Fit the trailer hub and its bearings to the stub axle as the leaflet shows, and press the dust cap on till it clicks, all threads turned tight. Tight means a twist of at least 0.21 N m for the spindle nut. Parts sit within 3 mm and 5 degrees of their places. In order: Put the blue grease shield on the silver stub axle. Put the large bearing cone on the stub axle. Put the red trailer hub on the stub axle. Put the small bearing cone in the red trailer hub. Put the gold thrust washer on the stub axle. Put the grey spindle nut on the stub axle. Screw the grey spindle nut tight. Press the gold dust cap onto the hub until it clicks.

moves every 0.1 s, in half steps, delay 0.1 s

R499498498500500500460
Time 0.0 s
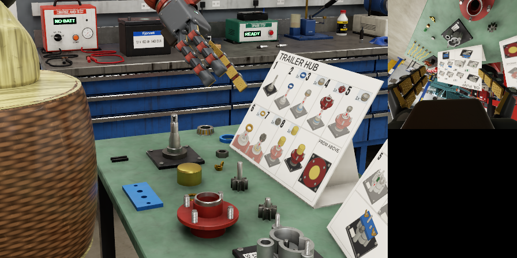C518 R516551484555567450539533586132e438410503

R512496512503506497460
R534492533509518492460
R554490559517530488500
R566492578520536487460
R566494591523538488460
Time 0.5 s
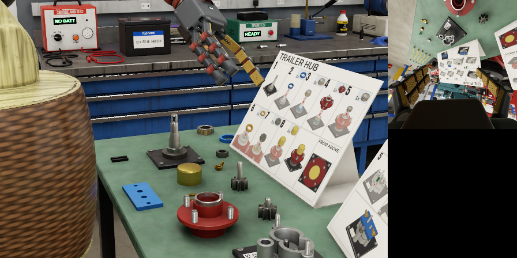C518 R524550492551568447554523581120e443411507

R556498598526538489460
R543502604526534491460
R533506606525532493500
R525508609526530495500
R520510611527528497500
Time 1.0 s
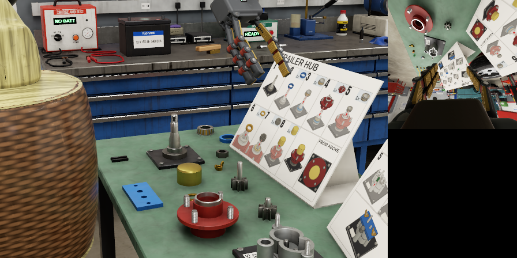C518 R537551519539576448579502562075e454416520

R512512613526524500500
R505512613525522502500
R503512612525520502500
R499510614525520502500
R494510612526520504500
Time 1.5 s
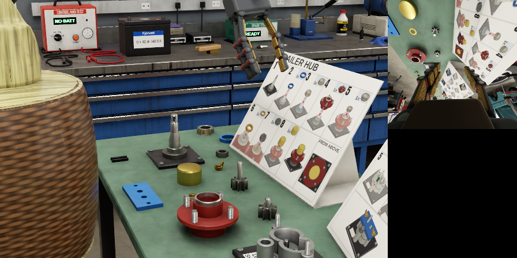C518 R540556553527587459591491540067e461423534

R490508613525518507500
R488508612525516507500
R485506611525516507500
R480504611523516508500
R478502610524514509500
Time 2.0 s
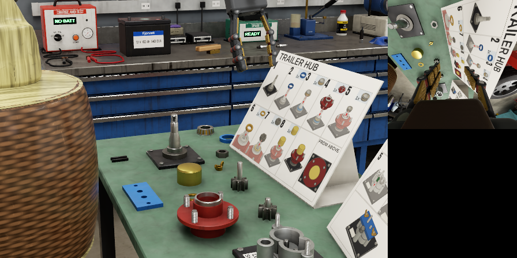C518 R536558583516595474597490523067e463429544

R476502611524512509500
R473500608524512509500
R471498604522510510500
R472496597520510511500
R474498585517508510500
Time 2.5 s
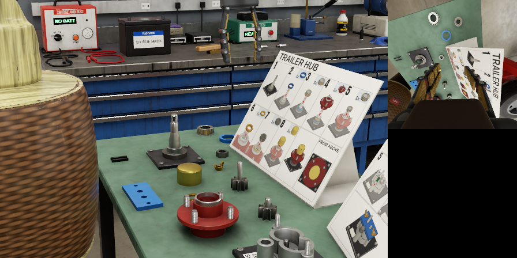C518 R530559610507599489599495512067e464433551

R479498572517508508500
R483502551513506505500
R489510531509504505500
R494512511
hold
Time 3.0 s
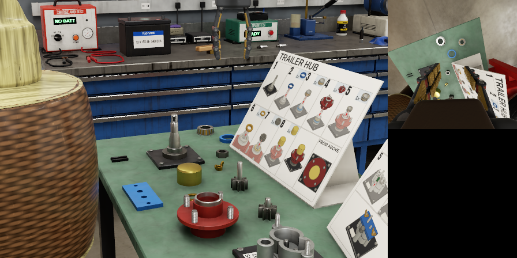C518 R525561626500600499600500506067e465439557

R501498497
hold
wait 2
R500496496
R499492492
hold
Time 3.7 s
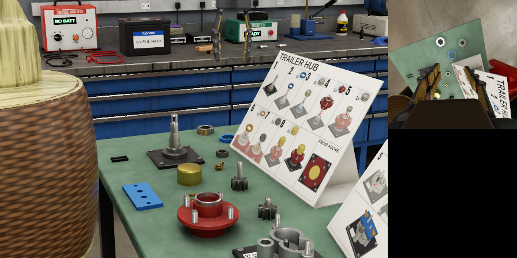C518 R526561626500600499600500506067e465439557

hold
hold
hold
hold
R498500496
R498510496e508524508
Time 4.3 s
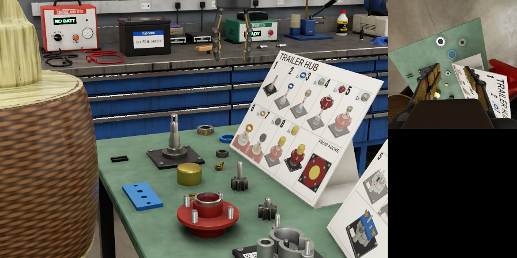C518 R525561625500600499600500506067e465439557

R500522496e508538508
R500536496e508550508
R500544496e508554509
R498542496e508552509
R498536496e508548508
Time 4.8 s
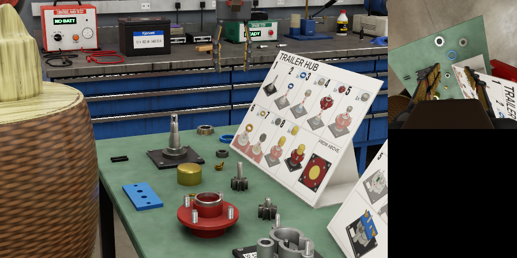C518 R526570625500600499600500506067e465445557

R499526498e505544507
R498528496e505546507
R498530496e505548507
R498536496e508552508
R499536498e508550508
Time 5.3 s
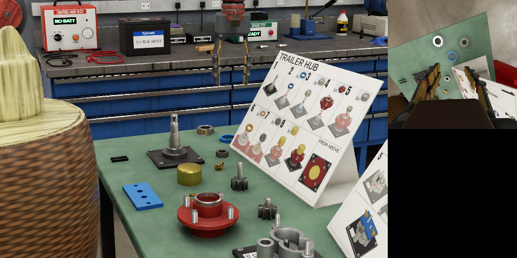C518 R525579625500600499600500506067e465455557

R499532498e508548508
R500528496e507544506
R500526496e507544506
R498528496e507546506
R499532498e505548507
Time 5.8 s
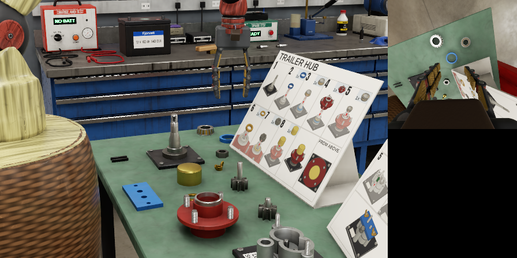C518 R526588625500600499600500506067e465464557

R499534498e508548508
R499530498e507544506
R498528496e507544506
R498530496e507546506
R500530496e507546506
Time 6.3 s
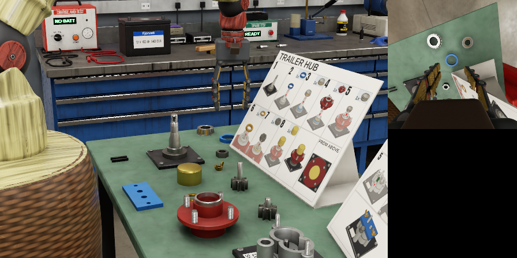C518 R525598625500600499600500506067e465475557

R501528497e507544506
R501526497e507542506
R499526498e505542507
R498528496e505544507
R498526496e504542505
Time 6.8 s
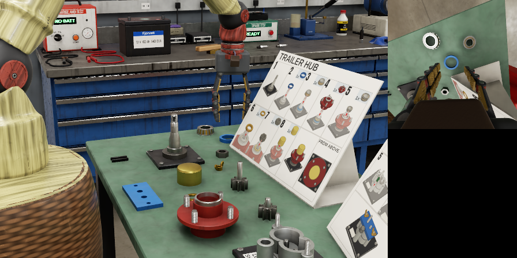C518 R526605625500600499600500506067e465481557

R498516496e503538503
hold
hold
hold
hold
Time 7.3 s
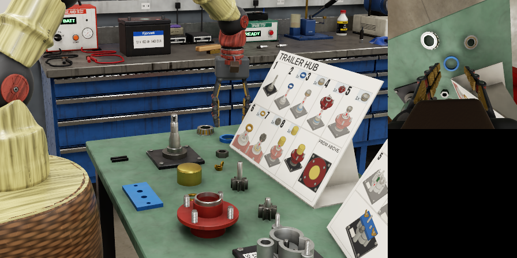C518 R525608625500600500600500506067e465486556

hold
R498524501
R495548504
R494560502
R498544501502500499500
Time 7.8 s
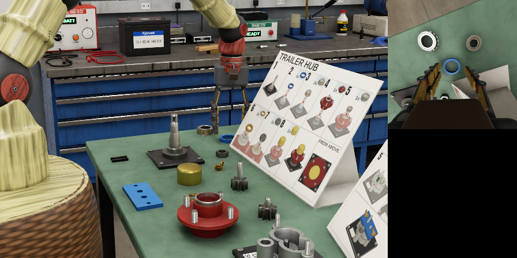C518 R525617626500600499600500506067e467491559

R498524496
hold
hold
R498496496500500500475
hold
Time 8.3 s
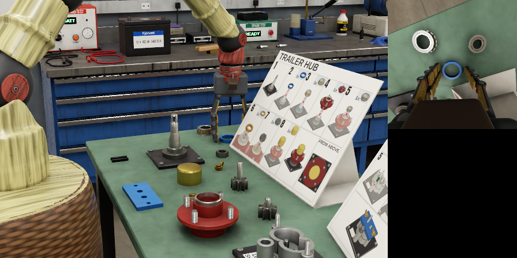C518 R525620626500600500600500506067e467492560

hold
hold
R499496498
hold
hold
hold
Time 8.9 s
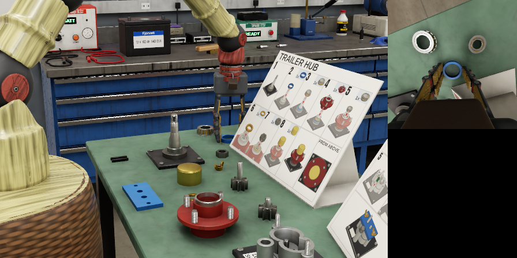C518 R525620626500600500600500506052e467492560

hold
hold
hold
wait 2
R498468496
R498436496
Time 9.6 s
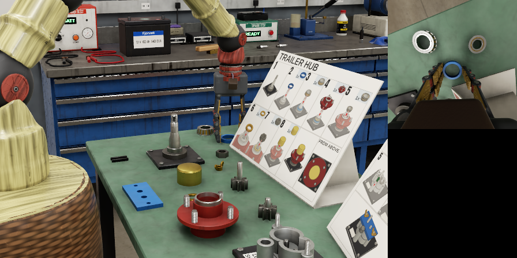C518 R525620626500600500600500506051e467492560

R498402496
R493394490
R486400482500504500500
R475416472500512500500
R461436460500524500500
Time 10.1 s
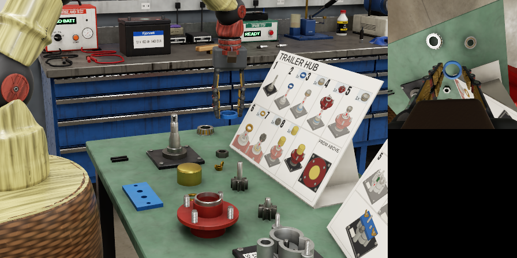C518 R522597624501600500600499505051e460478552

R450448450498532501500
R441458440498538501500
R435464435498540501500
R430468430499540503500
R430470430501538502500
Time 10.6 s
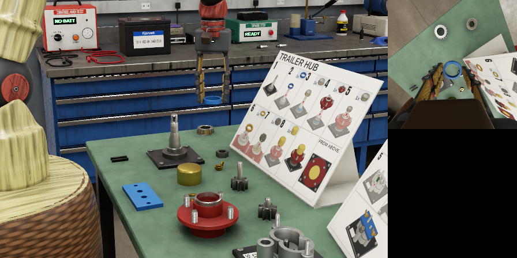C518 R510587612501600500597499477051e450466541

R432468429498538501500
R433470431498538501500
R441472439498534501500
R448480446499530503500
R460498458499522503500
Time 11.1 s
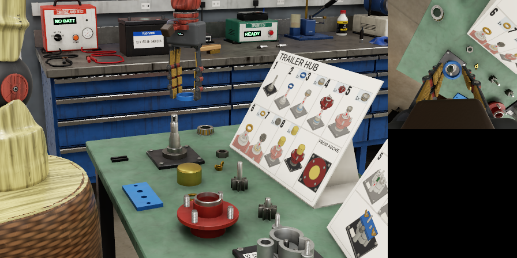C518 R493580595501600501585499447051e436455526

R472516471498514501500
R487530484498508501500
R495530493
R500518496
R500504496
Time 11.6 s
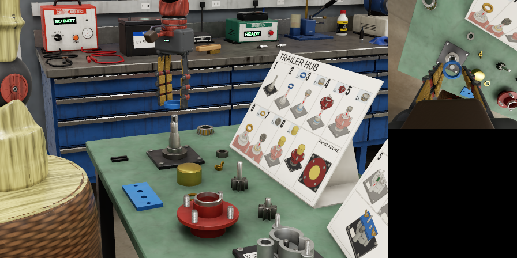C518 R487586589500600499577500437051e434454524

hold
hold
R499496498
hold
hold
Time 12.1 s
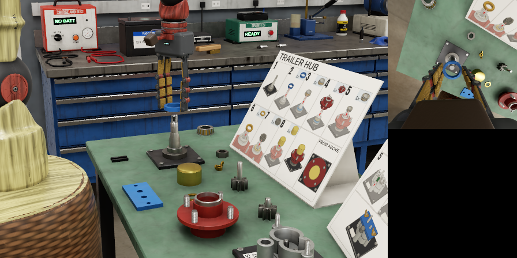C518 R487586589500600500577500437051e434454523

hold
R499510498
R499526498502500499500
R499546498
R499556498
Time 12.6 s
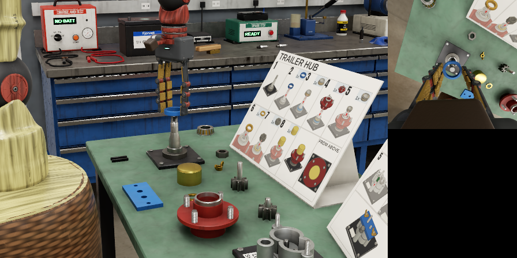C518 R487591589500600500577500437051e435456526

R498564496
R499564498
R498560496
R498550496
R500538496
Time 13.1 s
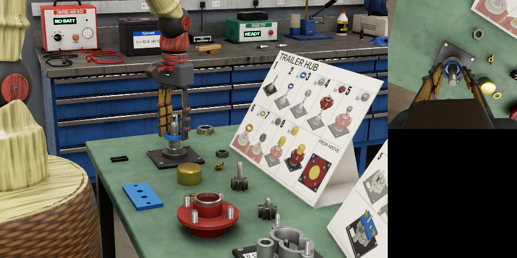C518 R487607589500600500577500437051e440461532

R500530496
R499524498
R499522498
R499514498
hold
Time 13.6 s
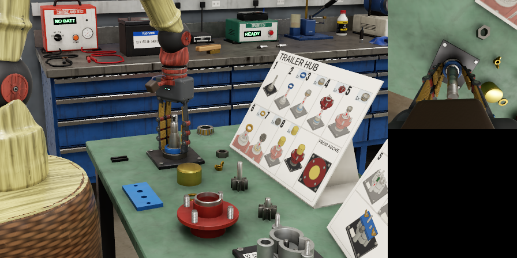C518 R487614589500600500577500437051e444465536

hold
R501504497500500500512
hold
hold
hold
hold
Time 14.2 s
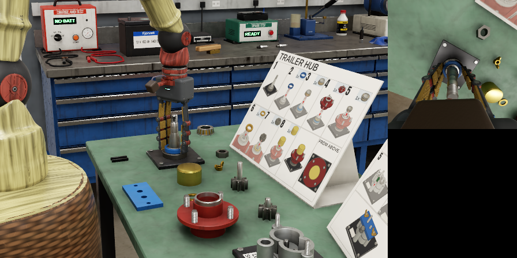C518 R487615589500600500578500437057e444466536

hold
R499498498
R499498498502500499497
hold
R499498498500500500509
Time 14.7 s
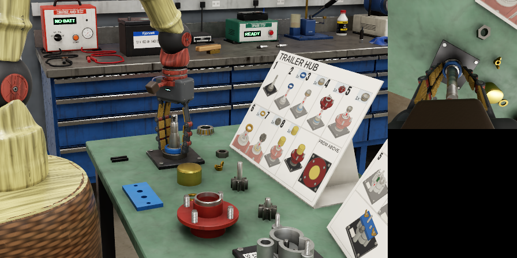C518 R487615589500600501578500437062e444465536

hold
R499500498
hold
hold
hold
hold
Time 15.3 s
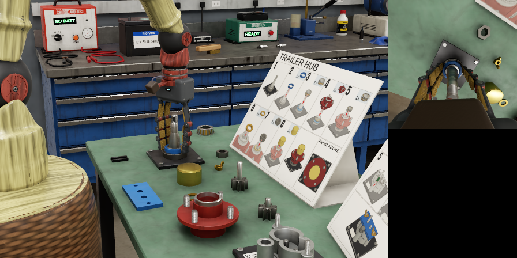C518 R487615589500600500578500437062e444466536

R499470498
R499436498
R501402497
R498388496
R500380500
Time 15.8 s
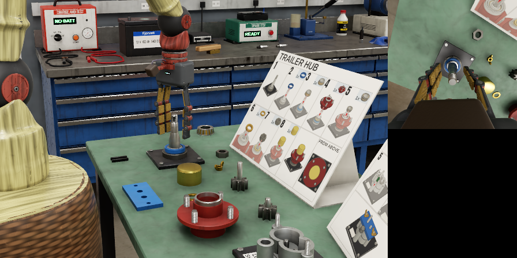C518 R487601589500600500578500437063e440460531

R505388511500500500504
R519422544500496500500
R531466576498494501500
R540502598498494501500
R542520606498494501500
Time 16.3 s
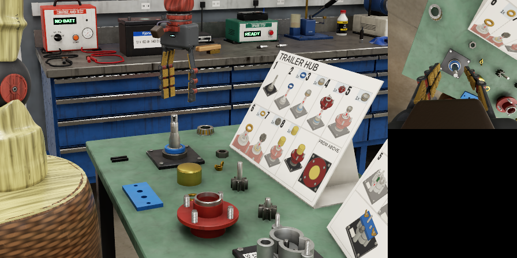C518 R492583603500600500580500439067e438458532

R540526603500494500500
R539526601502494499500
R538524599504494498500
R538526597
R534528590502496499500
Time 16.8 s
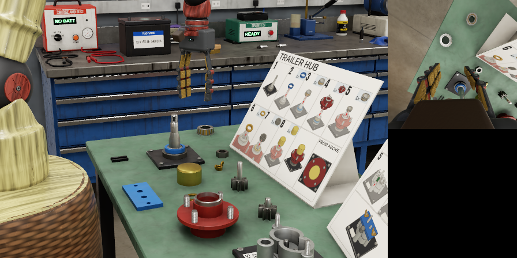C518 R503590629500600499582500443067e450473552

R530530579502496499500
R523536558
R516544537
R508552518
R503552507
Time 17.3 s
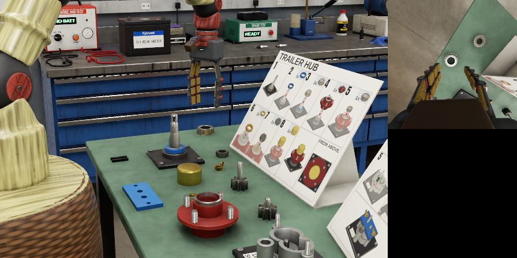C518 R508601644500600499583500445067e456486564

R500546500
R499536498
R498520496
hold
hold
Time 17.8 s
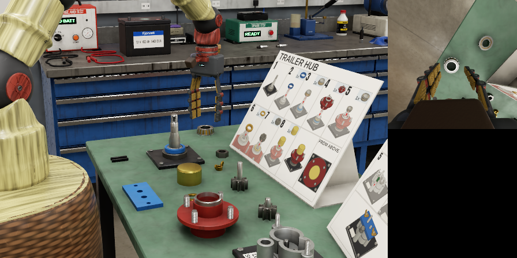C518 R508610644500600500583500445067e457490566

hold
hold
R499522498
R497544499
R495556498
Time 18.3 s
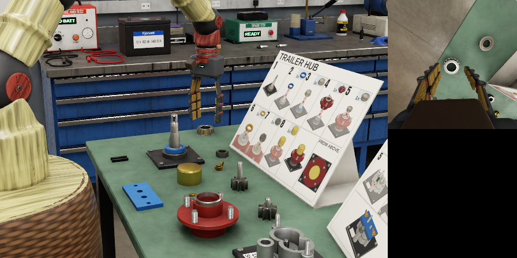C518 R508612644500600500583500445067e457491566

R498542501
R498522496
hold
hold
R499498498500498500475
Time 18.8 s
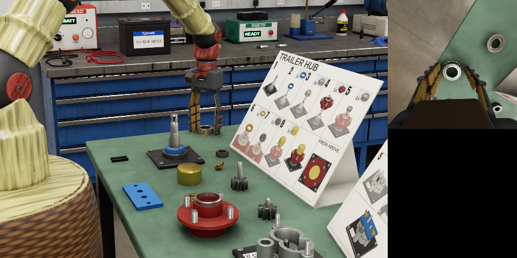C518 R508620644500600500583500445067e459495569

R499498498
hold
hold
hold
hold
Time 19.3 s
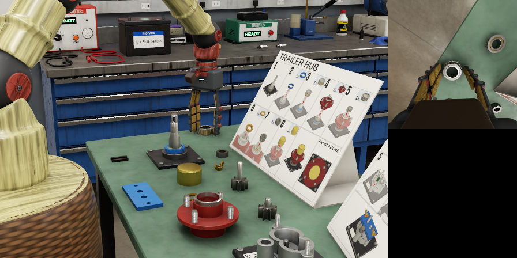C518 R508620645500600500584500445061e459496569

hold
hold
hold
hold
hold
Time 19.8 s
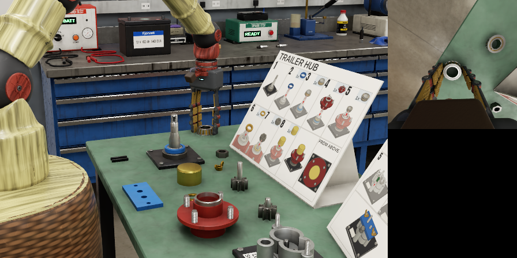C518 R508620645500600500584500445052e459496569

hold
R500472496
R500440496
R500404496
R495390489
R489392470500502500500
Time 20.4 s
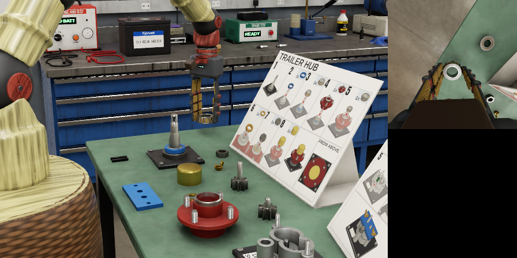C518 R508608644500600500584500445052e457490566

R482404449
R471428423501504502500
R467446408
R463464399498504501500
R463470399498504501500
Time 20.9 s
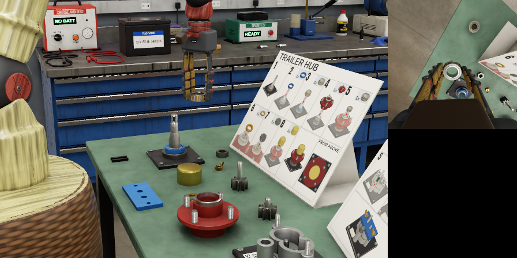C518 R501588625500600501582500443052e447469548

R463472399498506501500
R463472399498506501500
R464472402498506501500
R466474410498506501500
R470478421
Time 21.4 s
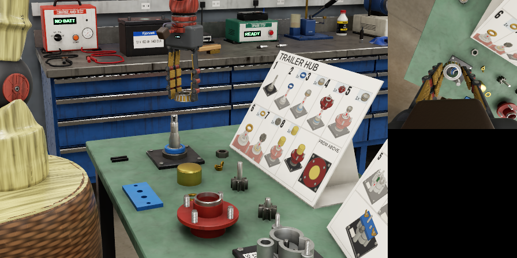C518 R491582600501600501579500439052e437457529

R475486432498504501500
R482504449498504501500
R489520465
R495530483
R499528492
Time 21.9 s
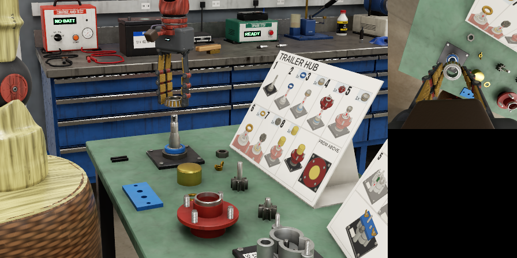C518 R487584589500600500578500437052e433454522

R498516496
hold
hold
hold
hold
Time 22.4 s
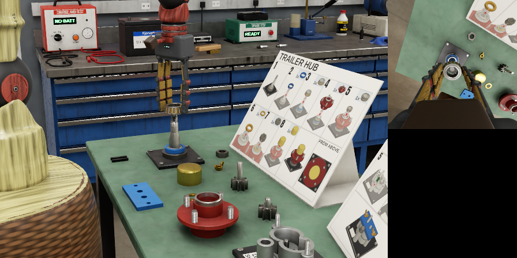C518 R487587589500600500578500437052e434455524

hold
hold
R499516498
R499536498500502500500
R499556498
R501562497500500500500
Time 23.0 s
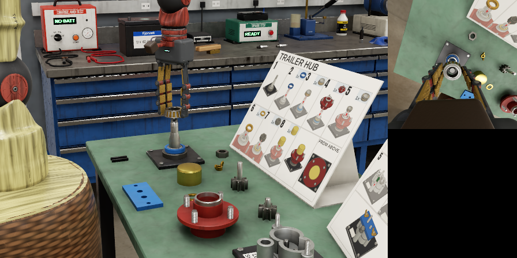C518 R487593589500600500577500436052e437457527

R498562494
R498552496
R498540496
R498532496
R501526497
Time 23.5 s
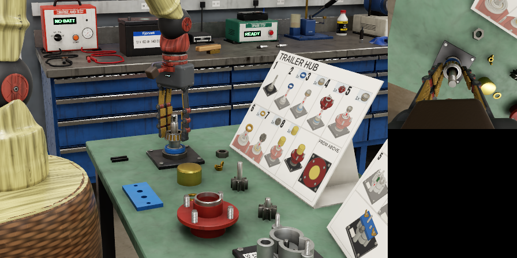C518 R487607589500600499577500437052e441462532

R501524497
R501512497
hold
hold
R498504496500500500511
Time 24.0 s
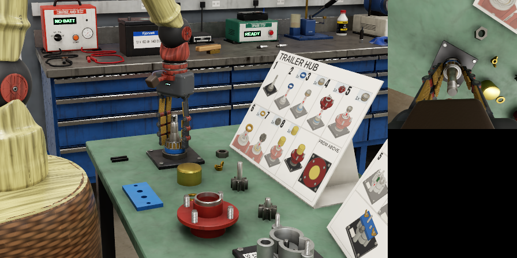C518 R487611589500600500577500437052e443464535

hold
hold
hold
hold
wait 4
R498494496
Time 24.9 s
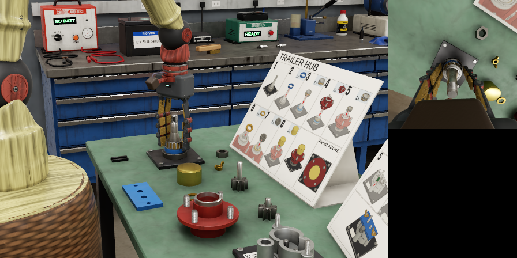C518 R487612589500600500577500437063e443465535

hold
hold
hold
hold
hold
R498466496
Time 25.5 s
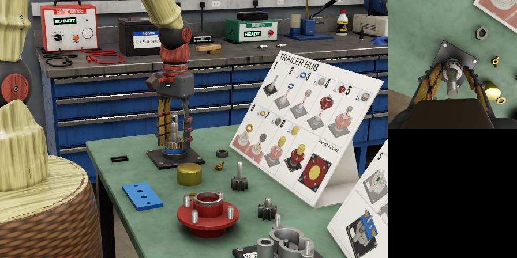C518 R487612589500600500577500437063e443465535

R499432498
R502400499
R500390496500500500511
R502386488500502500500
R504394474502504499500
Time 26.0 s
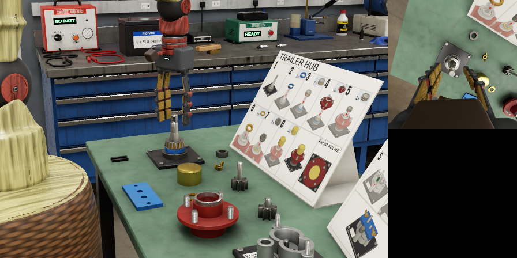C518 R487589588501600500577500436063e434455524

R511430439507512495500
R516468406513518490500
R518498385514522487500
R519504383513524486500
R518508385511526484500
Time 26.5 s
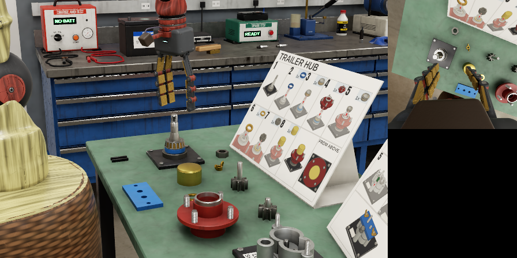C518 R490581569508599509568501427074e424450508

R518510385510528483500
R520510385510528483500
R519510383508528483500
R520508385503526492500
R517508384497522499500
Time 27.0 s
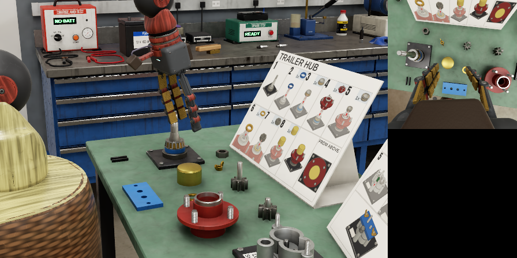C518 R496584537525596515547501412074e409448492

R520510385495520504500
R519510383493520505500
R519510383494520507500
R516510386493520505500
R516510395495520504500
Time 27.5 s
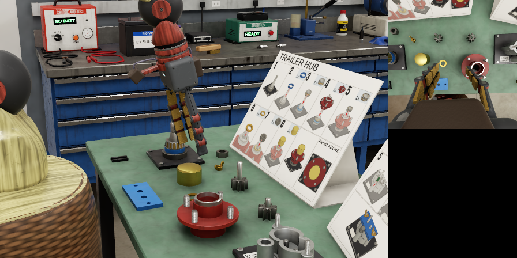C518 R500587507522597509531501405074e409449492

R514512407495518504500
R513524429497512503500
R512538451497508503500
R510542472
R505536487
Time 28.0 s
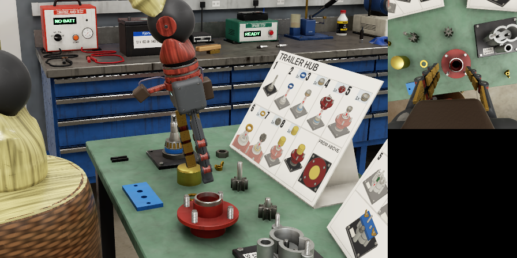C518 R504594491520598505522501402074e419450491

R500520496497502499500
hold
hold
hold
hold
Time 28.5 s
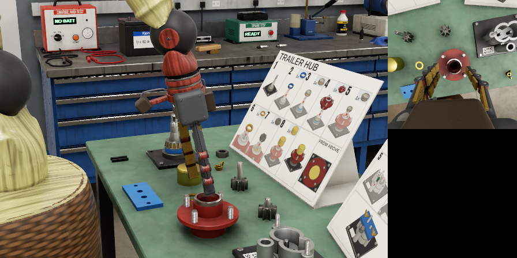C518 R504597491520598504521500402074e422451491

hold
hold
R498498501
R497498503
hold
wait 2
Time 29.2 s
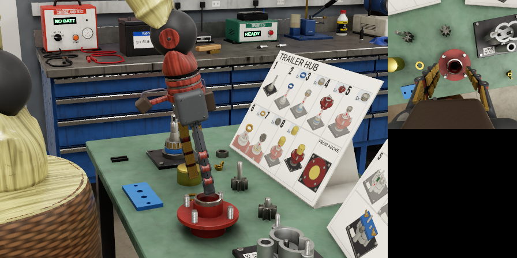C518 R504597491520598504521500402074e422451491

R503514492502498499500
R508528488502496499500
R507538491
R505538496
R502534499
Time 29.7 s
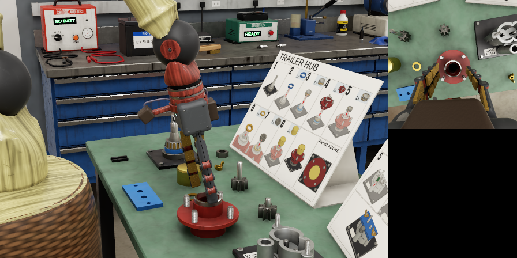C518 R506603490520598505522501403074e428453491

R500528500
R500514500
R498504501
hold
R498498501500500500468
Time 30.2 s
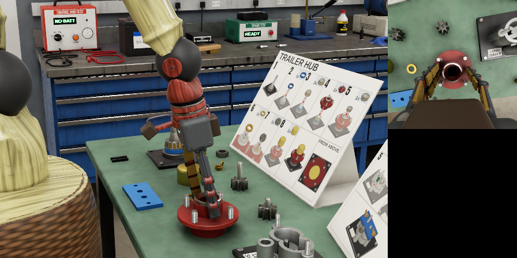C518 R506609490520598505522500403074e433455490

hold
hold
hold
hold
hold
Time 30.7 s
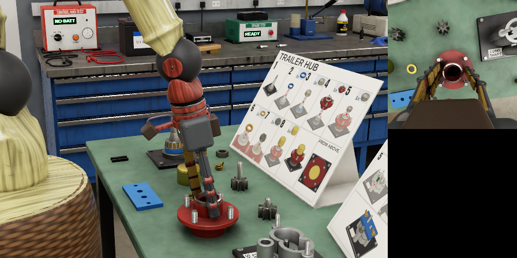C518 R507609490520598505522500403064e434455490

hold
hold
hold
hold
hold
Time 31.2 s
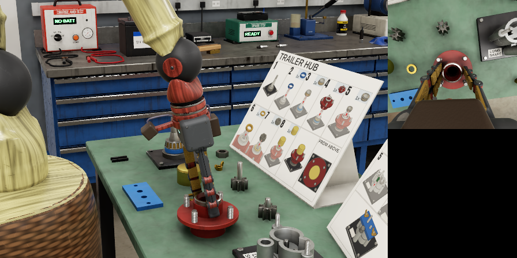C518 R507609490520598505522500403057e434455490

R496498500
hold
R494498501
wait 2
R494486501
R494474501
R500452500
R504430498
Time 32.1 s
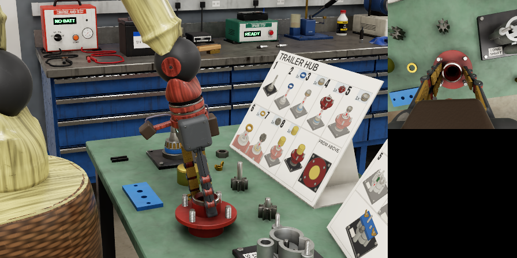C518 R505608490519598505522501403057e432455490

R501404502499498498500
R495394509
R494392531499496498500
R490404557501494497500
R486426584501494497500
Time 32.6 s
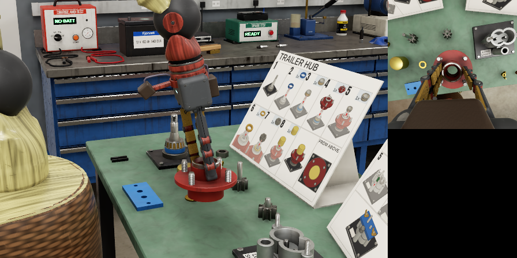C518 R505586494519598505524500403057e412448492

R481450602501494497500
R476466611500492500500
R477470612502492499500
R479470612502492499500
R477472612502492499500
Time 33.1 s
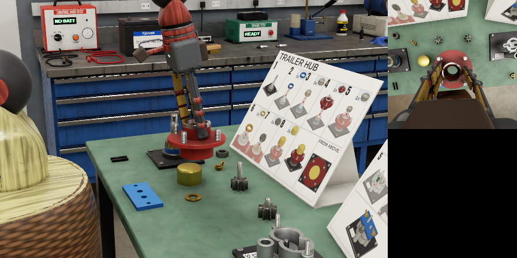C518 R500578521520598505530499405057e407447492

R477472612502492499500
R478472614504494498500
R477472612504494498500
R479470612
R479470612
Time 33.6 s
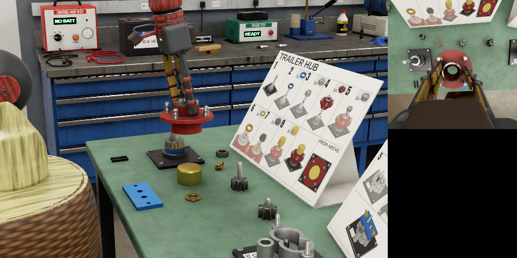C518 R494574550519598506535499406057e411447495

R479470614
R480472609
R479472603
R482474590502502499500
R485480576
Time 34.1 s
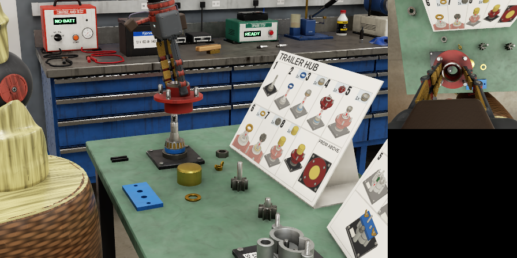C518 R489570575519598506535499406057e417448503

R490496557504502498500
R492510536
R496520515
R500518504
R499508498
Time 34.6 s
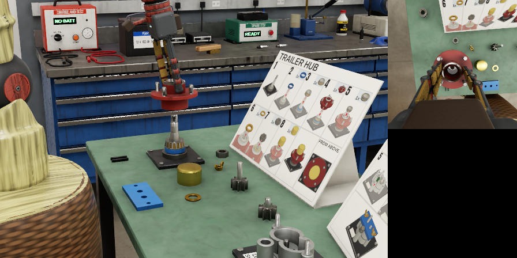C518 R486575589520598507534500406057e422450512

hold
hold
hold
R499488498
hold
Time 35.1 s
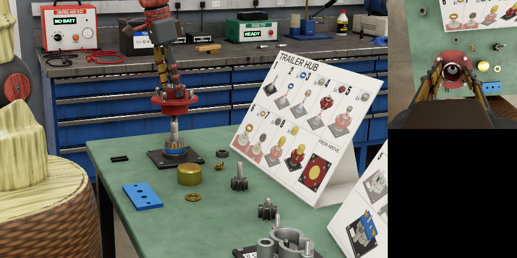C518 R486576589520598507534500406057e422450512

hold
hold
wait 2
R500488496
R501486493
hold
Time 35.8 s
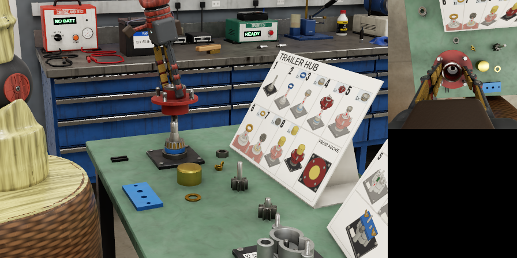C518 R487576589520598507534500406057e422450512

hold
hold
hold
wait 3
R497508497500498500500
R495530498500496500500
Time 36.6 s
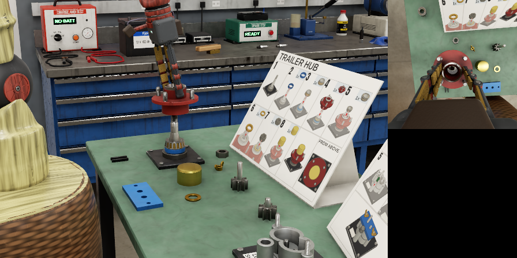C518 R487577589520598507534500406057e423450513

R495552498
R497558497
R498556496
R498550494
R498536494
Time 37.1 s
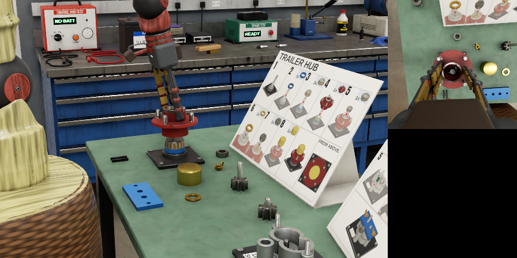C518 R487594589520598507535500406057e428455521

R495526493
R498518496
R498514496
R498504496
Re512500517
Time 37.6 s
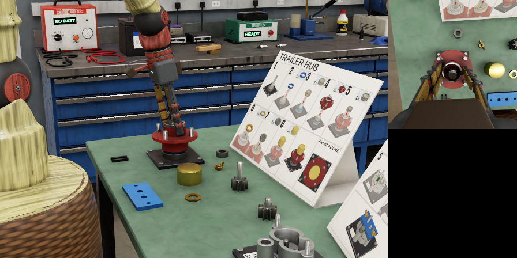C518 R486601589520598508535501406057e431457524

hold
hold
R498494496
hold
hold
R498490494
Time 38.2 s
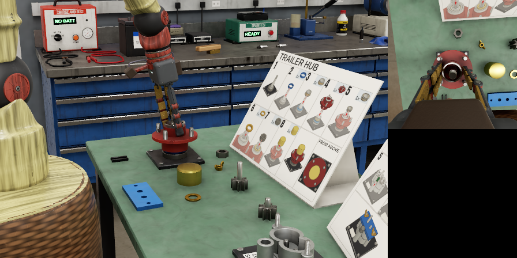C518 R486601589519598508535501406057e431457525

R498488494
hold
R498490496
hold
hold
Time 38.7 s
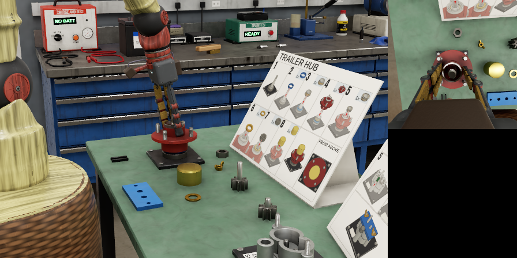C518 R486601588519598508535500406057e431457524

hold
hold
R501498497500500500510
hold
hold
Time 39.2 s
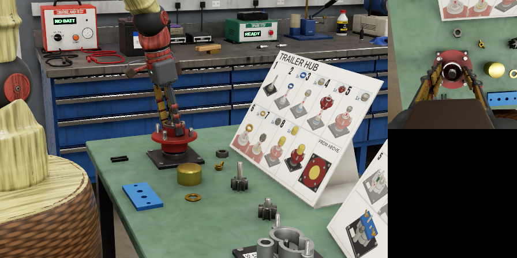C518 R486601589519598508535501406057e431457524

hold
hold
hold
hold
R498498496
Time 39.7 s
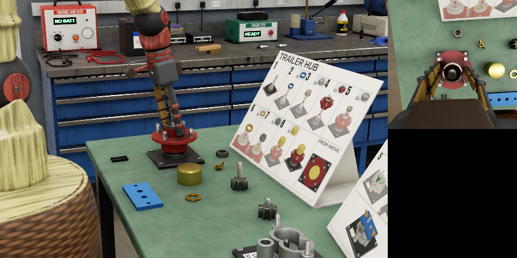C518 R486601589519598508535500406067e431457525

hold
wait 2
R496468495
R493436494
R492404497
R499398503500496500487
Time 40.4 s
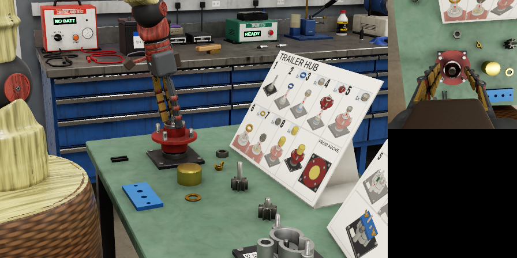C518 R485591588520598508535500406067e427453519

R523422529497490503500
R552458556494484507500
R573496573493482509500
R580514579496482506500
R576520576498482505500
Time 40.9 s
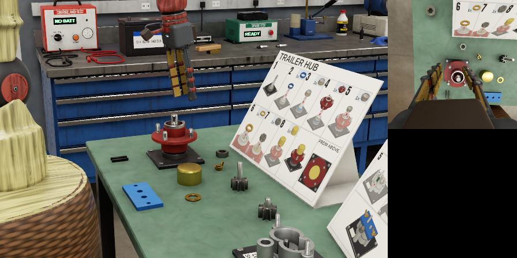C518 R496581600514599506546499411054e432454524

R575516572498480505500
R575518572496480506500
R576520576496480506500
R577522578498480505500
R576520576498480505500
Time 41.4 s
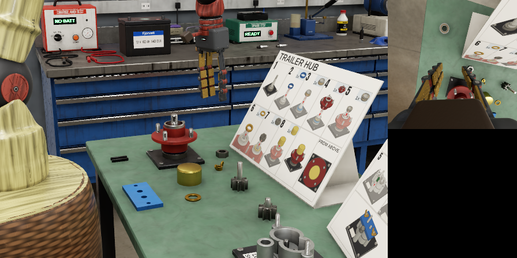C518 R516587620507600503560498420054e450468543

R575518572498482505500
R571518569498482505500
R564522562498482505500
R553528551500484504500
R537536536501488502500
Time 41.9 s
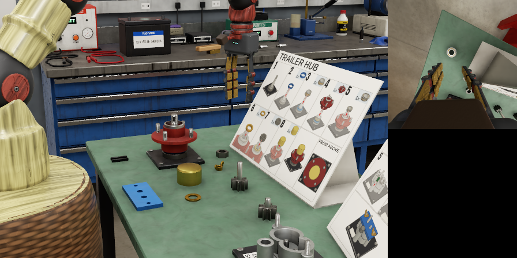C518 R536594640500600500574500432054e469494563

R523544523
R511548510
R504550500
R501546497
R498536496
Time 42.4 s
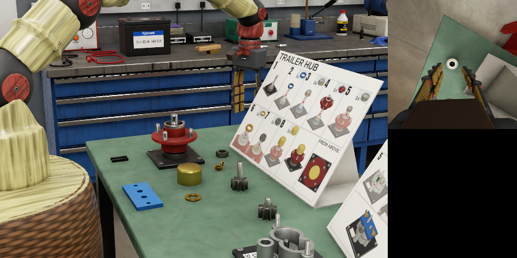C518 R539606643500600500575500434054e473504567

R499518498
R498504496500500500500
hold
hold
R498512496
R499530498
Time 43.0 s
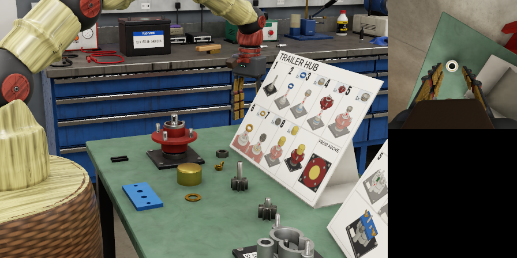C518 R539610643500600500575500434054e474506567

R498536496
R499528498
R498512496
hold
hold
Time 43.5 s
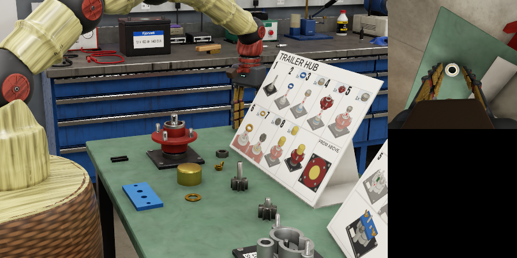C518 R539618644500600500575500434054e475510569

R498496496500500500475
hold
hold
hold
hold
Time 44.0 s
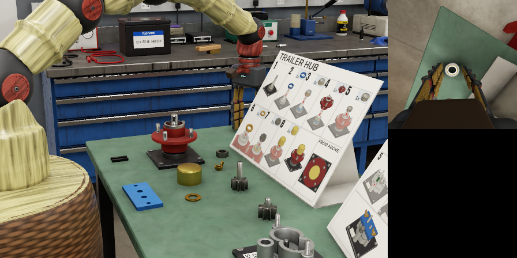C518 R539618644500600500575500434054e475510569

hold
hold
hold
hold
hold
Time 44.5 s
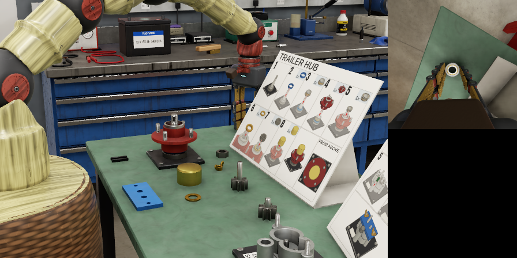C518 R539617644500600500575500434039e475510569

hold
hold
R500466496
R498434496
R498398494
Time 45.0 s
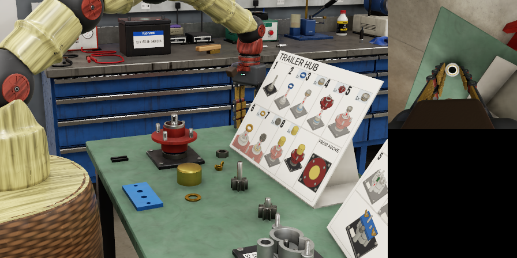C518 R539612644500600500575500434039e474507568

R490390487
R475392474
R459408455
R439432435500498500500
R429452422
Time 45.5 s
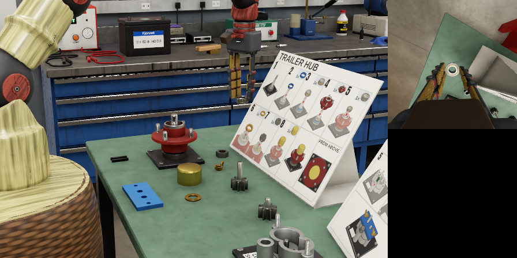C518 R531589635501600501576500435039e465486558

R422470416
R422476416
R422478416
R422476416499498503500
R421476414
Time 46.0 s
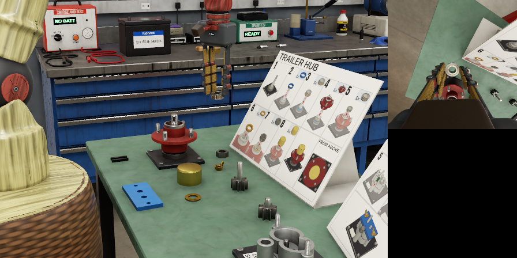C518 R511583614501600501576500435039e450466541

R422476416498498501500
R424476420
R429478426
R438482433497498503500
R449488443
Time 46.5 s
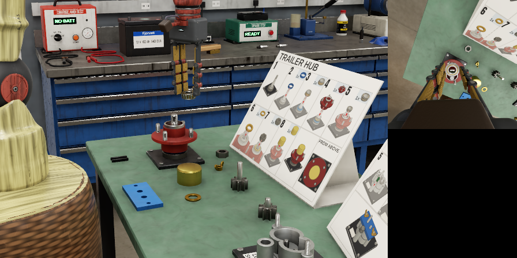C518 R493578595501600501577500436039e435455525

R462504458
R474520470
R487530484500500500500
R495530493
R498518496
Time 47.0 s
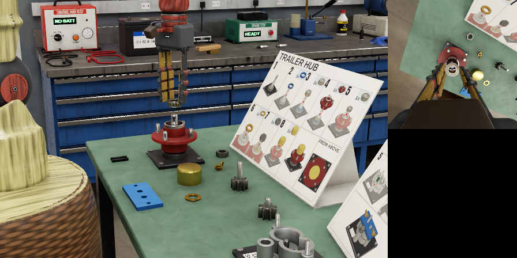C518 R487583589500600500577500437039e432454522

hold
hold
R498496496
hold
hold
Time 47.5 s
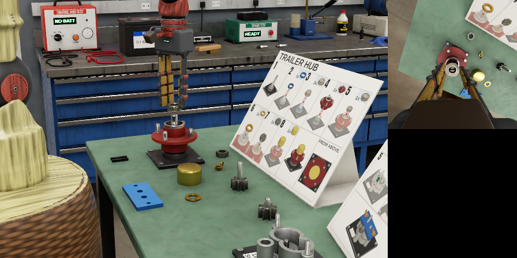C518 R487584589500600500577500437039e433454522

R501496497
hold
R501496497
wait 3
R498508494
R498518494
R498524494
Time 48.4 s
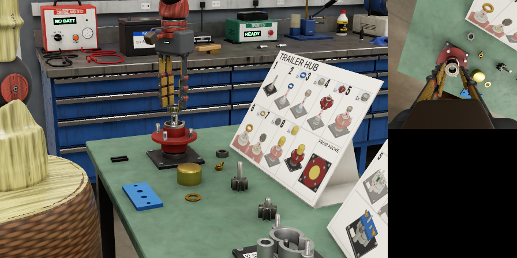C518 R487586589500600500577500437039e433454522

R499522498
R498522496
R498522496
R498522496
R499520498
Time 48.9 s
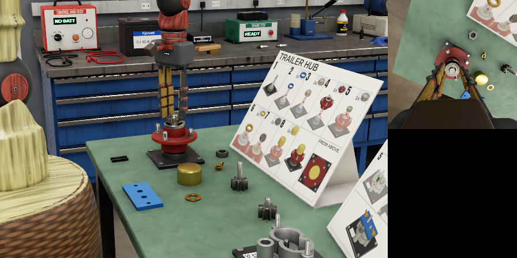C518 R487593588500600500577500437039e435456525

R499510498
hold
hold
R500496496500500500511
hold
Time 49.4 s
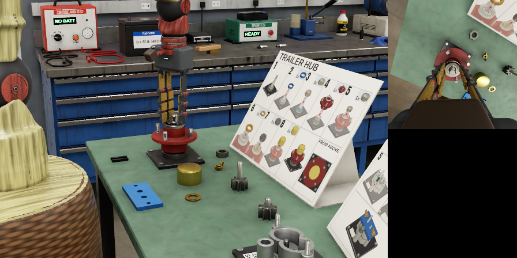C518 R487595589500600500577500437039e436457526

hold
hold
hold
hold
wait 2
R499466498
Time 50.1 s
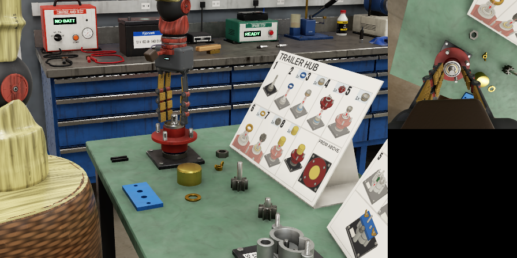C518 R487595588500600500577500437050e436457526

R501434493
R505422467500506500500
R510440432500512500500
R518474405500518500500
R522504390500522500500
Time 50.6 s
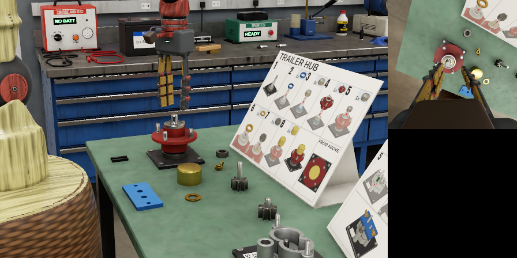C518 R488582580500600501574500433050e430452515

R522524386498526501500
R522526386498526501500
R522526384498528501500
R522526386497528499500
R520526389497528499500
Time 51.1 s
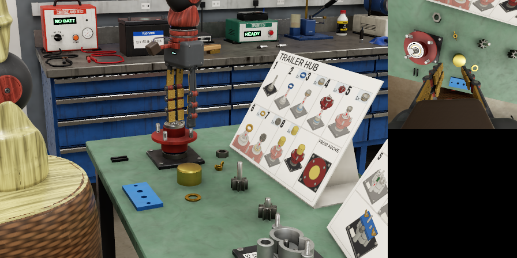C518 R494587554499600501559501419050e429451507

R518526396497528499500
R516530412497524499500
R514536431497520499500
R508548453497514499500
R505554472
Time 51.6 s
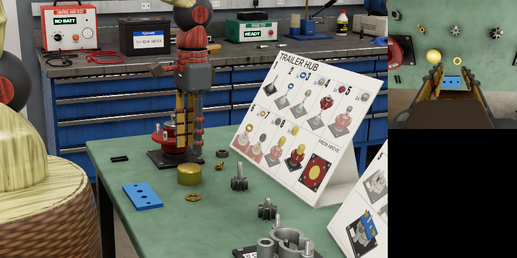C518 R499596529499600501538501407050e433452502

R501558487
R500556496499502498500
R497548499
R497538499
R497520497
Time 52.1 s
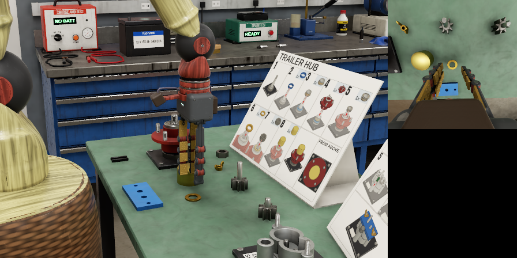C518 R499610527500600500535500406050e441457504

hold
R499496498
hold
hold
hold
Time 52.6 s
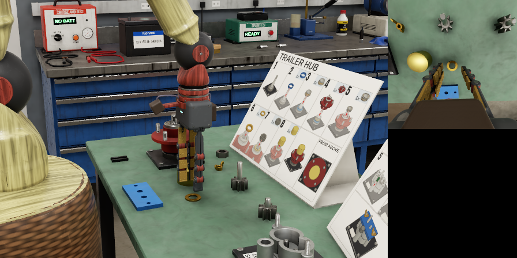C518 R499613526500600500535500406050e443458505

hold
R498498501
hold
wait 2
R497514499
R497532497
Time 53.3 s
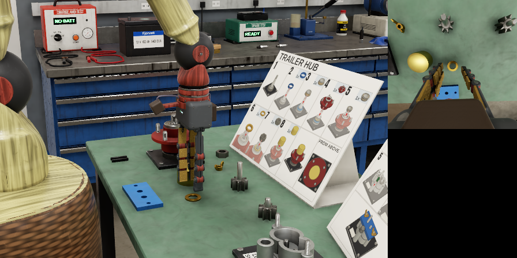C518 R499613527500600500535500406050e444458506

R497538497
R499530498
R499514498
hold
R497498499500500500474
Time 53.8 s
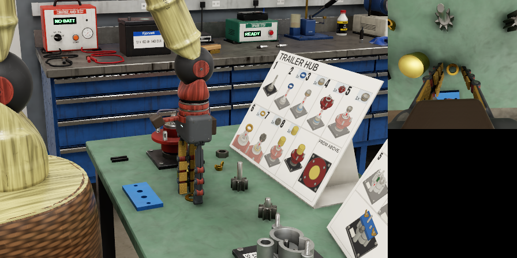C518 R499620527500600500535500406050e449462507

hold
R499498498
hold
hold
hold
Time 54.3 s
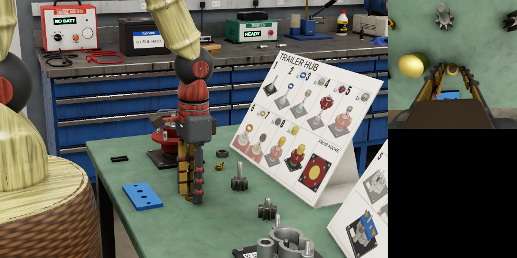C518 R499620527500600500535500407043e449462507

hold
hold
hold
hold
hold
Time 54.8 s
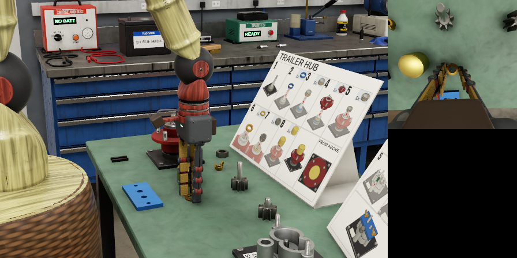C518 R499620527500600500535500406034e449462507

hold
R499468498
R500436500
R499404503500498500500
R495394509500496500500
R492396532500490500500
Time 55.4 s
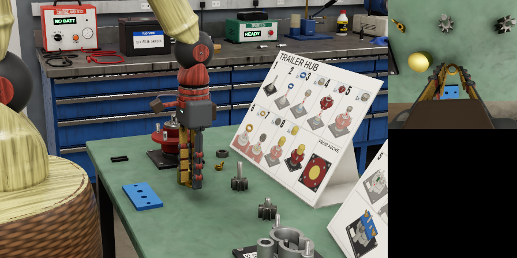C518 R499607527500600500536500407034e436454503

R490408557501484502500
R486432583499476503500
R482454599501472502500
R476468606501470502500
R477472608503472501500
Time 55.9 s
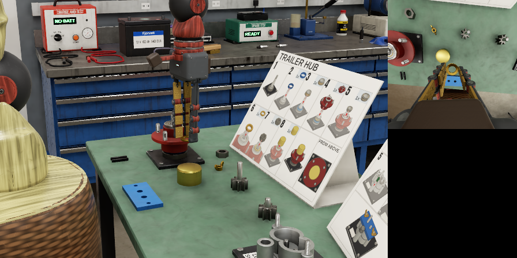C518 R496589543500600499550499413034e428451504

R476474606503472501500
R476474606503474501500
R477474604503476501500
R479476598503478501500
R483482586503480501500
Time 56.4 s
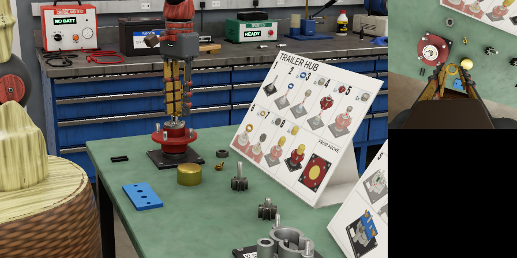C518 R489582573500600499570499429034e430452515

R485488572503484501500
R487502551503490501500
R491518534502494499500
R496530517502496499500
R498532505
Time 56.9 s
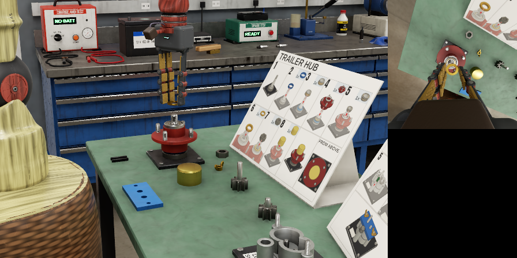C518 R486584588500600500577500437034e433454522

R499518498
hold
R500496496
hold
hold
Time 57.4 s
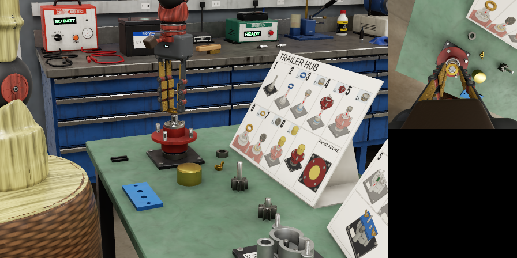C518 R486587589500600500578500437034e433455523

R499498498
hold
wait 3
R500496496
hold
hold
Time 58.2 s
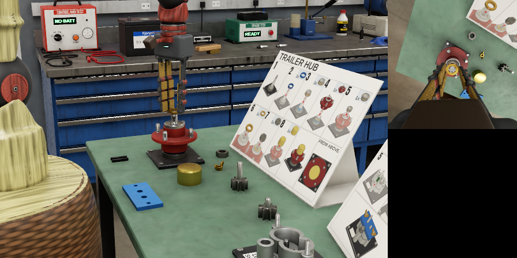C518 R486587589500600500578500437034e433455523

hold
R500506496
R501518497
R501524497
R499522498
R498520496
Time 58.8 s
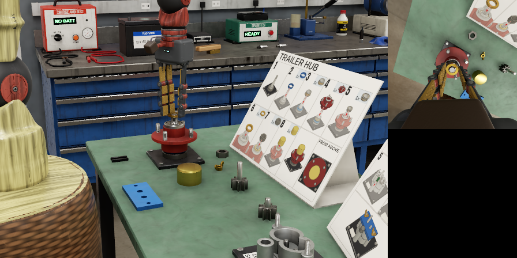C518 R487591588500600500578500437034e435456525

R498518496
R498510496
Re511500515
hold
hold
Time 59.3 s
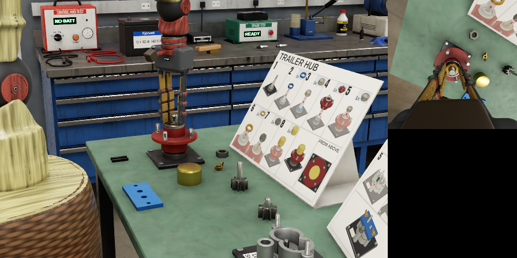C518 R487595588500600500578500437034e436457527

R500498496500500500511
hold
hold
hold
hold
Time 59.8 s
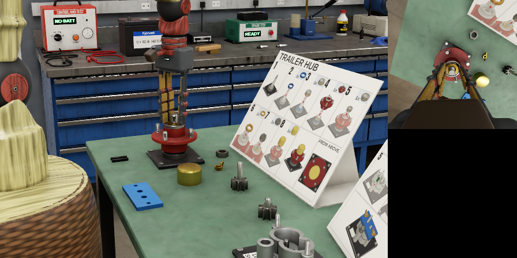C518 R487595588500600500578500437040e436457527

hold
hold
hold
R499470498
R504442498
R523428503500496500500
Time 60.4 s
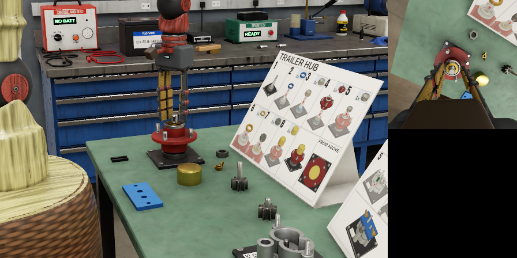C518 R487590589500600500578500437045e435455525

R547440503500494500500
R575480511501492502500
R589520514501488502500
R591542513500486500500
R585542511499488498500
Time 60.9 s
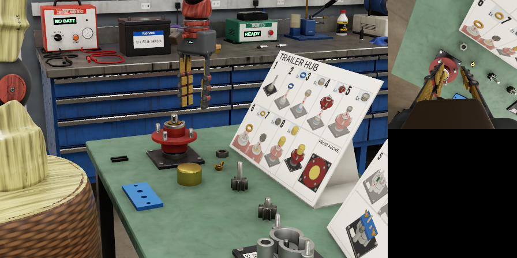C518 R505588592499600500583501444045e445460529

R568540506501488497500
R550542505501488497500
R534544503
R522548501
R510552498
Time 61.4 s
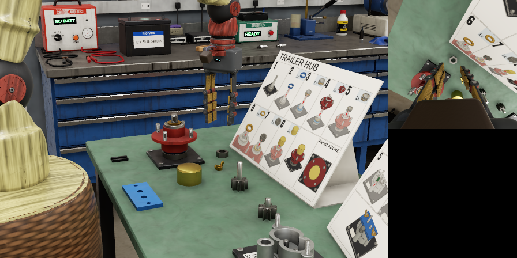C518 R517598593499600499587500450045e454467535

R504550498
R501542497
R499532498
R498518496
hold
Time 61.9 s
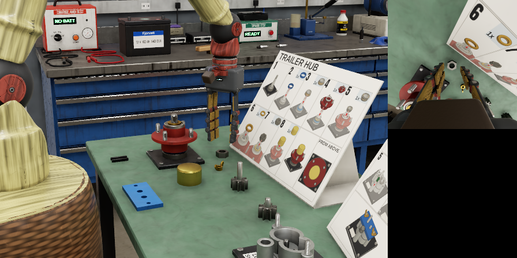C518 R518610593500600500587500450045e459472539

hold
hold
hold
R499518498500508500500
R500536500500514500500
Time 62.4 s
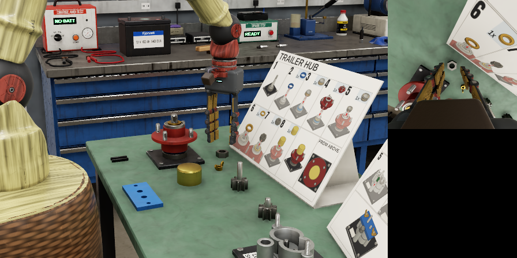C518 R519611593500600500586500448045e460473539

R499546498500512500500
R501534497
R498518496
hold
hold
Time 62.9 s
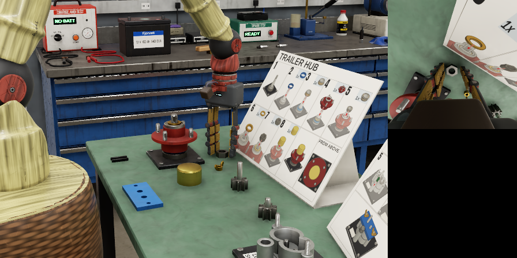C518 R519619594500600500583500444045e462477542

R499498498500500500469
hold
hold
hold
hold
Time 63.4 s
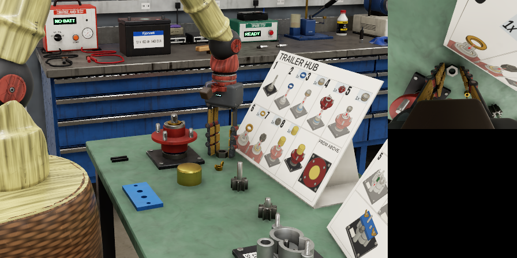C518 R519619594500600499583500444039e463477542

hold
hold
hold
hold
hold
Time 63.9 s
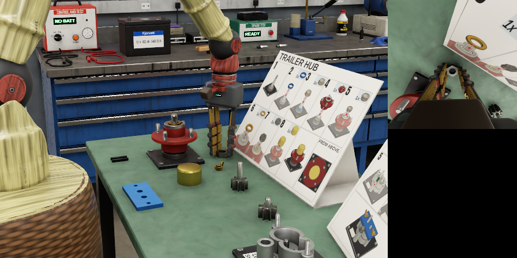C518 R518619594500600500583500444029e462477542

R500464496
R500430496
R499396498
R497388497501496502500
R490398498501482502500
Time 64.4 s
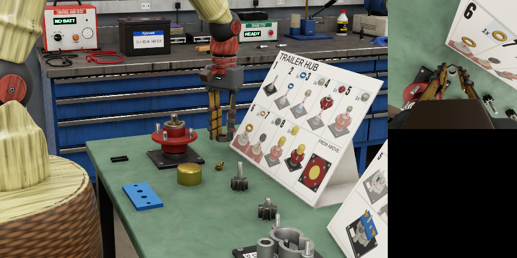C518 R518602593500600500583500445029e456469536

R481420495501466502500
R474448496500444500500
R473466494500426500500
R473478492501418502500
R473480492501418502500
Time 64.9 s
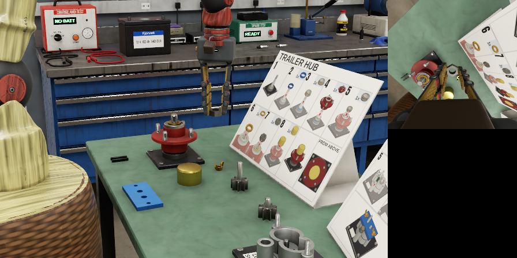C518 R512589593500600500600500493029e449462531

R470482491501418502500
R468484492500418500500
R466482493500416500500
R466482493501416502500
R468482492501418502500
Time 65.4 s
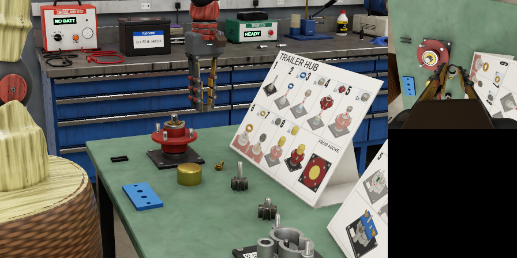C518 R505586592500600500582500557029e444459529

R467484490501418502500
R468484492501418502500
R468482492501418502500
R468482492501418502500
R468482492501416502500
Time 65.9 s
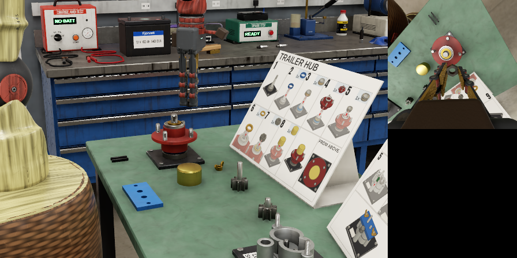C518 R496582590500600500516500599029e437455524

R468484492501418502500
R468486492501420502500
R473490492501426502500
R480496494501436502500
R484506494500454500500
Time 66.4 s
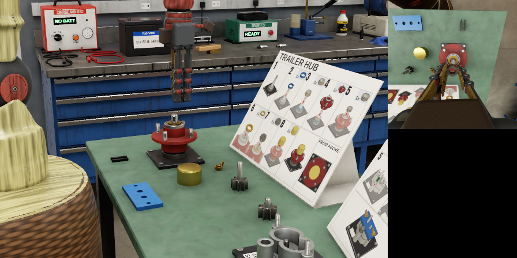C518 R489580589500600500450500587029e433453522

R485516496500470500500
R489524496502484499500
R496528495
R498520496
hold
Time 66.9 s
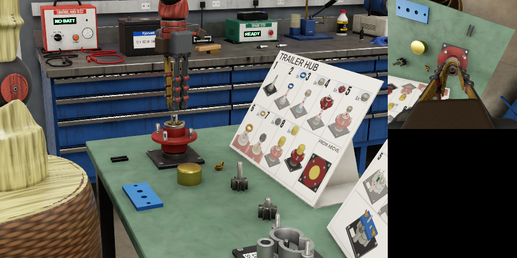C518 R487586588500600500438500579029e433455523

R499496498500500500500
hold
hold
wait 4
R498504496
R498512494
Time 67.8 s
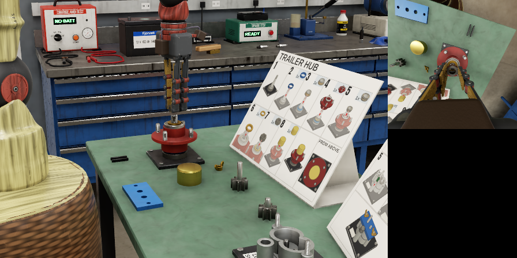C518 R487586589500600500438500579029e433455523

R498518494
R501518497
R501516497
R498514496
R498508496
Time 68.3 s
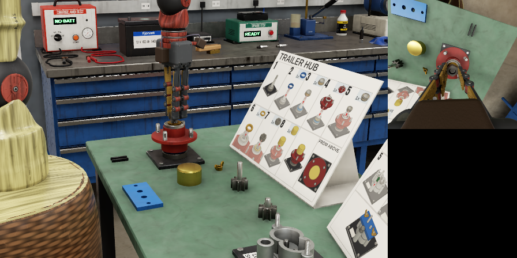C518 R486592588500600500438500579029e435456525

hold
hold
R500502496500542500500
R500502496499586498500
R500502496499608498500
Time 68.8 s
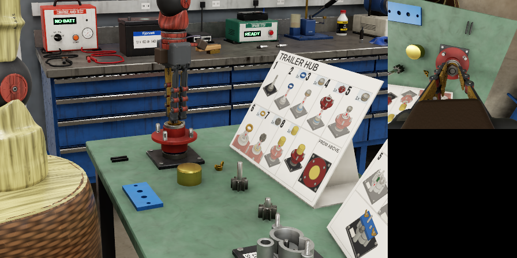C518 R486592588500600500454500589029e435456525

R500502496499610498500
R500502496499612498500
R500502496497612499500
R500502496497610499500
R500502496497610497500
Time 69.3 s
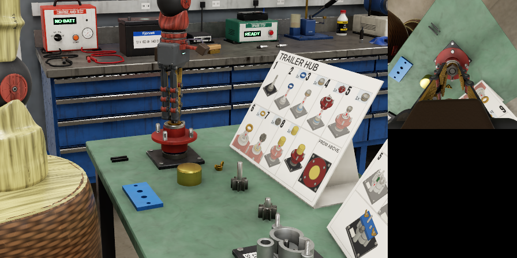C518 R486592589499600501548499588029e435456525

R500500496497610497500
R500500496497612499500
R499500494497612499500
R499500494497610499500
R499500494497610499500
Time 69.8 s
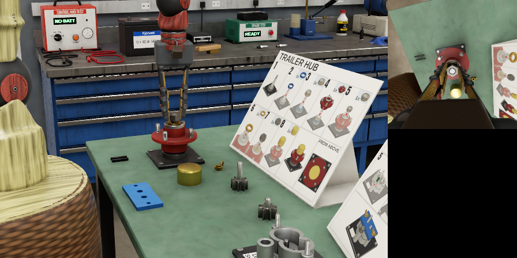C518 R486592589500600501600500510029e435456525

R499500494497612499500
R499500494497612499500
R499500494497610499500
R499500494497610499500
R498500494496610500500
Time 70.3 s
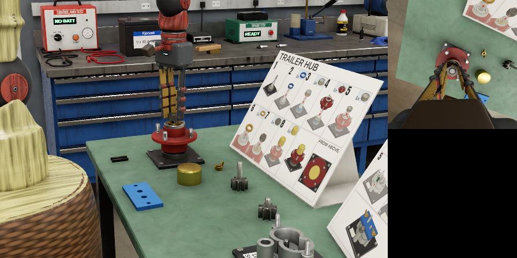C518 R487592589500600501556501417029e435456525

R498498494496610502500
R498498494498610501500
R498498494497612499500
R498498494497610499500
R498498496497610499500
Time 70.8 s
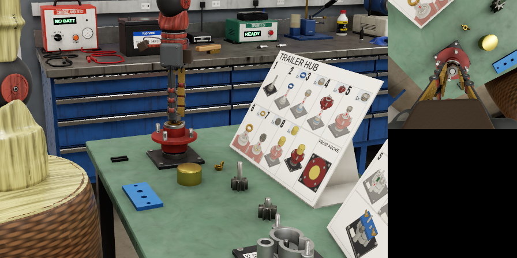C518 R487592588500600501463501407029e435456525

R498498496497610499500
R498498496498610501500
R498498496498610501500
R498498496498610501500
R498498496498610501500
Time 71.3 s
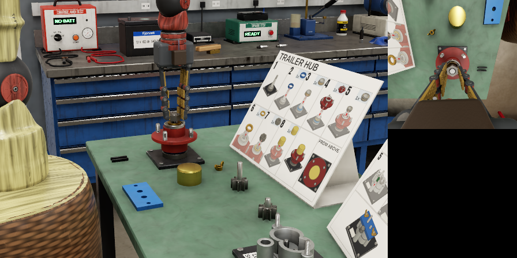C518 R487592588501600501405501470029e435456525

R498498496498608501500
R499496498498602501500
R499496498498566501500
R499496498498526501500
Re513500514
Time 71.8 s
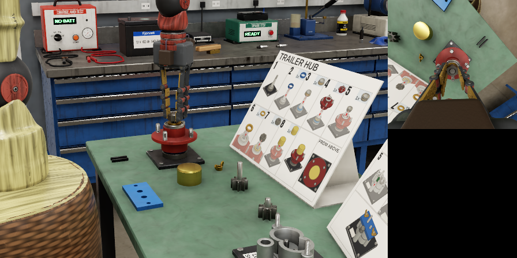C518 R486592588501600501411500545029e435456525

R501496497498500501500
hold
R501496497498500501512
hold
hold
hold
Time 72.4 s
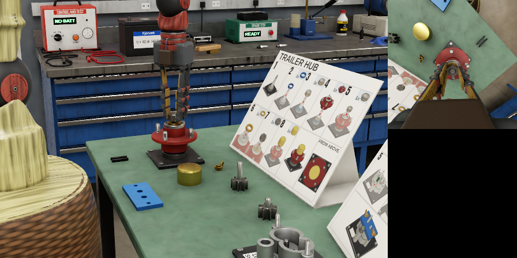C518 R486592588500600500411500545029e435456525

R498498496
hold
R498498496500492500500
R498496496500456500500
R498496496501416502500
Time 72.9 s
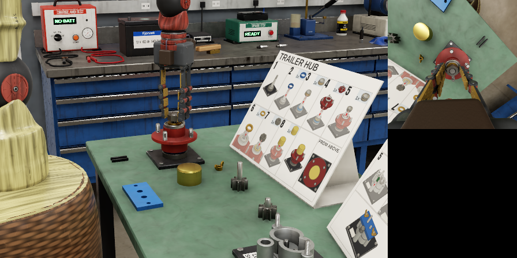C518 R486592588500600500410500544041e435456526

R498496496501392502500
R501496497501388502500
R501498497501386502500
R499498498501386502500
R498498496503388501500
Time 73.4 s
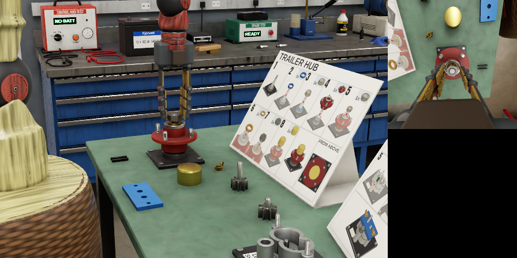C518 R486592588500600499414500449041e435456526

R498496496503388501500
R500496496501388502500
R501496497501386502500
R501496497501386502500
R499498498501388502500
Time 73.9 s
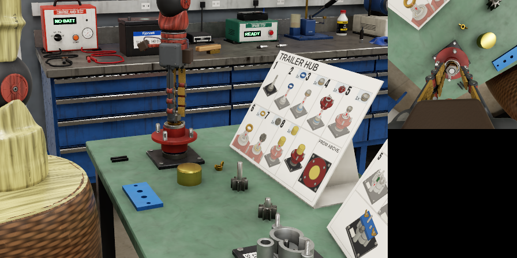C518 R487592588500600500497500400041e435456526

R498496496501388502500
R498496496503388501500
R501496497503386501500
R499498498502386499500
R499498498500388500500
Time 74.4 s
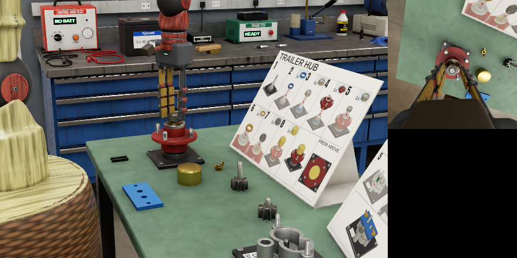C518 R487592588500600500583500444041e435456525

R498496496501388502500
R500496496501388502500
R501496497503388501500
R499498498502386499500
R499498498500386500500
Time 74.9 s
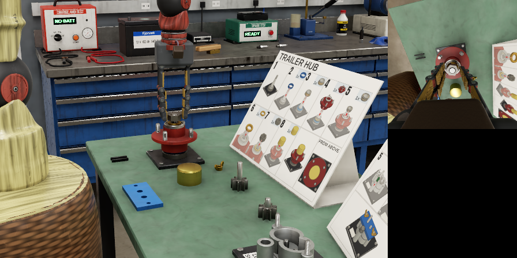C518 R487592588500600500592500540041e435456525

R498498496501388502500
R499496498501388502500
R500496496501388502500
R498496496503394501500
R499496498503432501500
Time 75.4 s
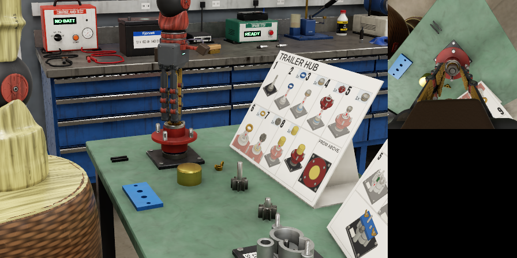C518 R486592588500600500525500597041e435456526

R499496498500472500500
hold
R500498496500500500474
hold
hold
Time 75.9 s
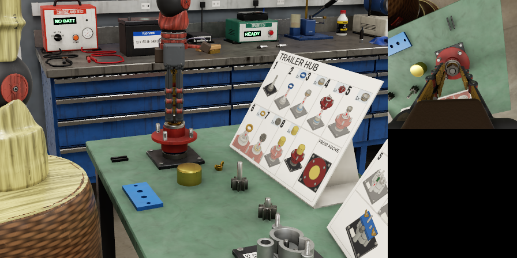C518 R486592588500600500494500600041e435456525

R499496498
hold
hold
hold
hold
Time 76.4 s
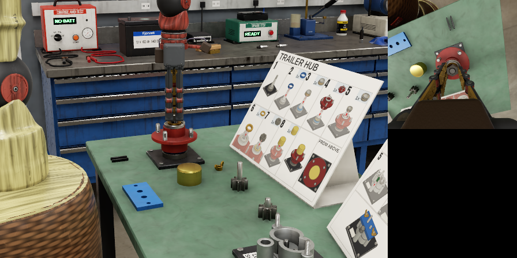C518 R486592589500600500495500600030e435456525

hold
hold
R500496496500508500500
R500496496499546498500
R500496496499586498500
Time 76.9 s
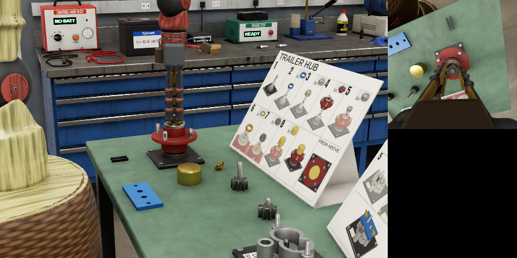C518 R486592589500600500499500600029e435456525

R500496496499608498500
R500496496499612498500
R500496496497614499500
R500496496497614499500
R500496496497614497500
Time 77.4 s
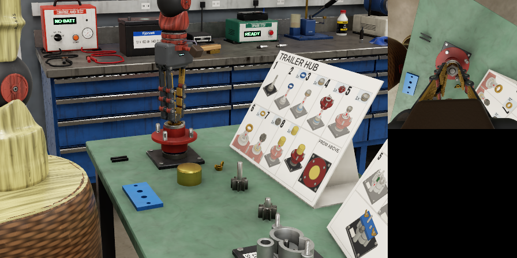C518 R486592589499600501575500566029e435456525

R500496496497614497500
R500498496497612499500
R500498496497612499500
R500498496497614499500
R500498496497614499500
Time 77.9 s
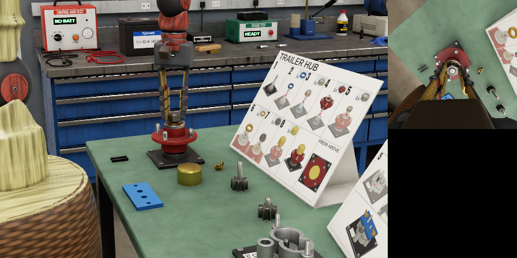C518 R486592589500600501593500462029e435456525

R500498496497614499500
R500498496497614499500
R500498496497612499500
R498498496497612499500
R498498496496614500500
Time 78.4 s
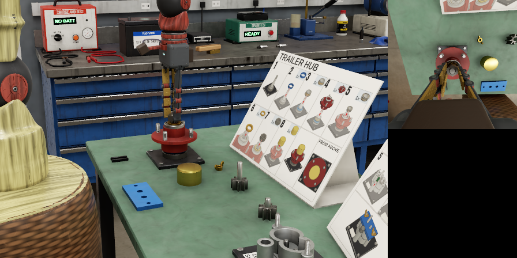C518 R486592589500600501517501402029e435456525

R498498496496614500500
R498498496496612500500
R498496496497612499500
R500496496497614499500
R500496496497614499500
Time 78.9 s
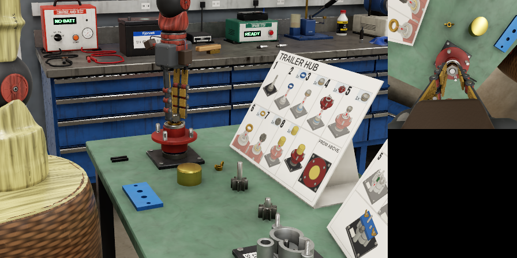C518 R486592589500600501433501426029e435456525

R498496496497612499500
R498498496498612501500
R498498496498614501500
R498498496498606501500
R500496496498568501500
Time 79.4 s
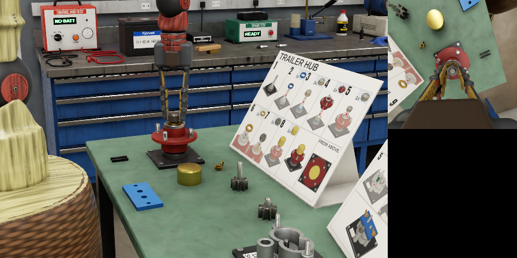C518 R486593588500600501404500527029e435456525

R500496496498528501500
hold
hold
R498496496498500501512
hold
hold
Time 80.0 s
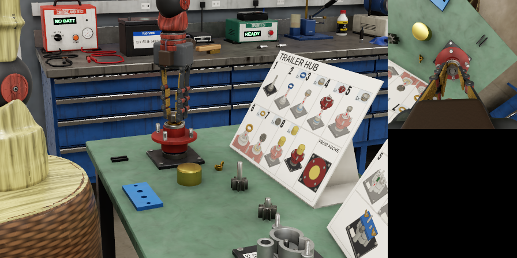C518 R486593589500600501411500546029e435456525

hold
R501496497498498501500
hold
R499498498500492500500
R499498498500456500500
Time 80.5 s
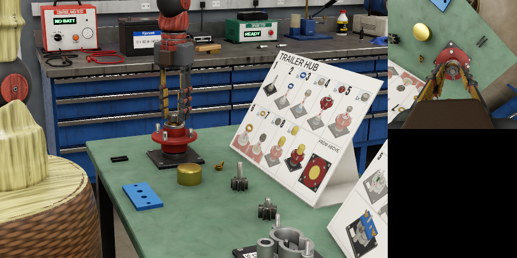C518 R486593588500600500410500544041e435457525

R498496496501414502500
R501496497501392502500
R501496497503388501500
R499496498503388501500
R498496496501388502500
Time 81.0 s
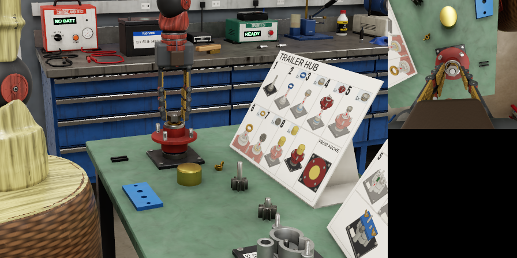C518 R487593588500600500405500468041e435457525

R498496496500386500500
R499498498501386502500
R499498498501388502500
R501496497501388502500
R500496496503386501500
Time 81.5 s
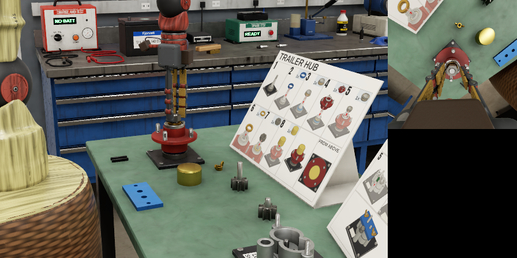C518 R486593589500600500476500403041e435457526

R500496496503386501500
R498498496501388502500
R499496498500388500500
R499496498500388500500
R499496498501388502500
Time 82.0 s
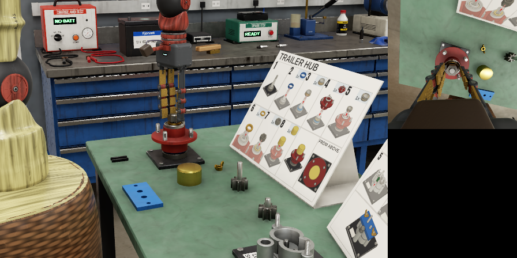C518 R486592588500600500576500436041e435457525

R500498496501386502500
R500498496503386501500
R498496496503388501500
R499496498501388502500
R499496498500388500500
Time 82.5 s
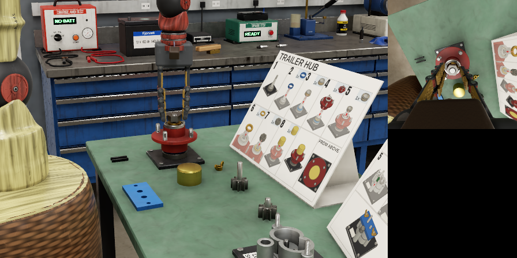C518 R486592588500600500595500530041e435457525

R501498497500386500500
R498496496501386502500
R498496496501388502500
R501496497503388501500
R501498497503394501500
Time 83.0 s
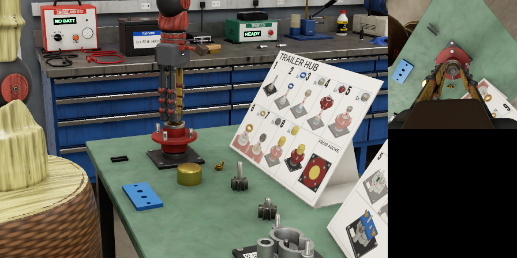C518 R486592588500600500525500597041e435457525

R499498498501432502500
R498498496500474500500
R499496498
R498496496500500500474
hold
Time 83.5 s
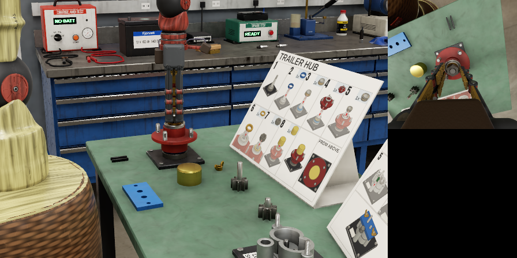C518 R486593588500600500495500600041e435457525

hold
hold
hold
hold
hold
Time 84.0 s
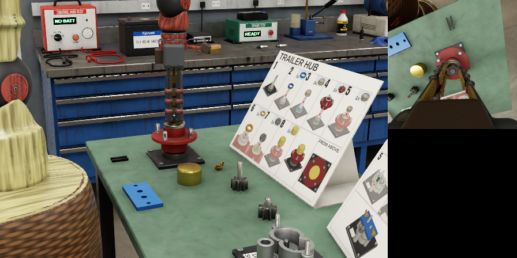C518 R486593589500600500495500600030e435457526

hold
hold
hold
R500496496500508500500
R500496496500544500500
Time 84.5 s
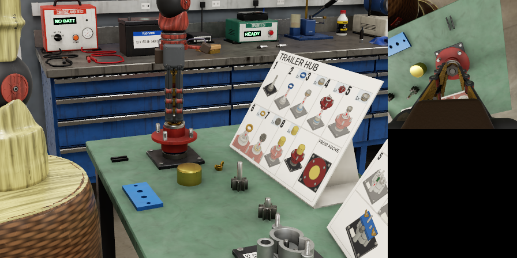C518 R486593589500600500496500600029e435457525

R500496496499586498500
R500496496499608498500
R500496496499614498500
R500496496499614498500
R500496496497614499500
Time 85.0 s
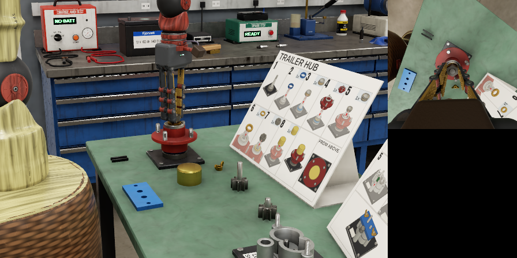C518 R486593589500600501575500566029e435457525

R500496496497614499500
R500496496497614499500
R499496494497614499500
R499496494497614499500
R499496494497614499500
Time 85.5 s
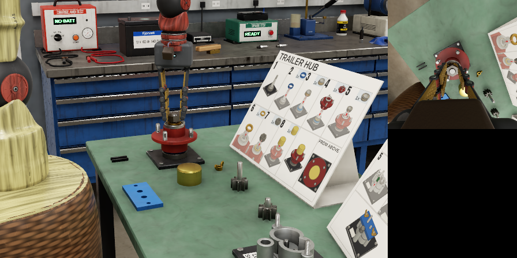C518 R486593589500600501598500481029e435457525

R499496494497614499500
R499496494496614500500
R498496494496614500500
R498496494497614499500
R498496494497614499500
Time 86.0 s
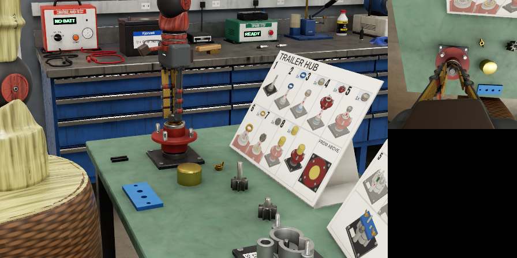C518 R487593589500600501537501407029e435457525

R498496494497614499500
R498496494497614499500
R498496496496614500500
R498496496496614500500
R498496496496614500500
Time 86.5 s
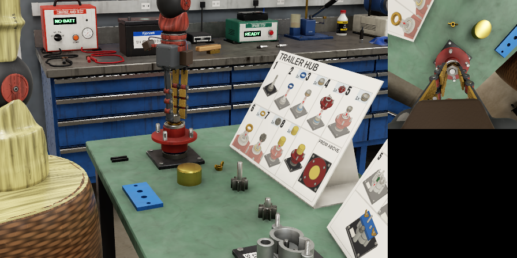C518 R487593588500600501441501420029e435457525

R498496496496612500500
R498496496497612499500
R498496496498612501500
R498496496498614501500
R498496496497606499500
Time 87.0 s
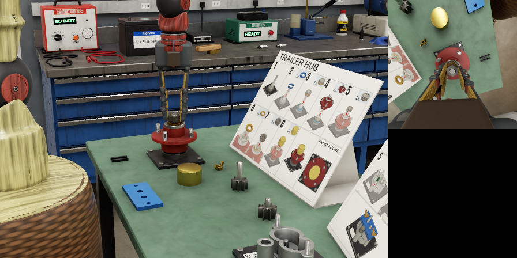C518 R486593588500600501401500517029e435457525

R498496496498568501500
R498496496498528501500
hold
hold
R500496496498500501512
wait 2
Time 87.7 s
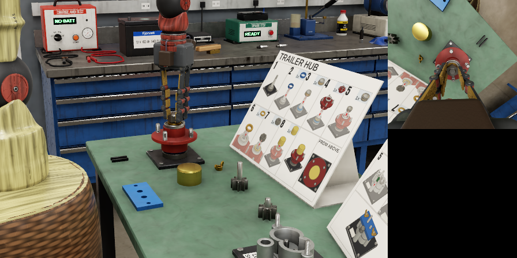C518 R486593588500600500411500546029e435457525

hold
hold
hold
R499498498500492500500
R499498498500454500500
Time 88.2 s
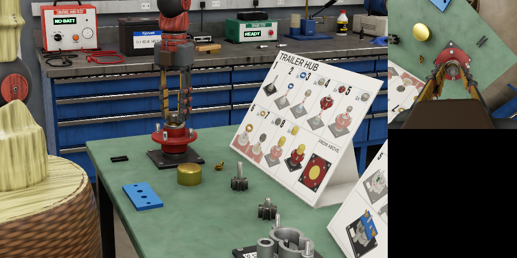C518 R487593588500600500410500545041e435457525

R499496498501414502500
R499496498503392501500
R498496496503388501500
R498496496501388502500
R498496496501388502500
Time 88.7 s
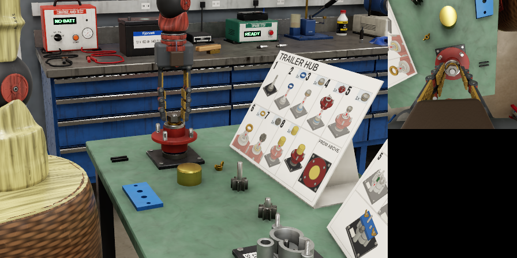C518 R486593588500600500405500468041e435457525

R501498497501386502500
R501498497503386501500
R499496498503388501500
R498496496500388500500
R498496496500386500500
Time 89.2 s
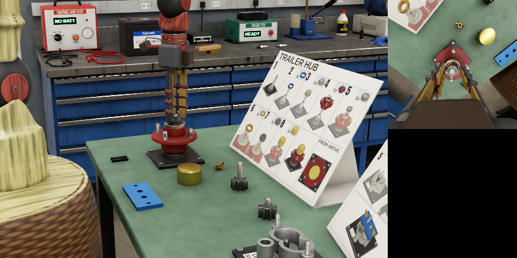C518 R486593588500600500486500401041e435457525

R498498496501386502500
R501498497501388502500
R501498497501388502500
R501496497501388502500
R498496496503388501500
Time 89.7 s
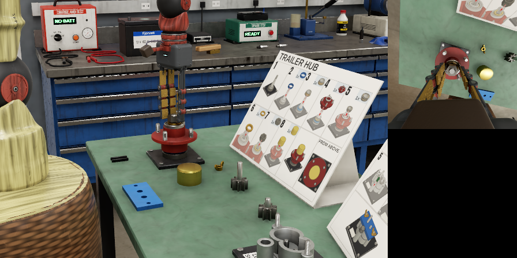C518 R487593588500600500570500428041e435457526

R498496496503386501500
R498496496501386502500
R499496498500388500500
R499498498502388499500
R499498498503388501500
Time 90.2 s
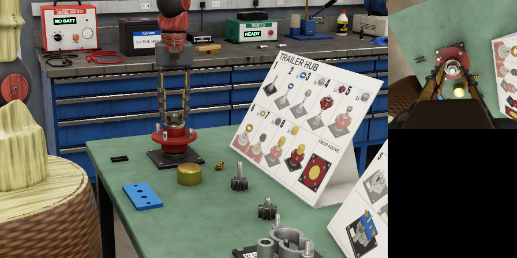C518 R486593588500600500598500520041e435457526

R500496496501386502500
R501496497501386502500
R499498498501388502500
R498498496501388502500
R498496496502394499500
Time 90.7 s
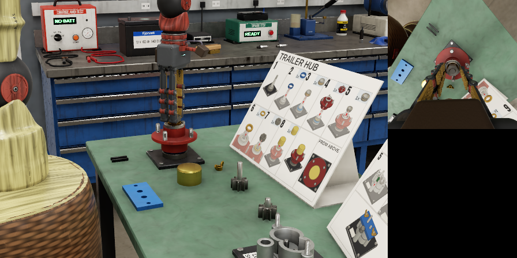C518 R486593588499600500535501594041e435457526

R498496496502432499500
hold
R501498497500496500500
R501496497500500500474
hold
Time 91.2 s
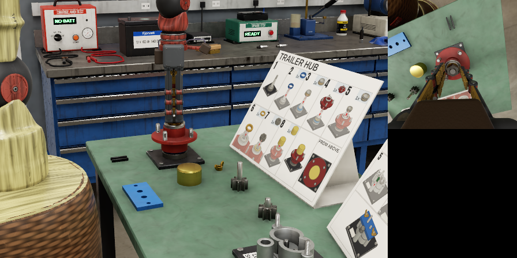C518 R486593588500600500495500600041e435457525

hold
hold
hold
hold
hold
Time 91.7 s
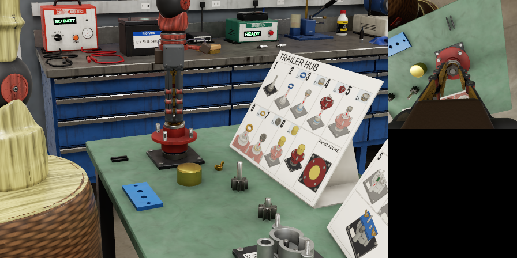C518 R486593589500600500495500600030e435457525

hold
hold
hold
R500498496500506500500
R500498496500544500500
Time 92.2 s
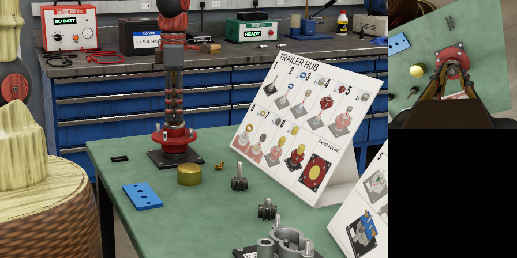C518 R486593589500600500497500600029e435457525

R500498496500586500500
R500498496499610498500
R500498496499614498500
R500498496499614498500
R500498496497614499500
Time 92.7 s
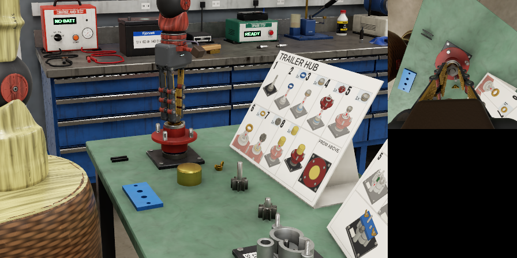C518 R486593589500600501575500566029e435457525

R500498496497614499500
R500498496497614499500
R500498496497614499500
R499498494497614499500
R499498494497614499500
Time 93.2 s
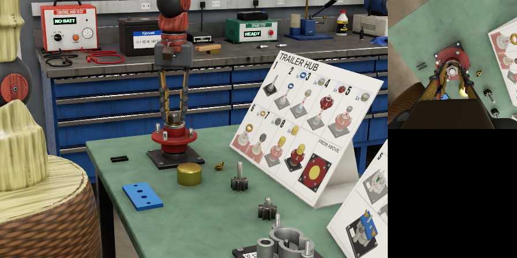C518 R486593589500600501596500471029e435457525

R499498494496614500500
R499498494496614500500
R498498494497612499500
R498498494497612499500
R498498494497614499500
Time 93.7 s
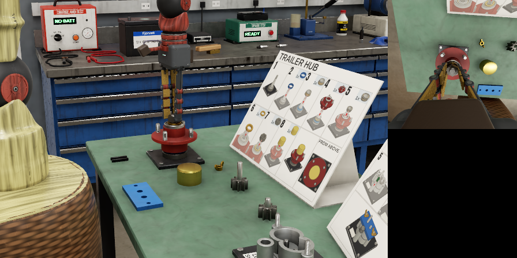C518 R487593589500600501528501404029e435457525

R498498494497614499500
R498498496496614500500
R498498496496614500500
R498498496496614500500
R498498496496612500500
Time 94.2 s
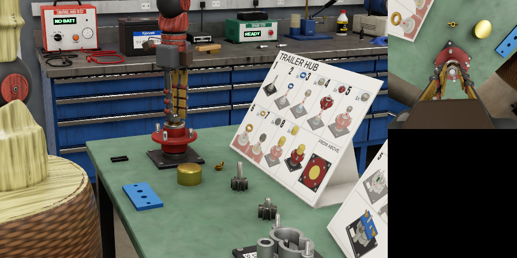C518 R487593588500600501441501419029e435457525

R498498496497612499500
R498498496498614501500
R498498496498614501500
R498498496497614499500
R498498496498606501500
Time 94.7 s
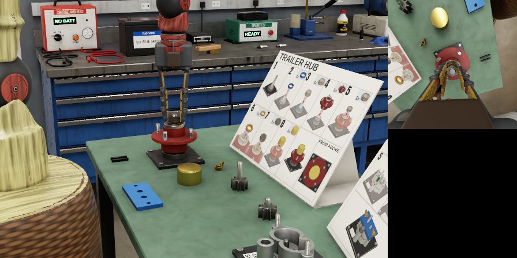C518 R486593588500600501400500507029e435457525

R498498496498568501500
R498498496498526501500
hold
R500498496498500501500
R500498496498500501512e510494513
hold
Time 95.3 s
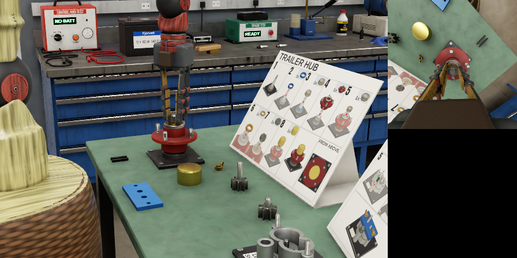C518 R486593588500600501411500546029e435457525

hold
hold
hold
hold
R499496498500494500500
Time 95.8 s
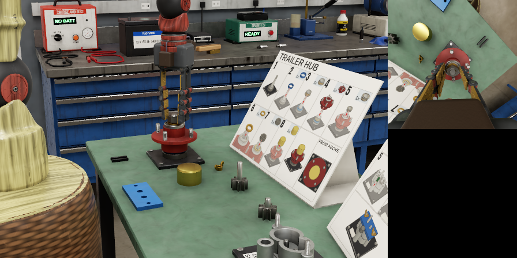C518 R487593588500600500411500546041e436457526

R499496498500456500500
R499496498501414502500
R499496498501392502500
R498496496503388501500
R498496496503386501500
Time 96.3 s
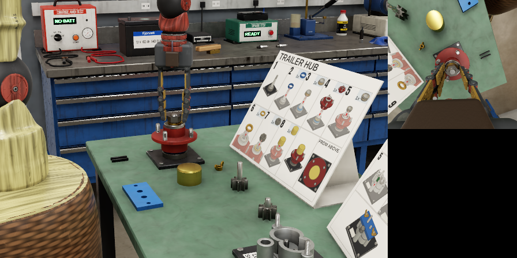C518 R486593588500600500401500488041e436457526

R498498496501386502500
R501498497500388500500
R501498497501388502500
R499496498501388502500
R498496496501388502500
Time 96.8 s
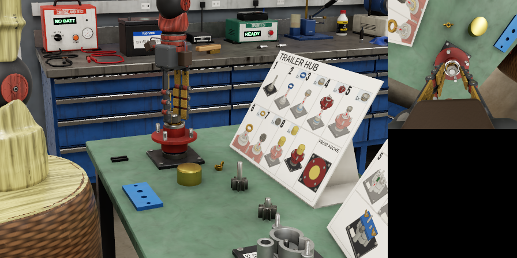C518 R486593588500600500449500414041e436457526

R498496496503386501500
R500496496503386501500
R501496497501388502500
R501496497500388500500
R499498498500386500500
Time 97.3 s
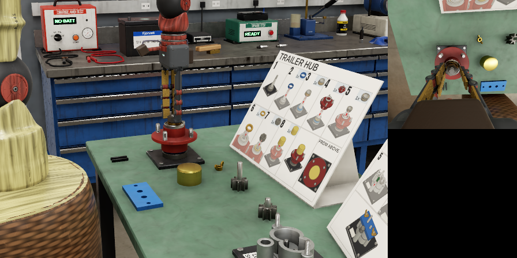C518 R486593588500600500545500411041e436457526

R499498498501386502500
R499496498501388502500
R501496497503388501500
R498496496503388501500
R498496496501388502500
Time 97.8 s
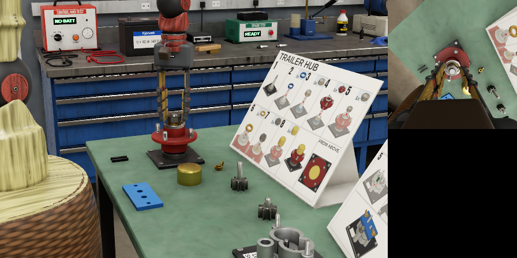C518 R487593588500600500600500491041e436457526

R499496498501386502500
R501498497501386502500
R501498497503388501500
R498496496502388499500
R498496496502388499500
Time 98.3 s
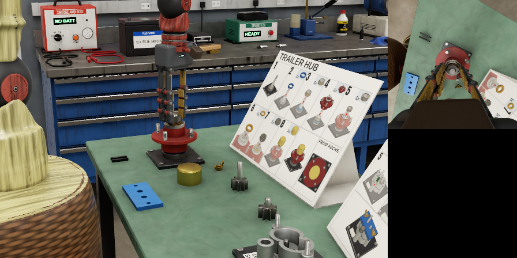C518 R487593588500600500561500579041e436457526

R498496496501394502500
R501496497501432502500
R501496497500472500500
R499498498
R498498496500500500474
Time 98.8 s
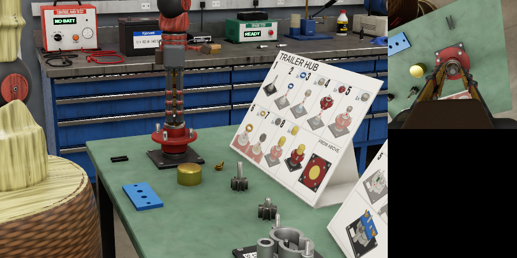C518 R487593588500600500494500600041e436457526

hold
hold
R499496498
hold
hold
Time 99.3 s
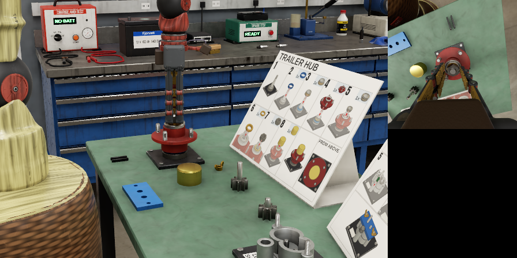C518 R486593588500600500495500600037e436457526

hold
hold
hold
hold
R500496496500508500500
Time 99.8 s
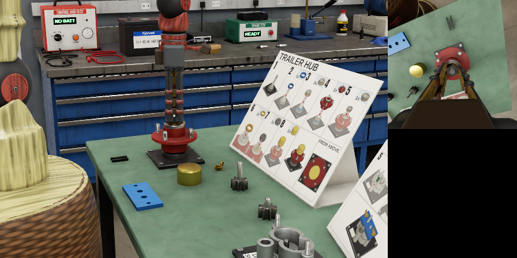C518 R486593589500600500495500600029e436457526

R500496496500546500500
R500496496499586498500
R500496496499608498500
R500496496499614498500
R500496496499614498500
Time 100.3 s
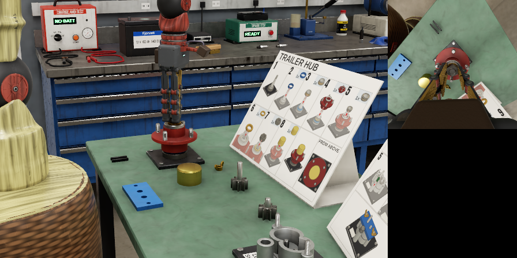C518 R486593589499600500552500585029e436457526

R500496496497614497500
R500496496497614497500
R500496496497614499500
R500496496497614499500
R500496496497614499500
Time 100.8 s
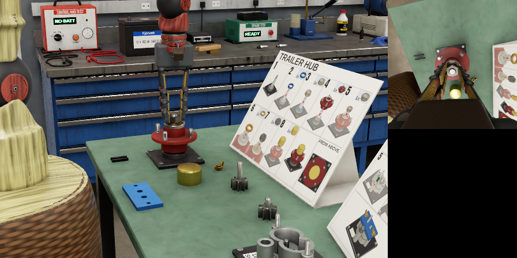C518 R486593589500600501599500511029e435457525

R500496496497614499500
R500496496497614499500
R500496496497614499500
R500496496497614499500
R498496496497614499500
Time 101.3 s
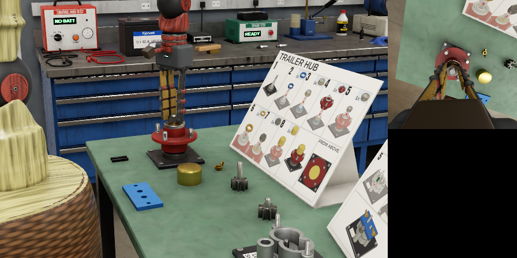C518 R487593589500600501554501416029e436457525

R498496496497614499500
R498496496496614500500
R498496496496612500500
R498498496496612500500
R498498496496614500500
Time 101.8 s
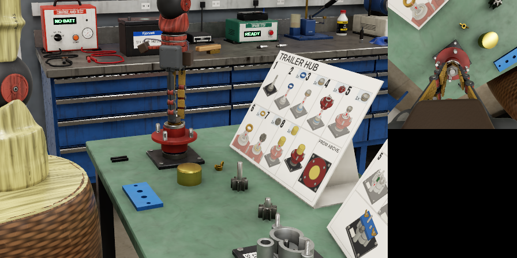C518 R487593589500600501458501409029e435457525

R498498496496614500500
R498498496497612499500
R498498496498612501500
R498498496498614501500
R498498496497614499500
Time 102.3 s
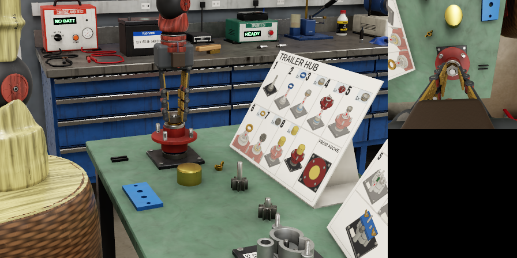C518 R486593589500600501401500487029e435457525

R498498496497606499500
R498498496498568501500
R500496496498528501500
hold
hold
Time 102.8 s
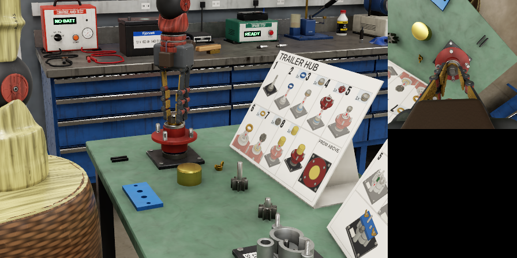C518 R486593589500600501411500546029e435457525

R498496496498500501512
hold
hold
hold
hold
hold
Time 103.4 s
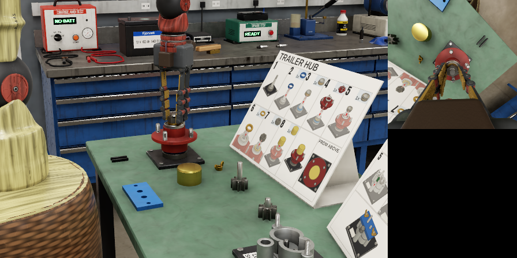C518 R486593588500600500411500546040e435457526

R501498497500492500500
R501498497500456500500
R500496496501414502500
R499496498501392502500
R499496498503388501500
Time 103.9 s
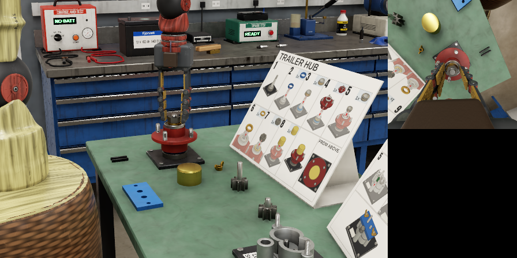C518 R486593588500600500400500508041e436457526

R499498498503386501500
R498496496501386502500
R500496496501388502500
R501496497501388502500
R500498496503388501500
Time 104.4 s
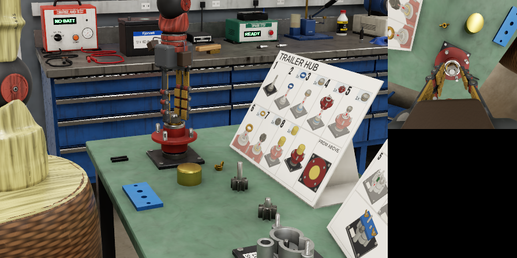C518 R487593588500600500448500414041e436457526

R498498496502386499500
R498496496500386500500
R499496498501388502500
R499496498501388502500
R501498497501388502500
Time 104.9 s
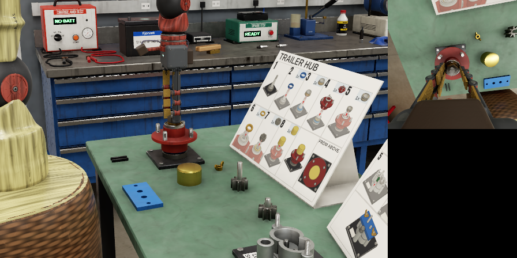C518 R486593588500600500535500406041e436457526

R498496496501386502500
R498498496501388502500
R499496498503388501500
R501496497503388501500
R501496497502386499500
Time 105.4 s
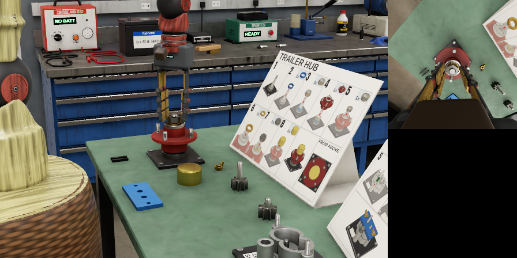C518 R486593588500600500598500480041e436457526

R498498496500386500500
R498498496501388502500
R499496498501388502500
R501496497503388501500
R499496498503386501500
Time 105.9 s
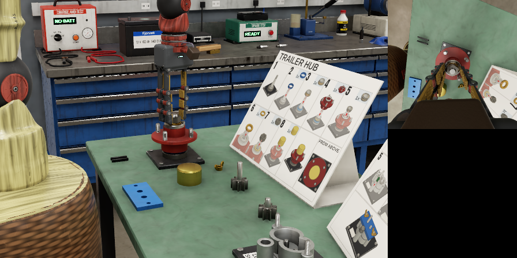C518 R487593588500600500562500579041e436457526

R498498496501386502500
R498498496500394500500
R499498498500432500500
Re506494508
R500496496
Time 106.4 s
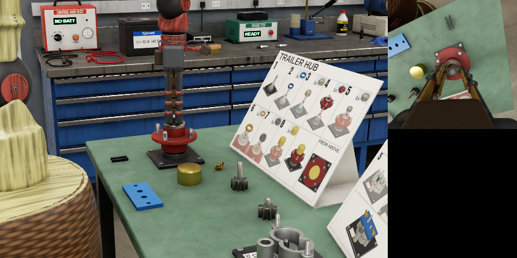C518 R486594589500600500496500600041e436457526

R500496496502500499474
hold
hold
hold
hold
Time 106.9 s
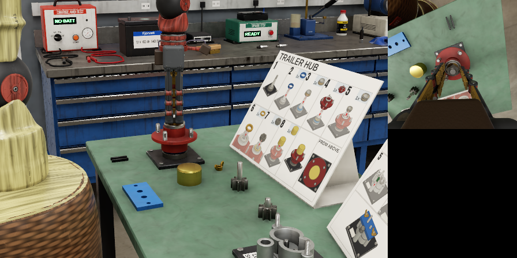C518 R486593588500600500496500600041e436457526

hold
hold
hold
hold
hold
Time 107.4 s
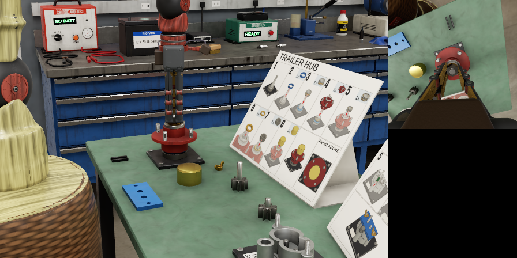C518 R486594589500600500496500600029e436457526

R500496496500508500500
R500496496498544501500
R500496496498584501500
R500498496497606499500
R500498496497612499500
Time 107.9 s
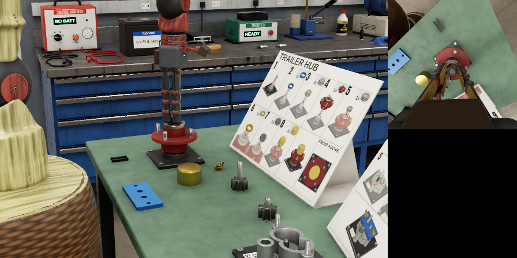C518 R486594589500600500534500594029e436457526

R500498496497614499500
R500498496497612499500
R500498496497612499500
R500498496497612499500
R500498496497612499500
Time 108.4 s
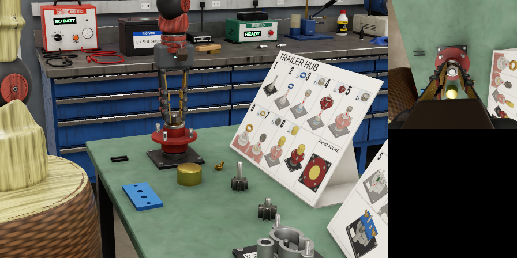C518 R486594589500600501597500522029e436457526

R500498496497612499500
R500498496497612499500
R500498496497612499500
R500498496497612499500
R500498496497612499500
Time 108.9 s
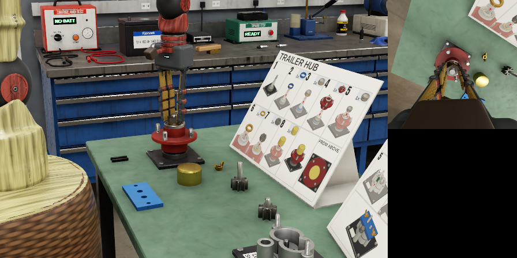C518 R486594589500600501572500431029e436457526

R500498496497612499500
R500498496497612499500
R500498496497612499500
R498498496497612499500
R498498496496610500500
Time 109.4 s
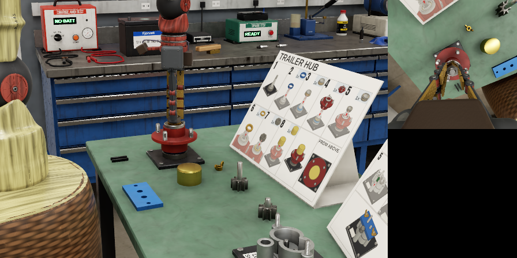C518 R486594589500600501481501402029e436457526

R498498496496610500500
R498498496496612500500
R500498496497612499500
R500498496498612501500
R500498496498604501500
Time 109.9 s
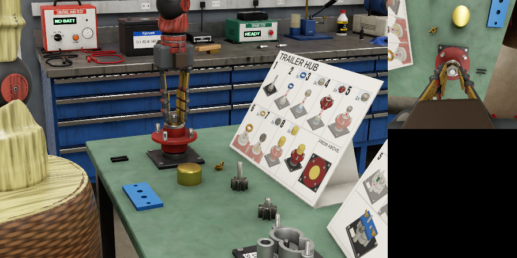C518 R486594589500600501404500471029e436457526

R498498496498568501500
hold
hold
hold
R498496496500506500515
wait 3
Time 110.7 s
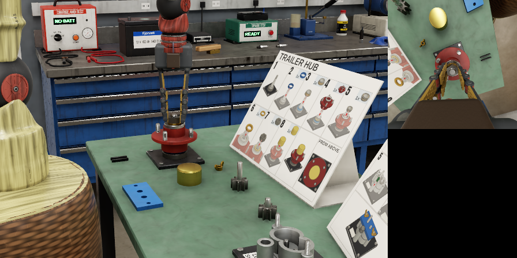C518 R486594588500600501400500499029e436457526

hold
hold
hold
hold
R501498497500500500500
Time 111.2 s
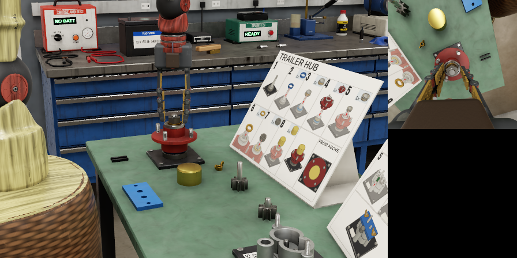C518 R486594588500600500400500501044e436457526

hold
hold
hold
R498464496
R500434496500496500531
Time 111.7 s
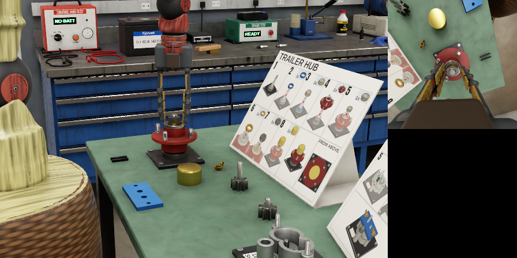C518 R486592588500600500400500501044e435456525

R503428486500480500500
R502450475500460500500
R503472472500440500500
R504488474501426502500
R504500474499420503500
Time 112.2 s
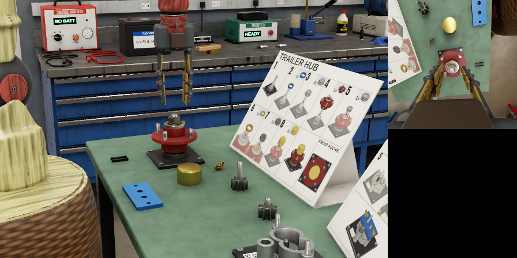C518 R487581584500600500405501469052e431452519

R504504474500418500500
R503506471500418500500
R504506468500418500500
R505506465501418502500
R505508467501416502500
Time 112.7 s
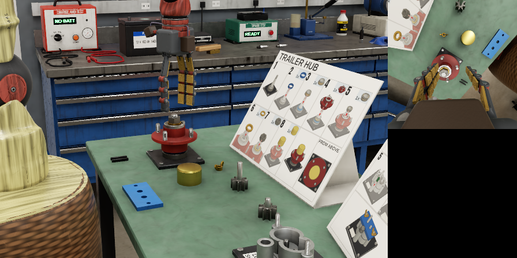C518 R488583577500600500456500410075e430452515

R504508470500416500500
R504508468500418500500
R504508468500418500500
R505508467501418502500
R505508467501418502500
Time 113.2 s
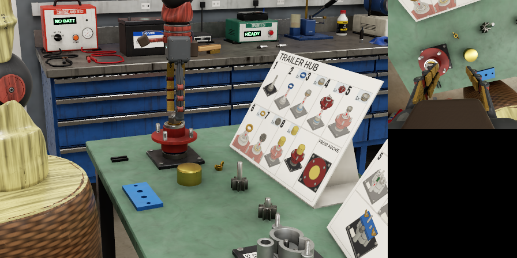C518 R490586569500600500529500404075e430452513

R505508465502424499500
R507516451507450491500
R511522434512480482500
R511530425516502476500
R513536434516512476500
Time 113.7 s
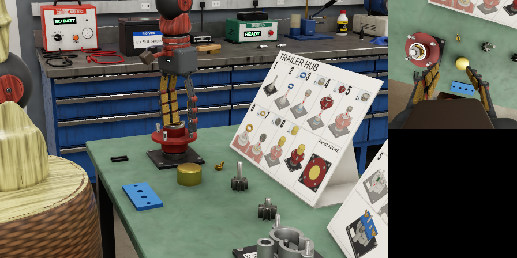C518 R492591558507600506562500421075e427451507

R511548454511512484500
R509552476504508494500
R509548492
R506538498
R501520497
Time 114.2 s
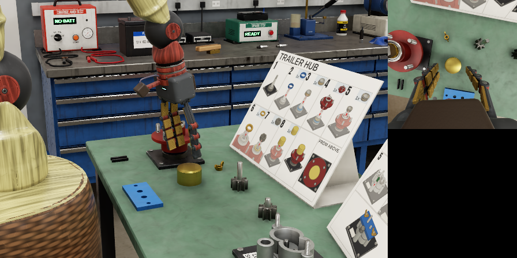C518 R495604550517598511556500417075e430454506

hold
R498496496502502499500
hold
hold
hold
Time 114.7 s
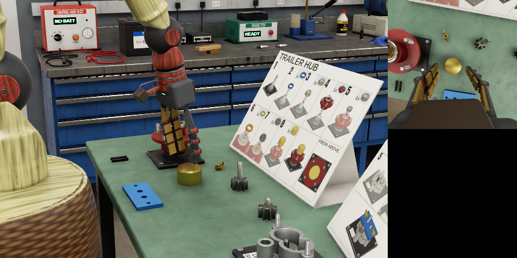C518 R495605550517598512556500417075e430454506

hold
R501514497
R504530498
R506542498
R506540499
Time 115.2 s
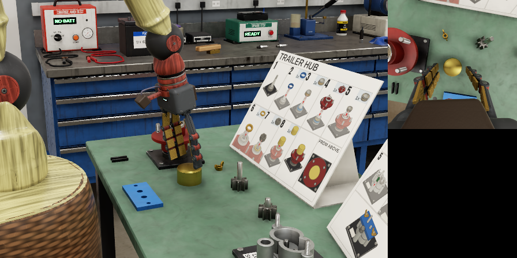C518 R495609550517598512556500417075e433456508

R502536499
R502528499
R499516498
hold
R499496498
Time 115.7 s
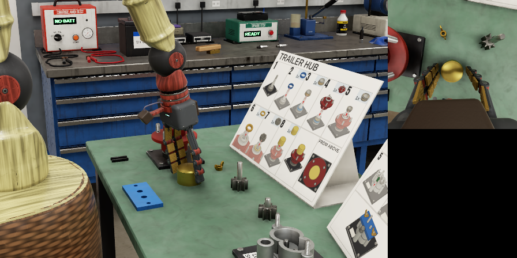C518 R496617550517598512556500417075e440460513

R499496498499500498467
hold
R499498498500500500500
hold
hold
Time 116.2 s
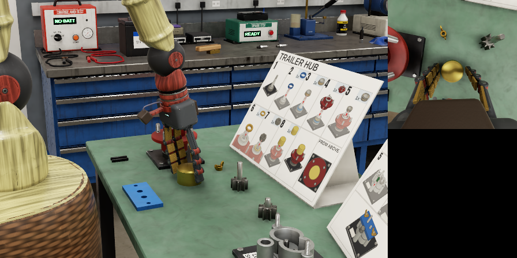C518 R496617550517598511556500417070e439460513

hold
R499496498
hold
hold
hold
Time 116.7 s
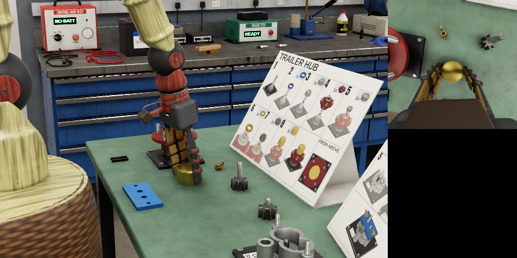C518 R496617550517598511556500417057e440460513

hold
hold
R499466498
R499434498
R498402501
R497394508500496500500
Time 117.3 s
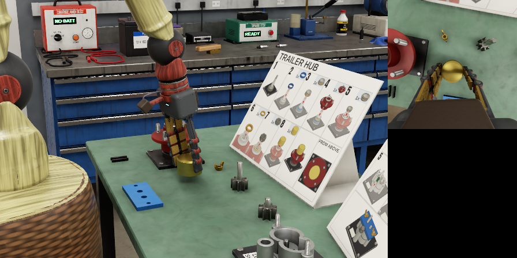C518 R496606550518598512556500417057e431455508

R493394529500492500500
R487404551499486503500
R481424576499482503500
R477442593501478502500
R475458598502476499500
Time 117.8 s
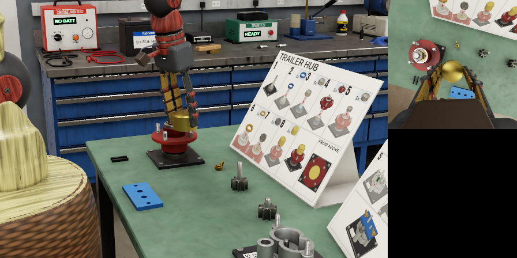C518 R492585565516598513566499424057e421450504

R475462594503478501500
R476468580503482501500
R479476568503484501500
R485496552501488502500
R490512537501492502500
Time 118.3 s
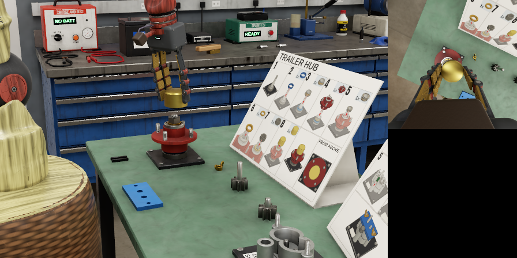C518 R487578585514598515576499435057e423450510

R495528518
R498530505502498499500
R498518496
R498504496
hold
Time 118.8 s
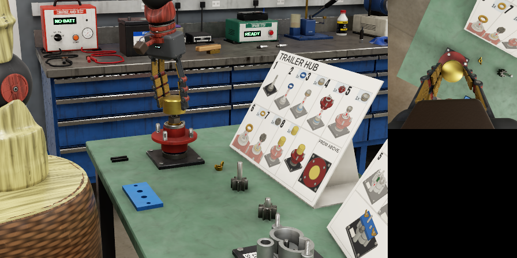C518 R486584588513598516578500437057e425452513

hold
hold
hold
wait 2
R500506496
R500516496502500499500
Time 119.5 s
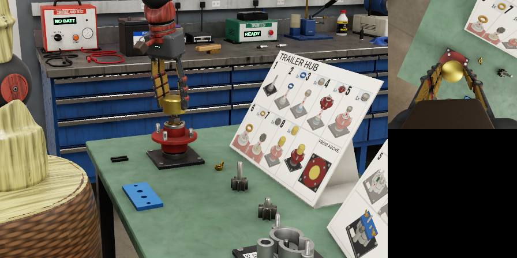C518 R486584588513598516578500437057e426452514

R500524496
R501522497
R498520496
R498520496
R498520496
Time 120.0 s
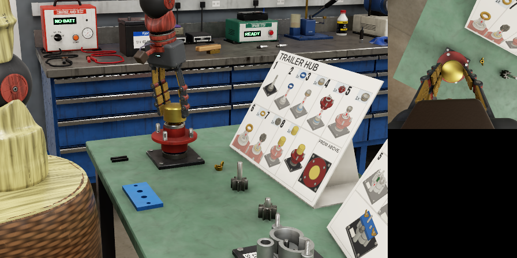C518 R486590588513598516578500437057e428453516

R498522496
R501522497
R502520499
R502520499
hold
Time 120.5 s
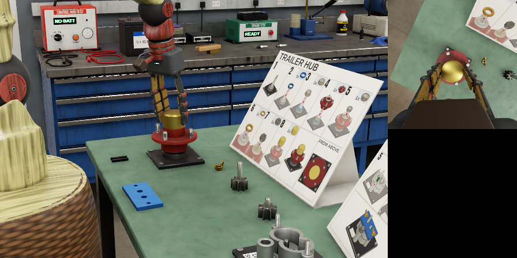C518 R486594588514598517578500437057e430455519

hold
R501512497
R501504497
R500498496
R500492496
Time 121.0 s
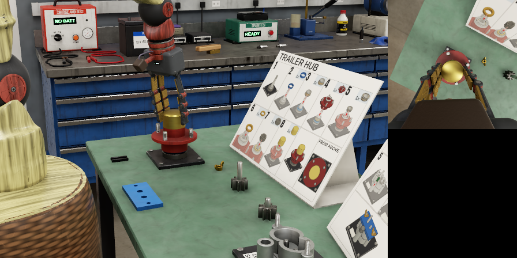C518 R486594588514598517578500437057e429454518

R500490496
hold
hold
R500490496500500500516
hold
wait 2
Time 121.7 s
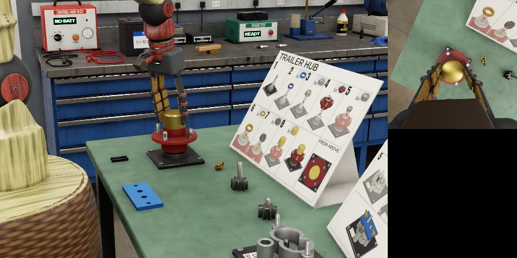C518 R486594588513598516578500437057e429454517

hold
hold
hold
hold
hold
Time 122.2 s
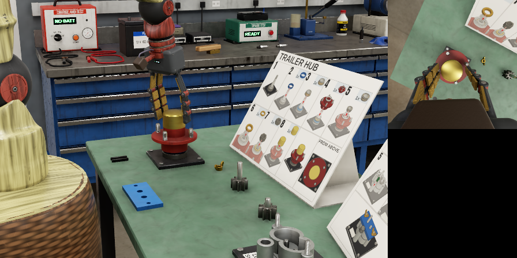C518 R486593588513598516578500437073e429454517

hold
hold
R495468493500500500540
R491440489500500500540
R488410483500500500540
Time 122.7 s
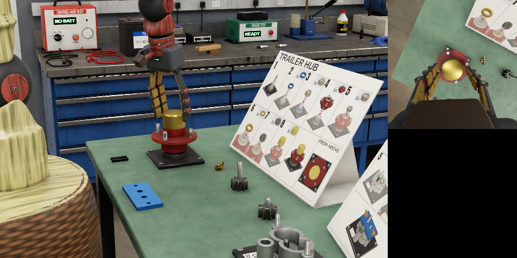C518 R485588587513598516578500437073e426452514

R487398480500500500540
R488396483500500500540
R488406483500500500540
R493428488498500501540
R496448491498500501540
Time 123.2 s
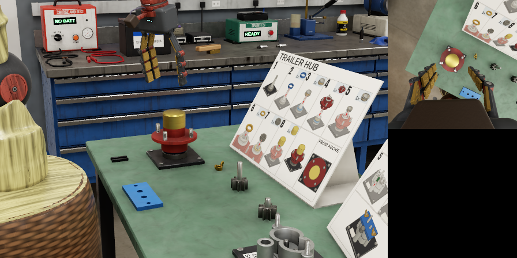C518 R482566583514598517578500437091e416447502

R498472494500500500536
hold
hold
hold
hold
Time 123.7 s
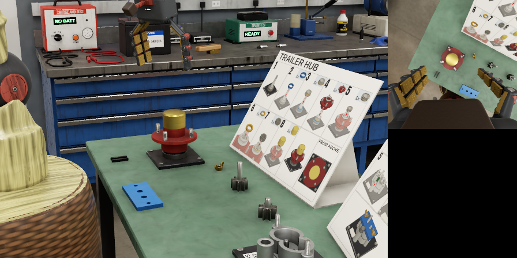C518 R482562583514598516578500437132e413446499

hold
hold
hold
hold
hold
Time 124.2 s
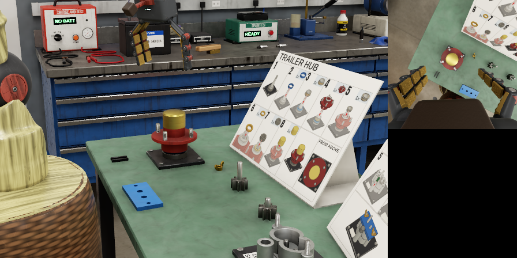C518 R482562583514598516578500437132e413446499

hold
hold
hold
hold
hold
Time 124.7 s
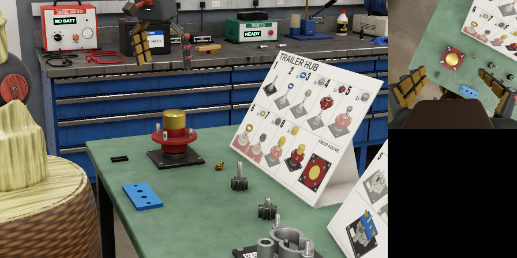C518 R482562583514598516578500437132e413446499

done
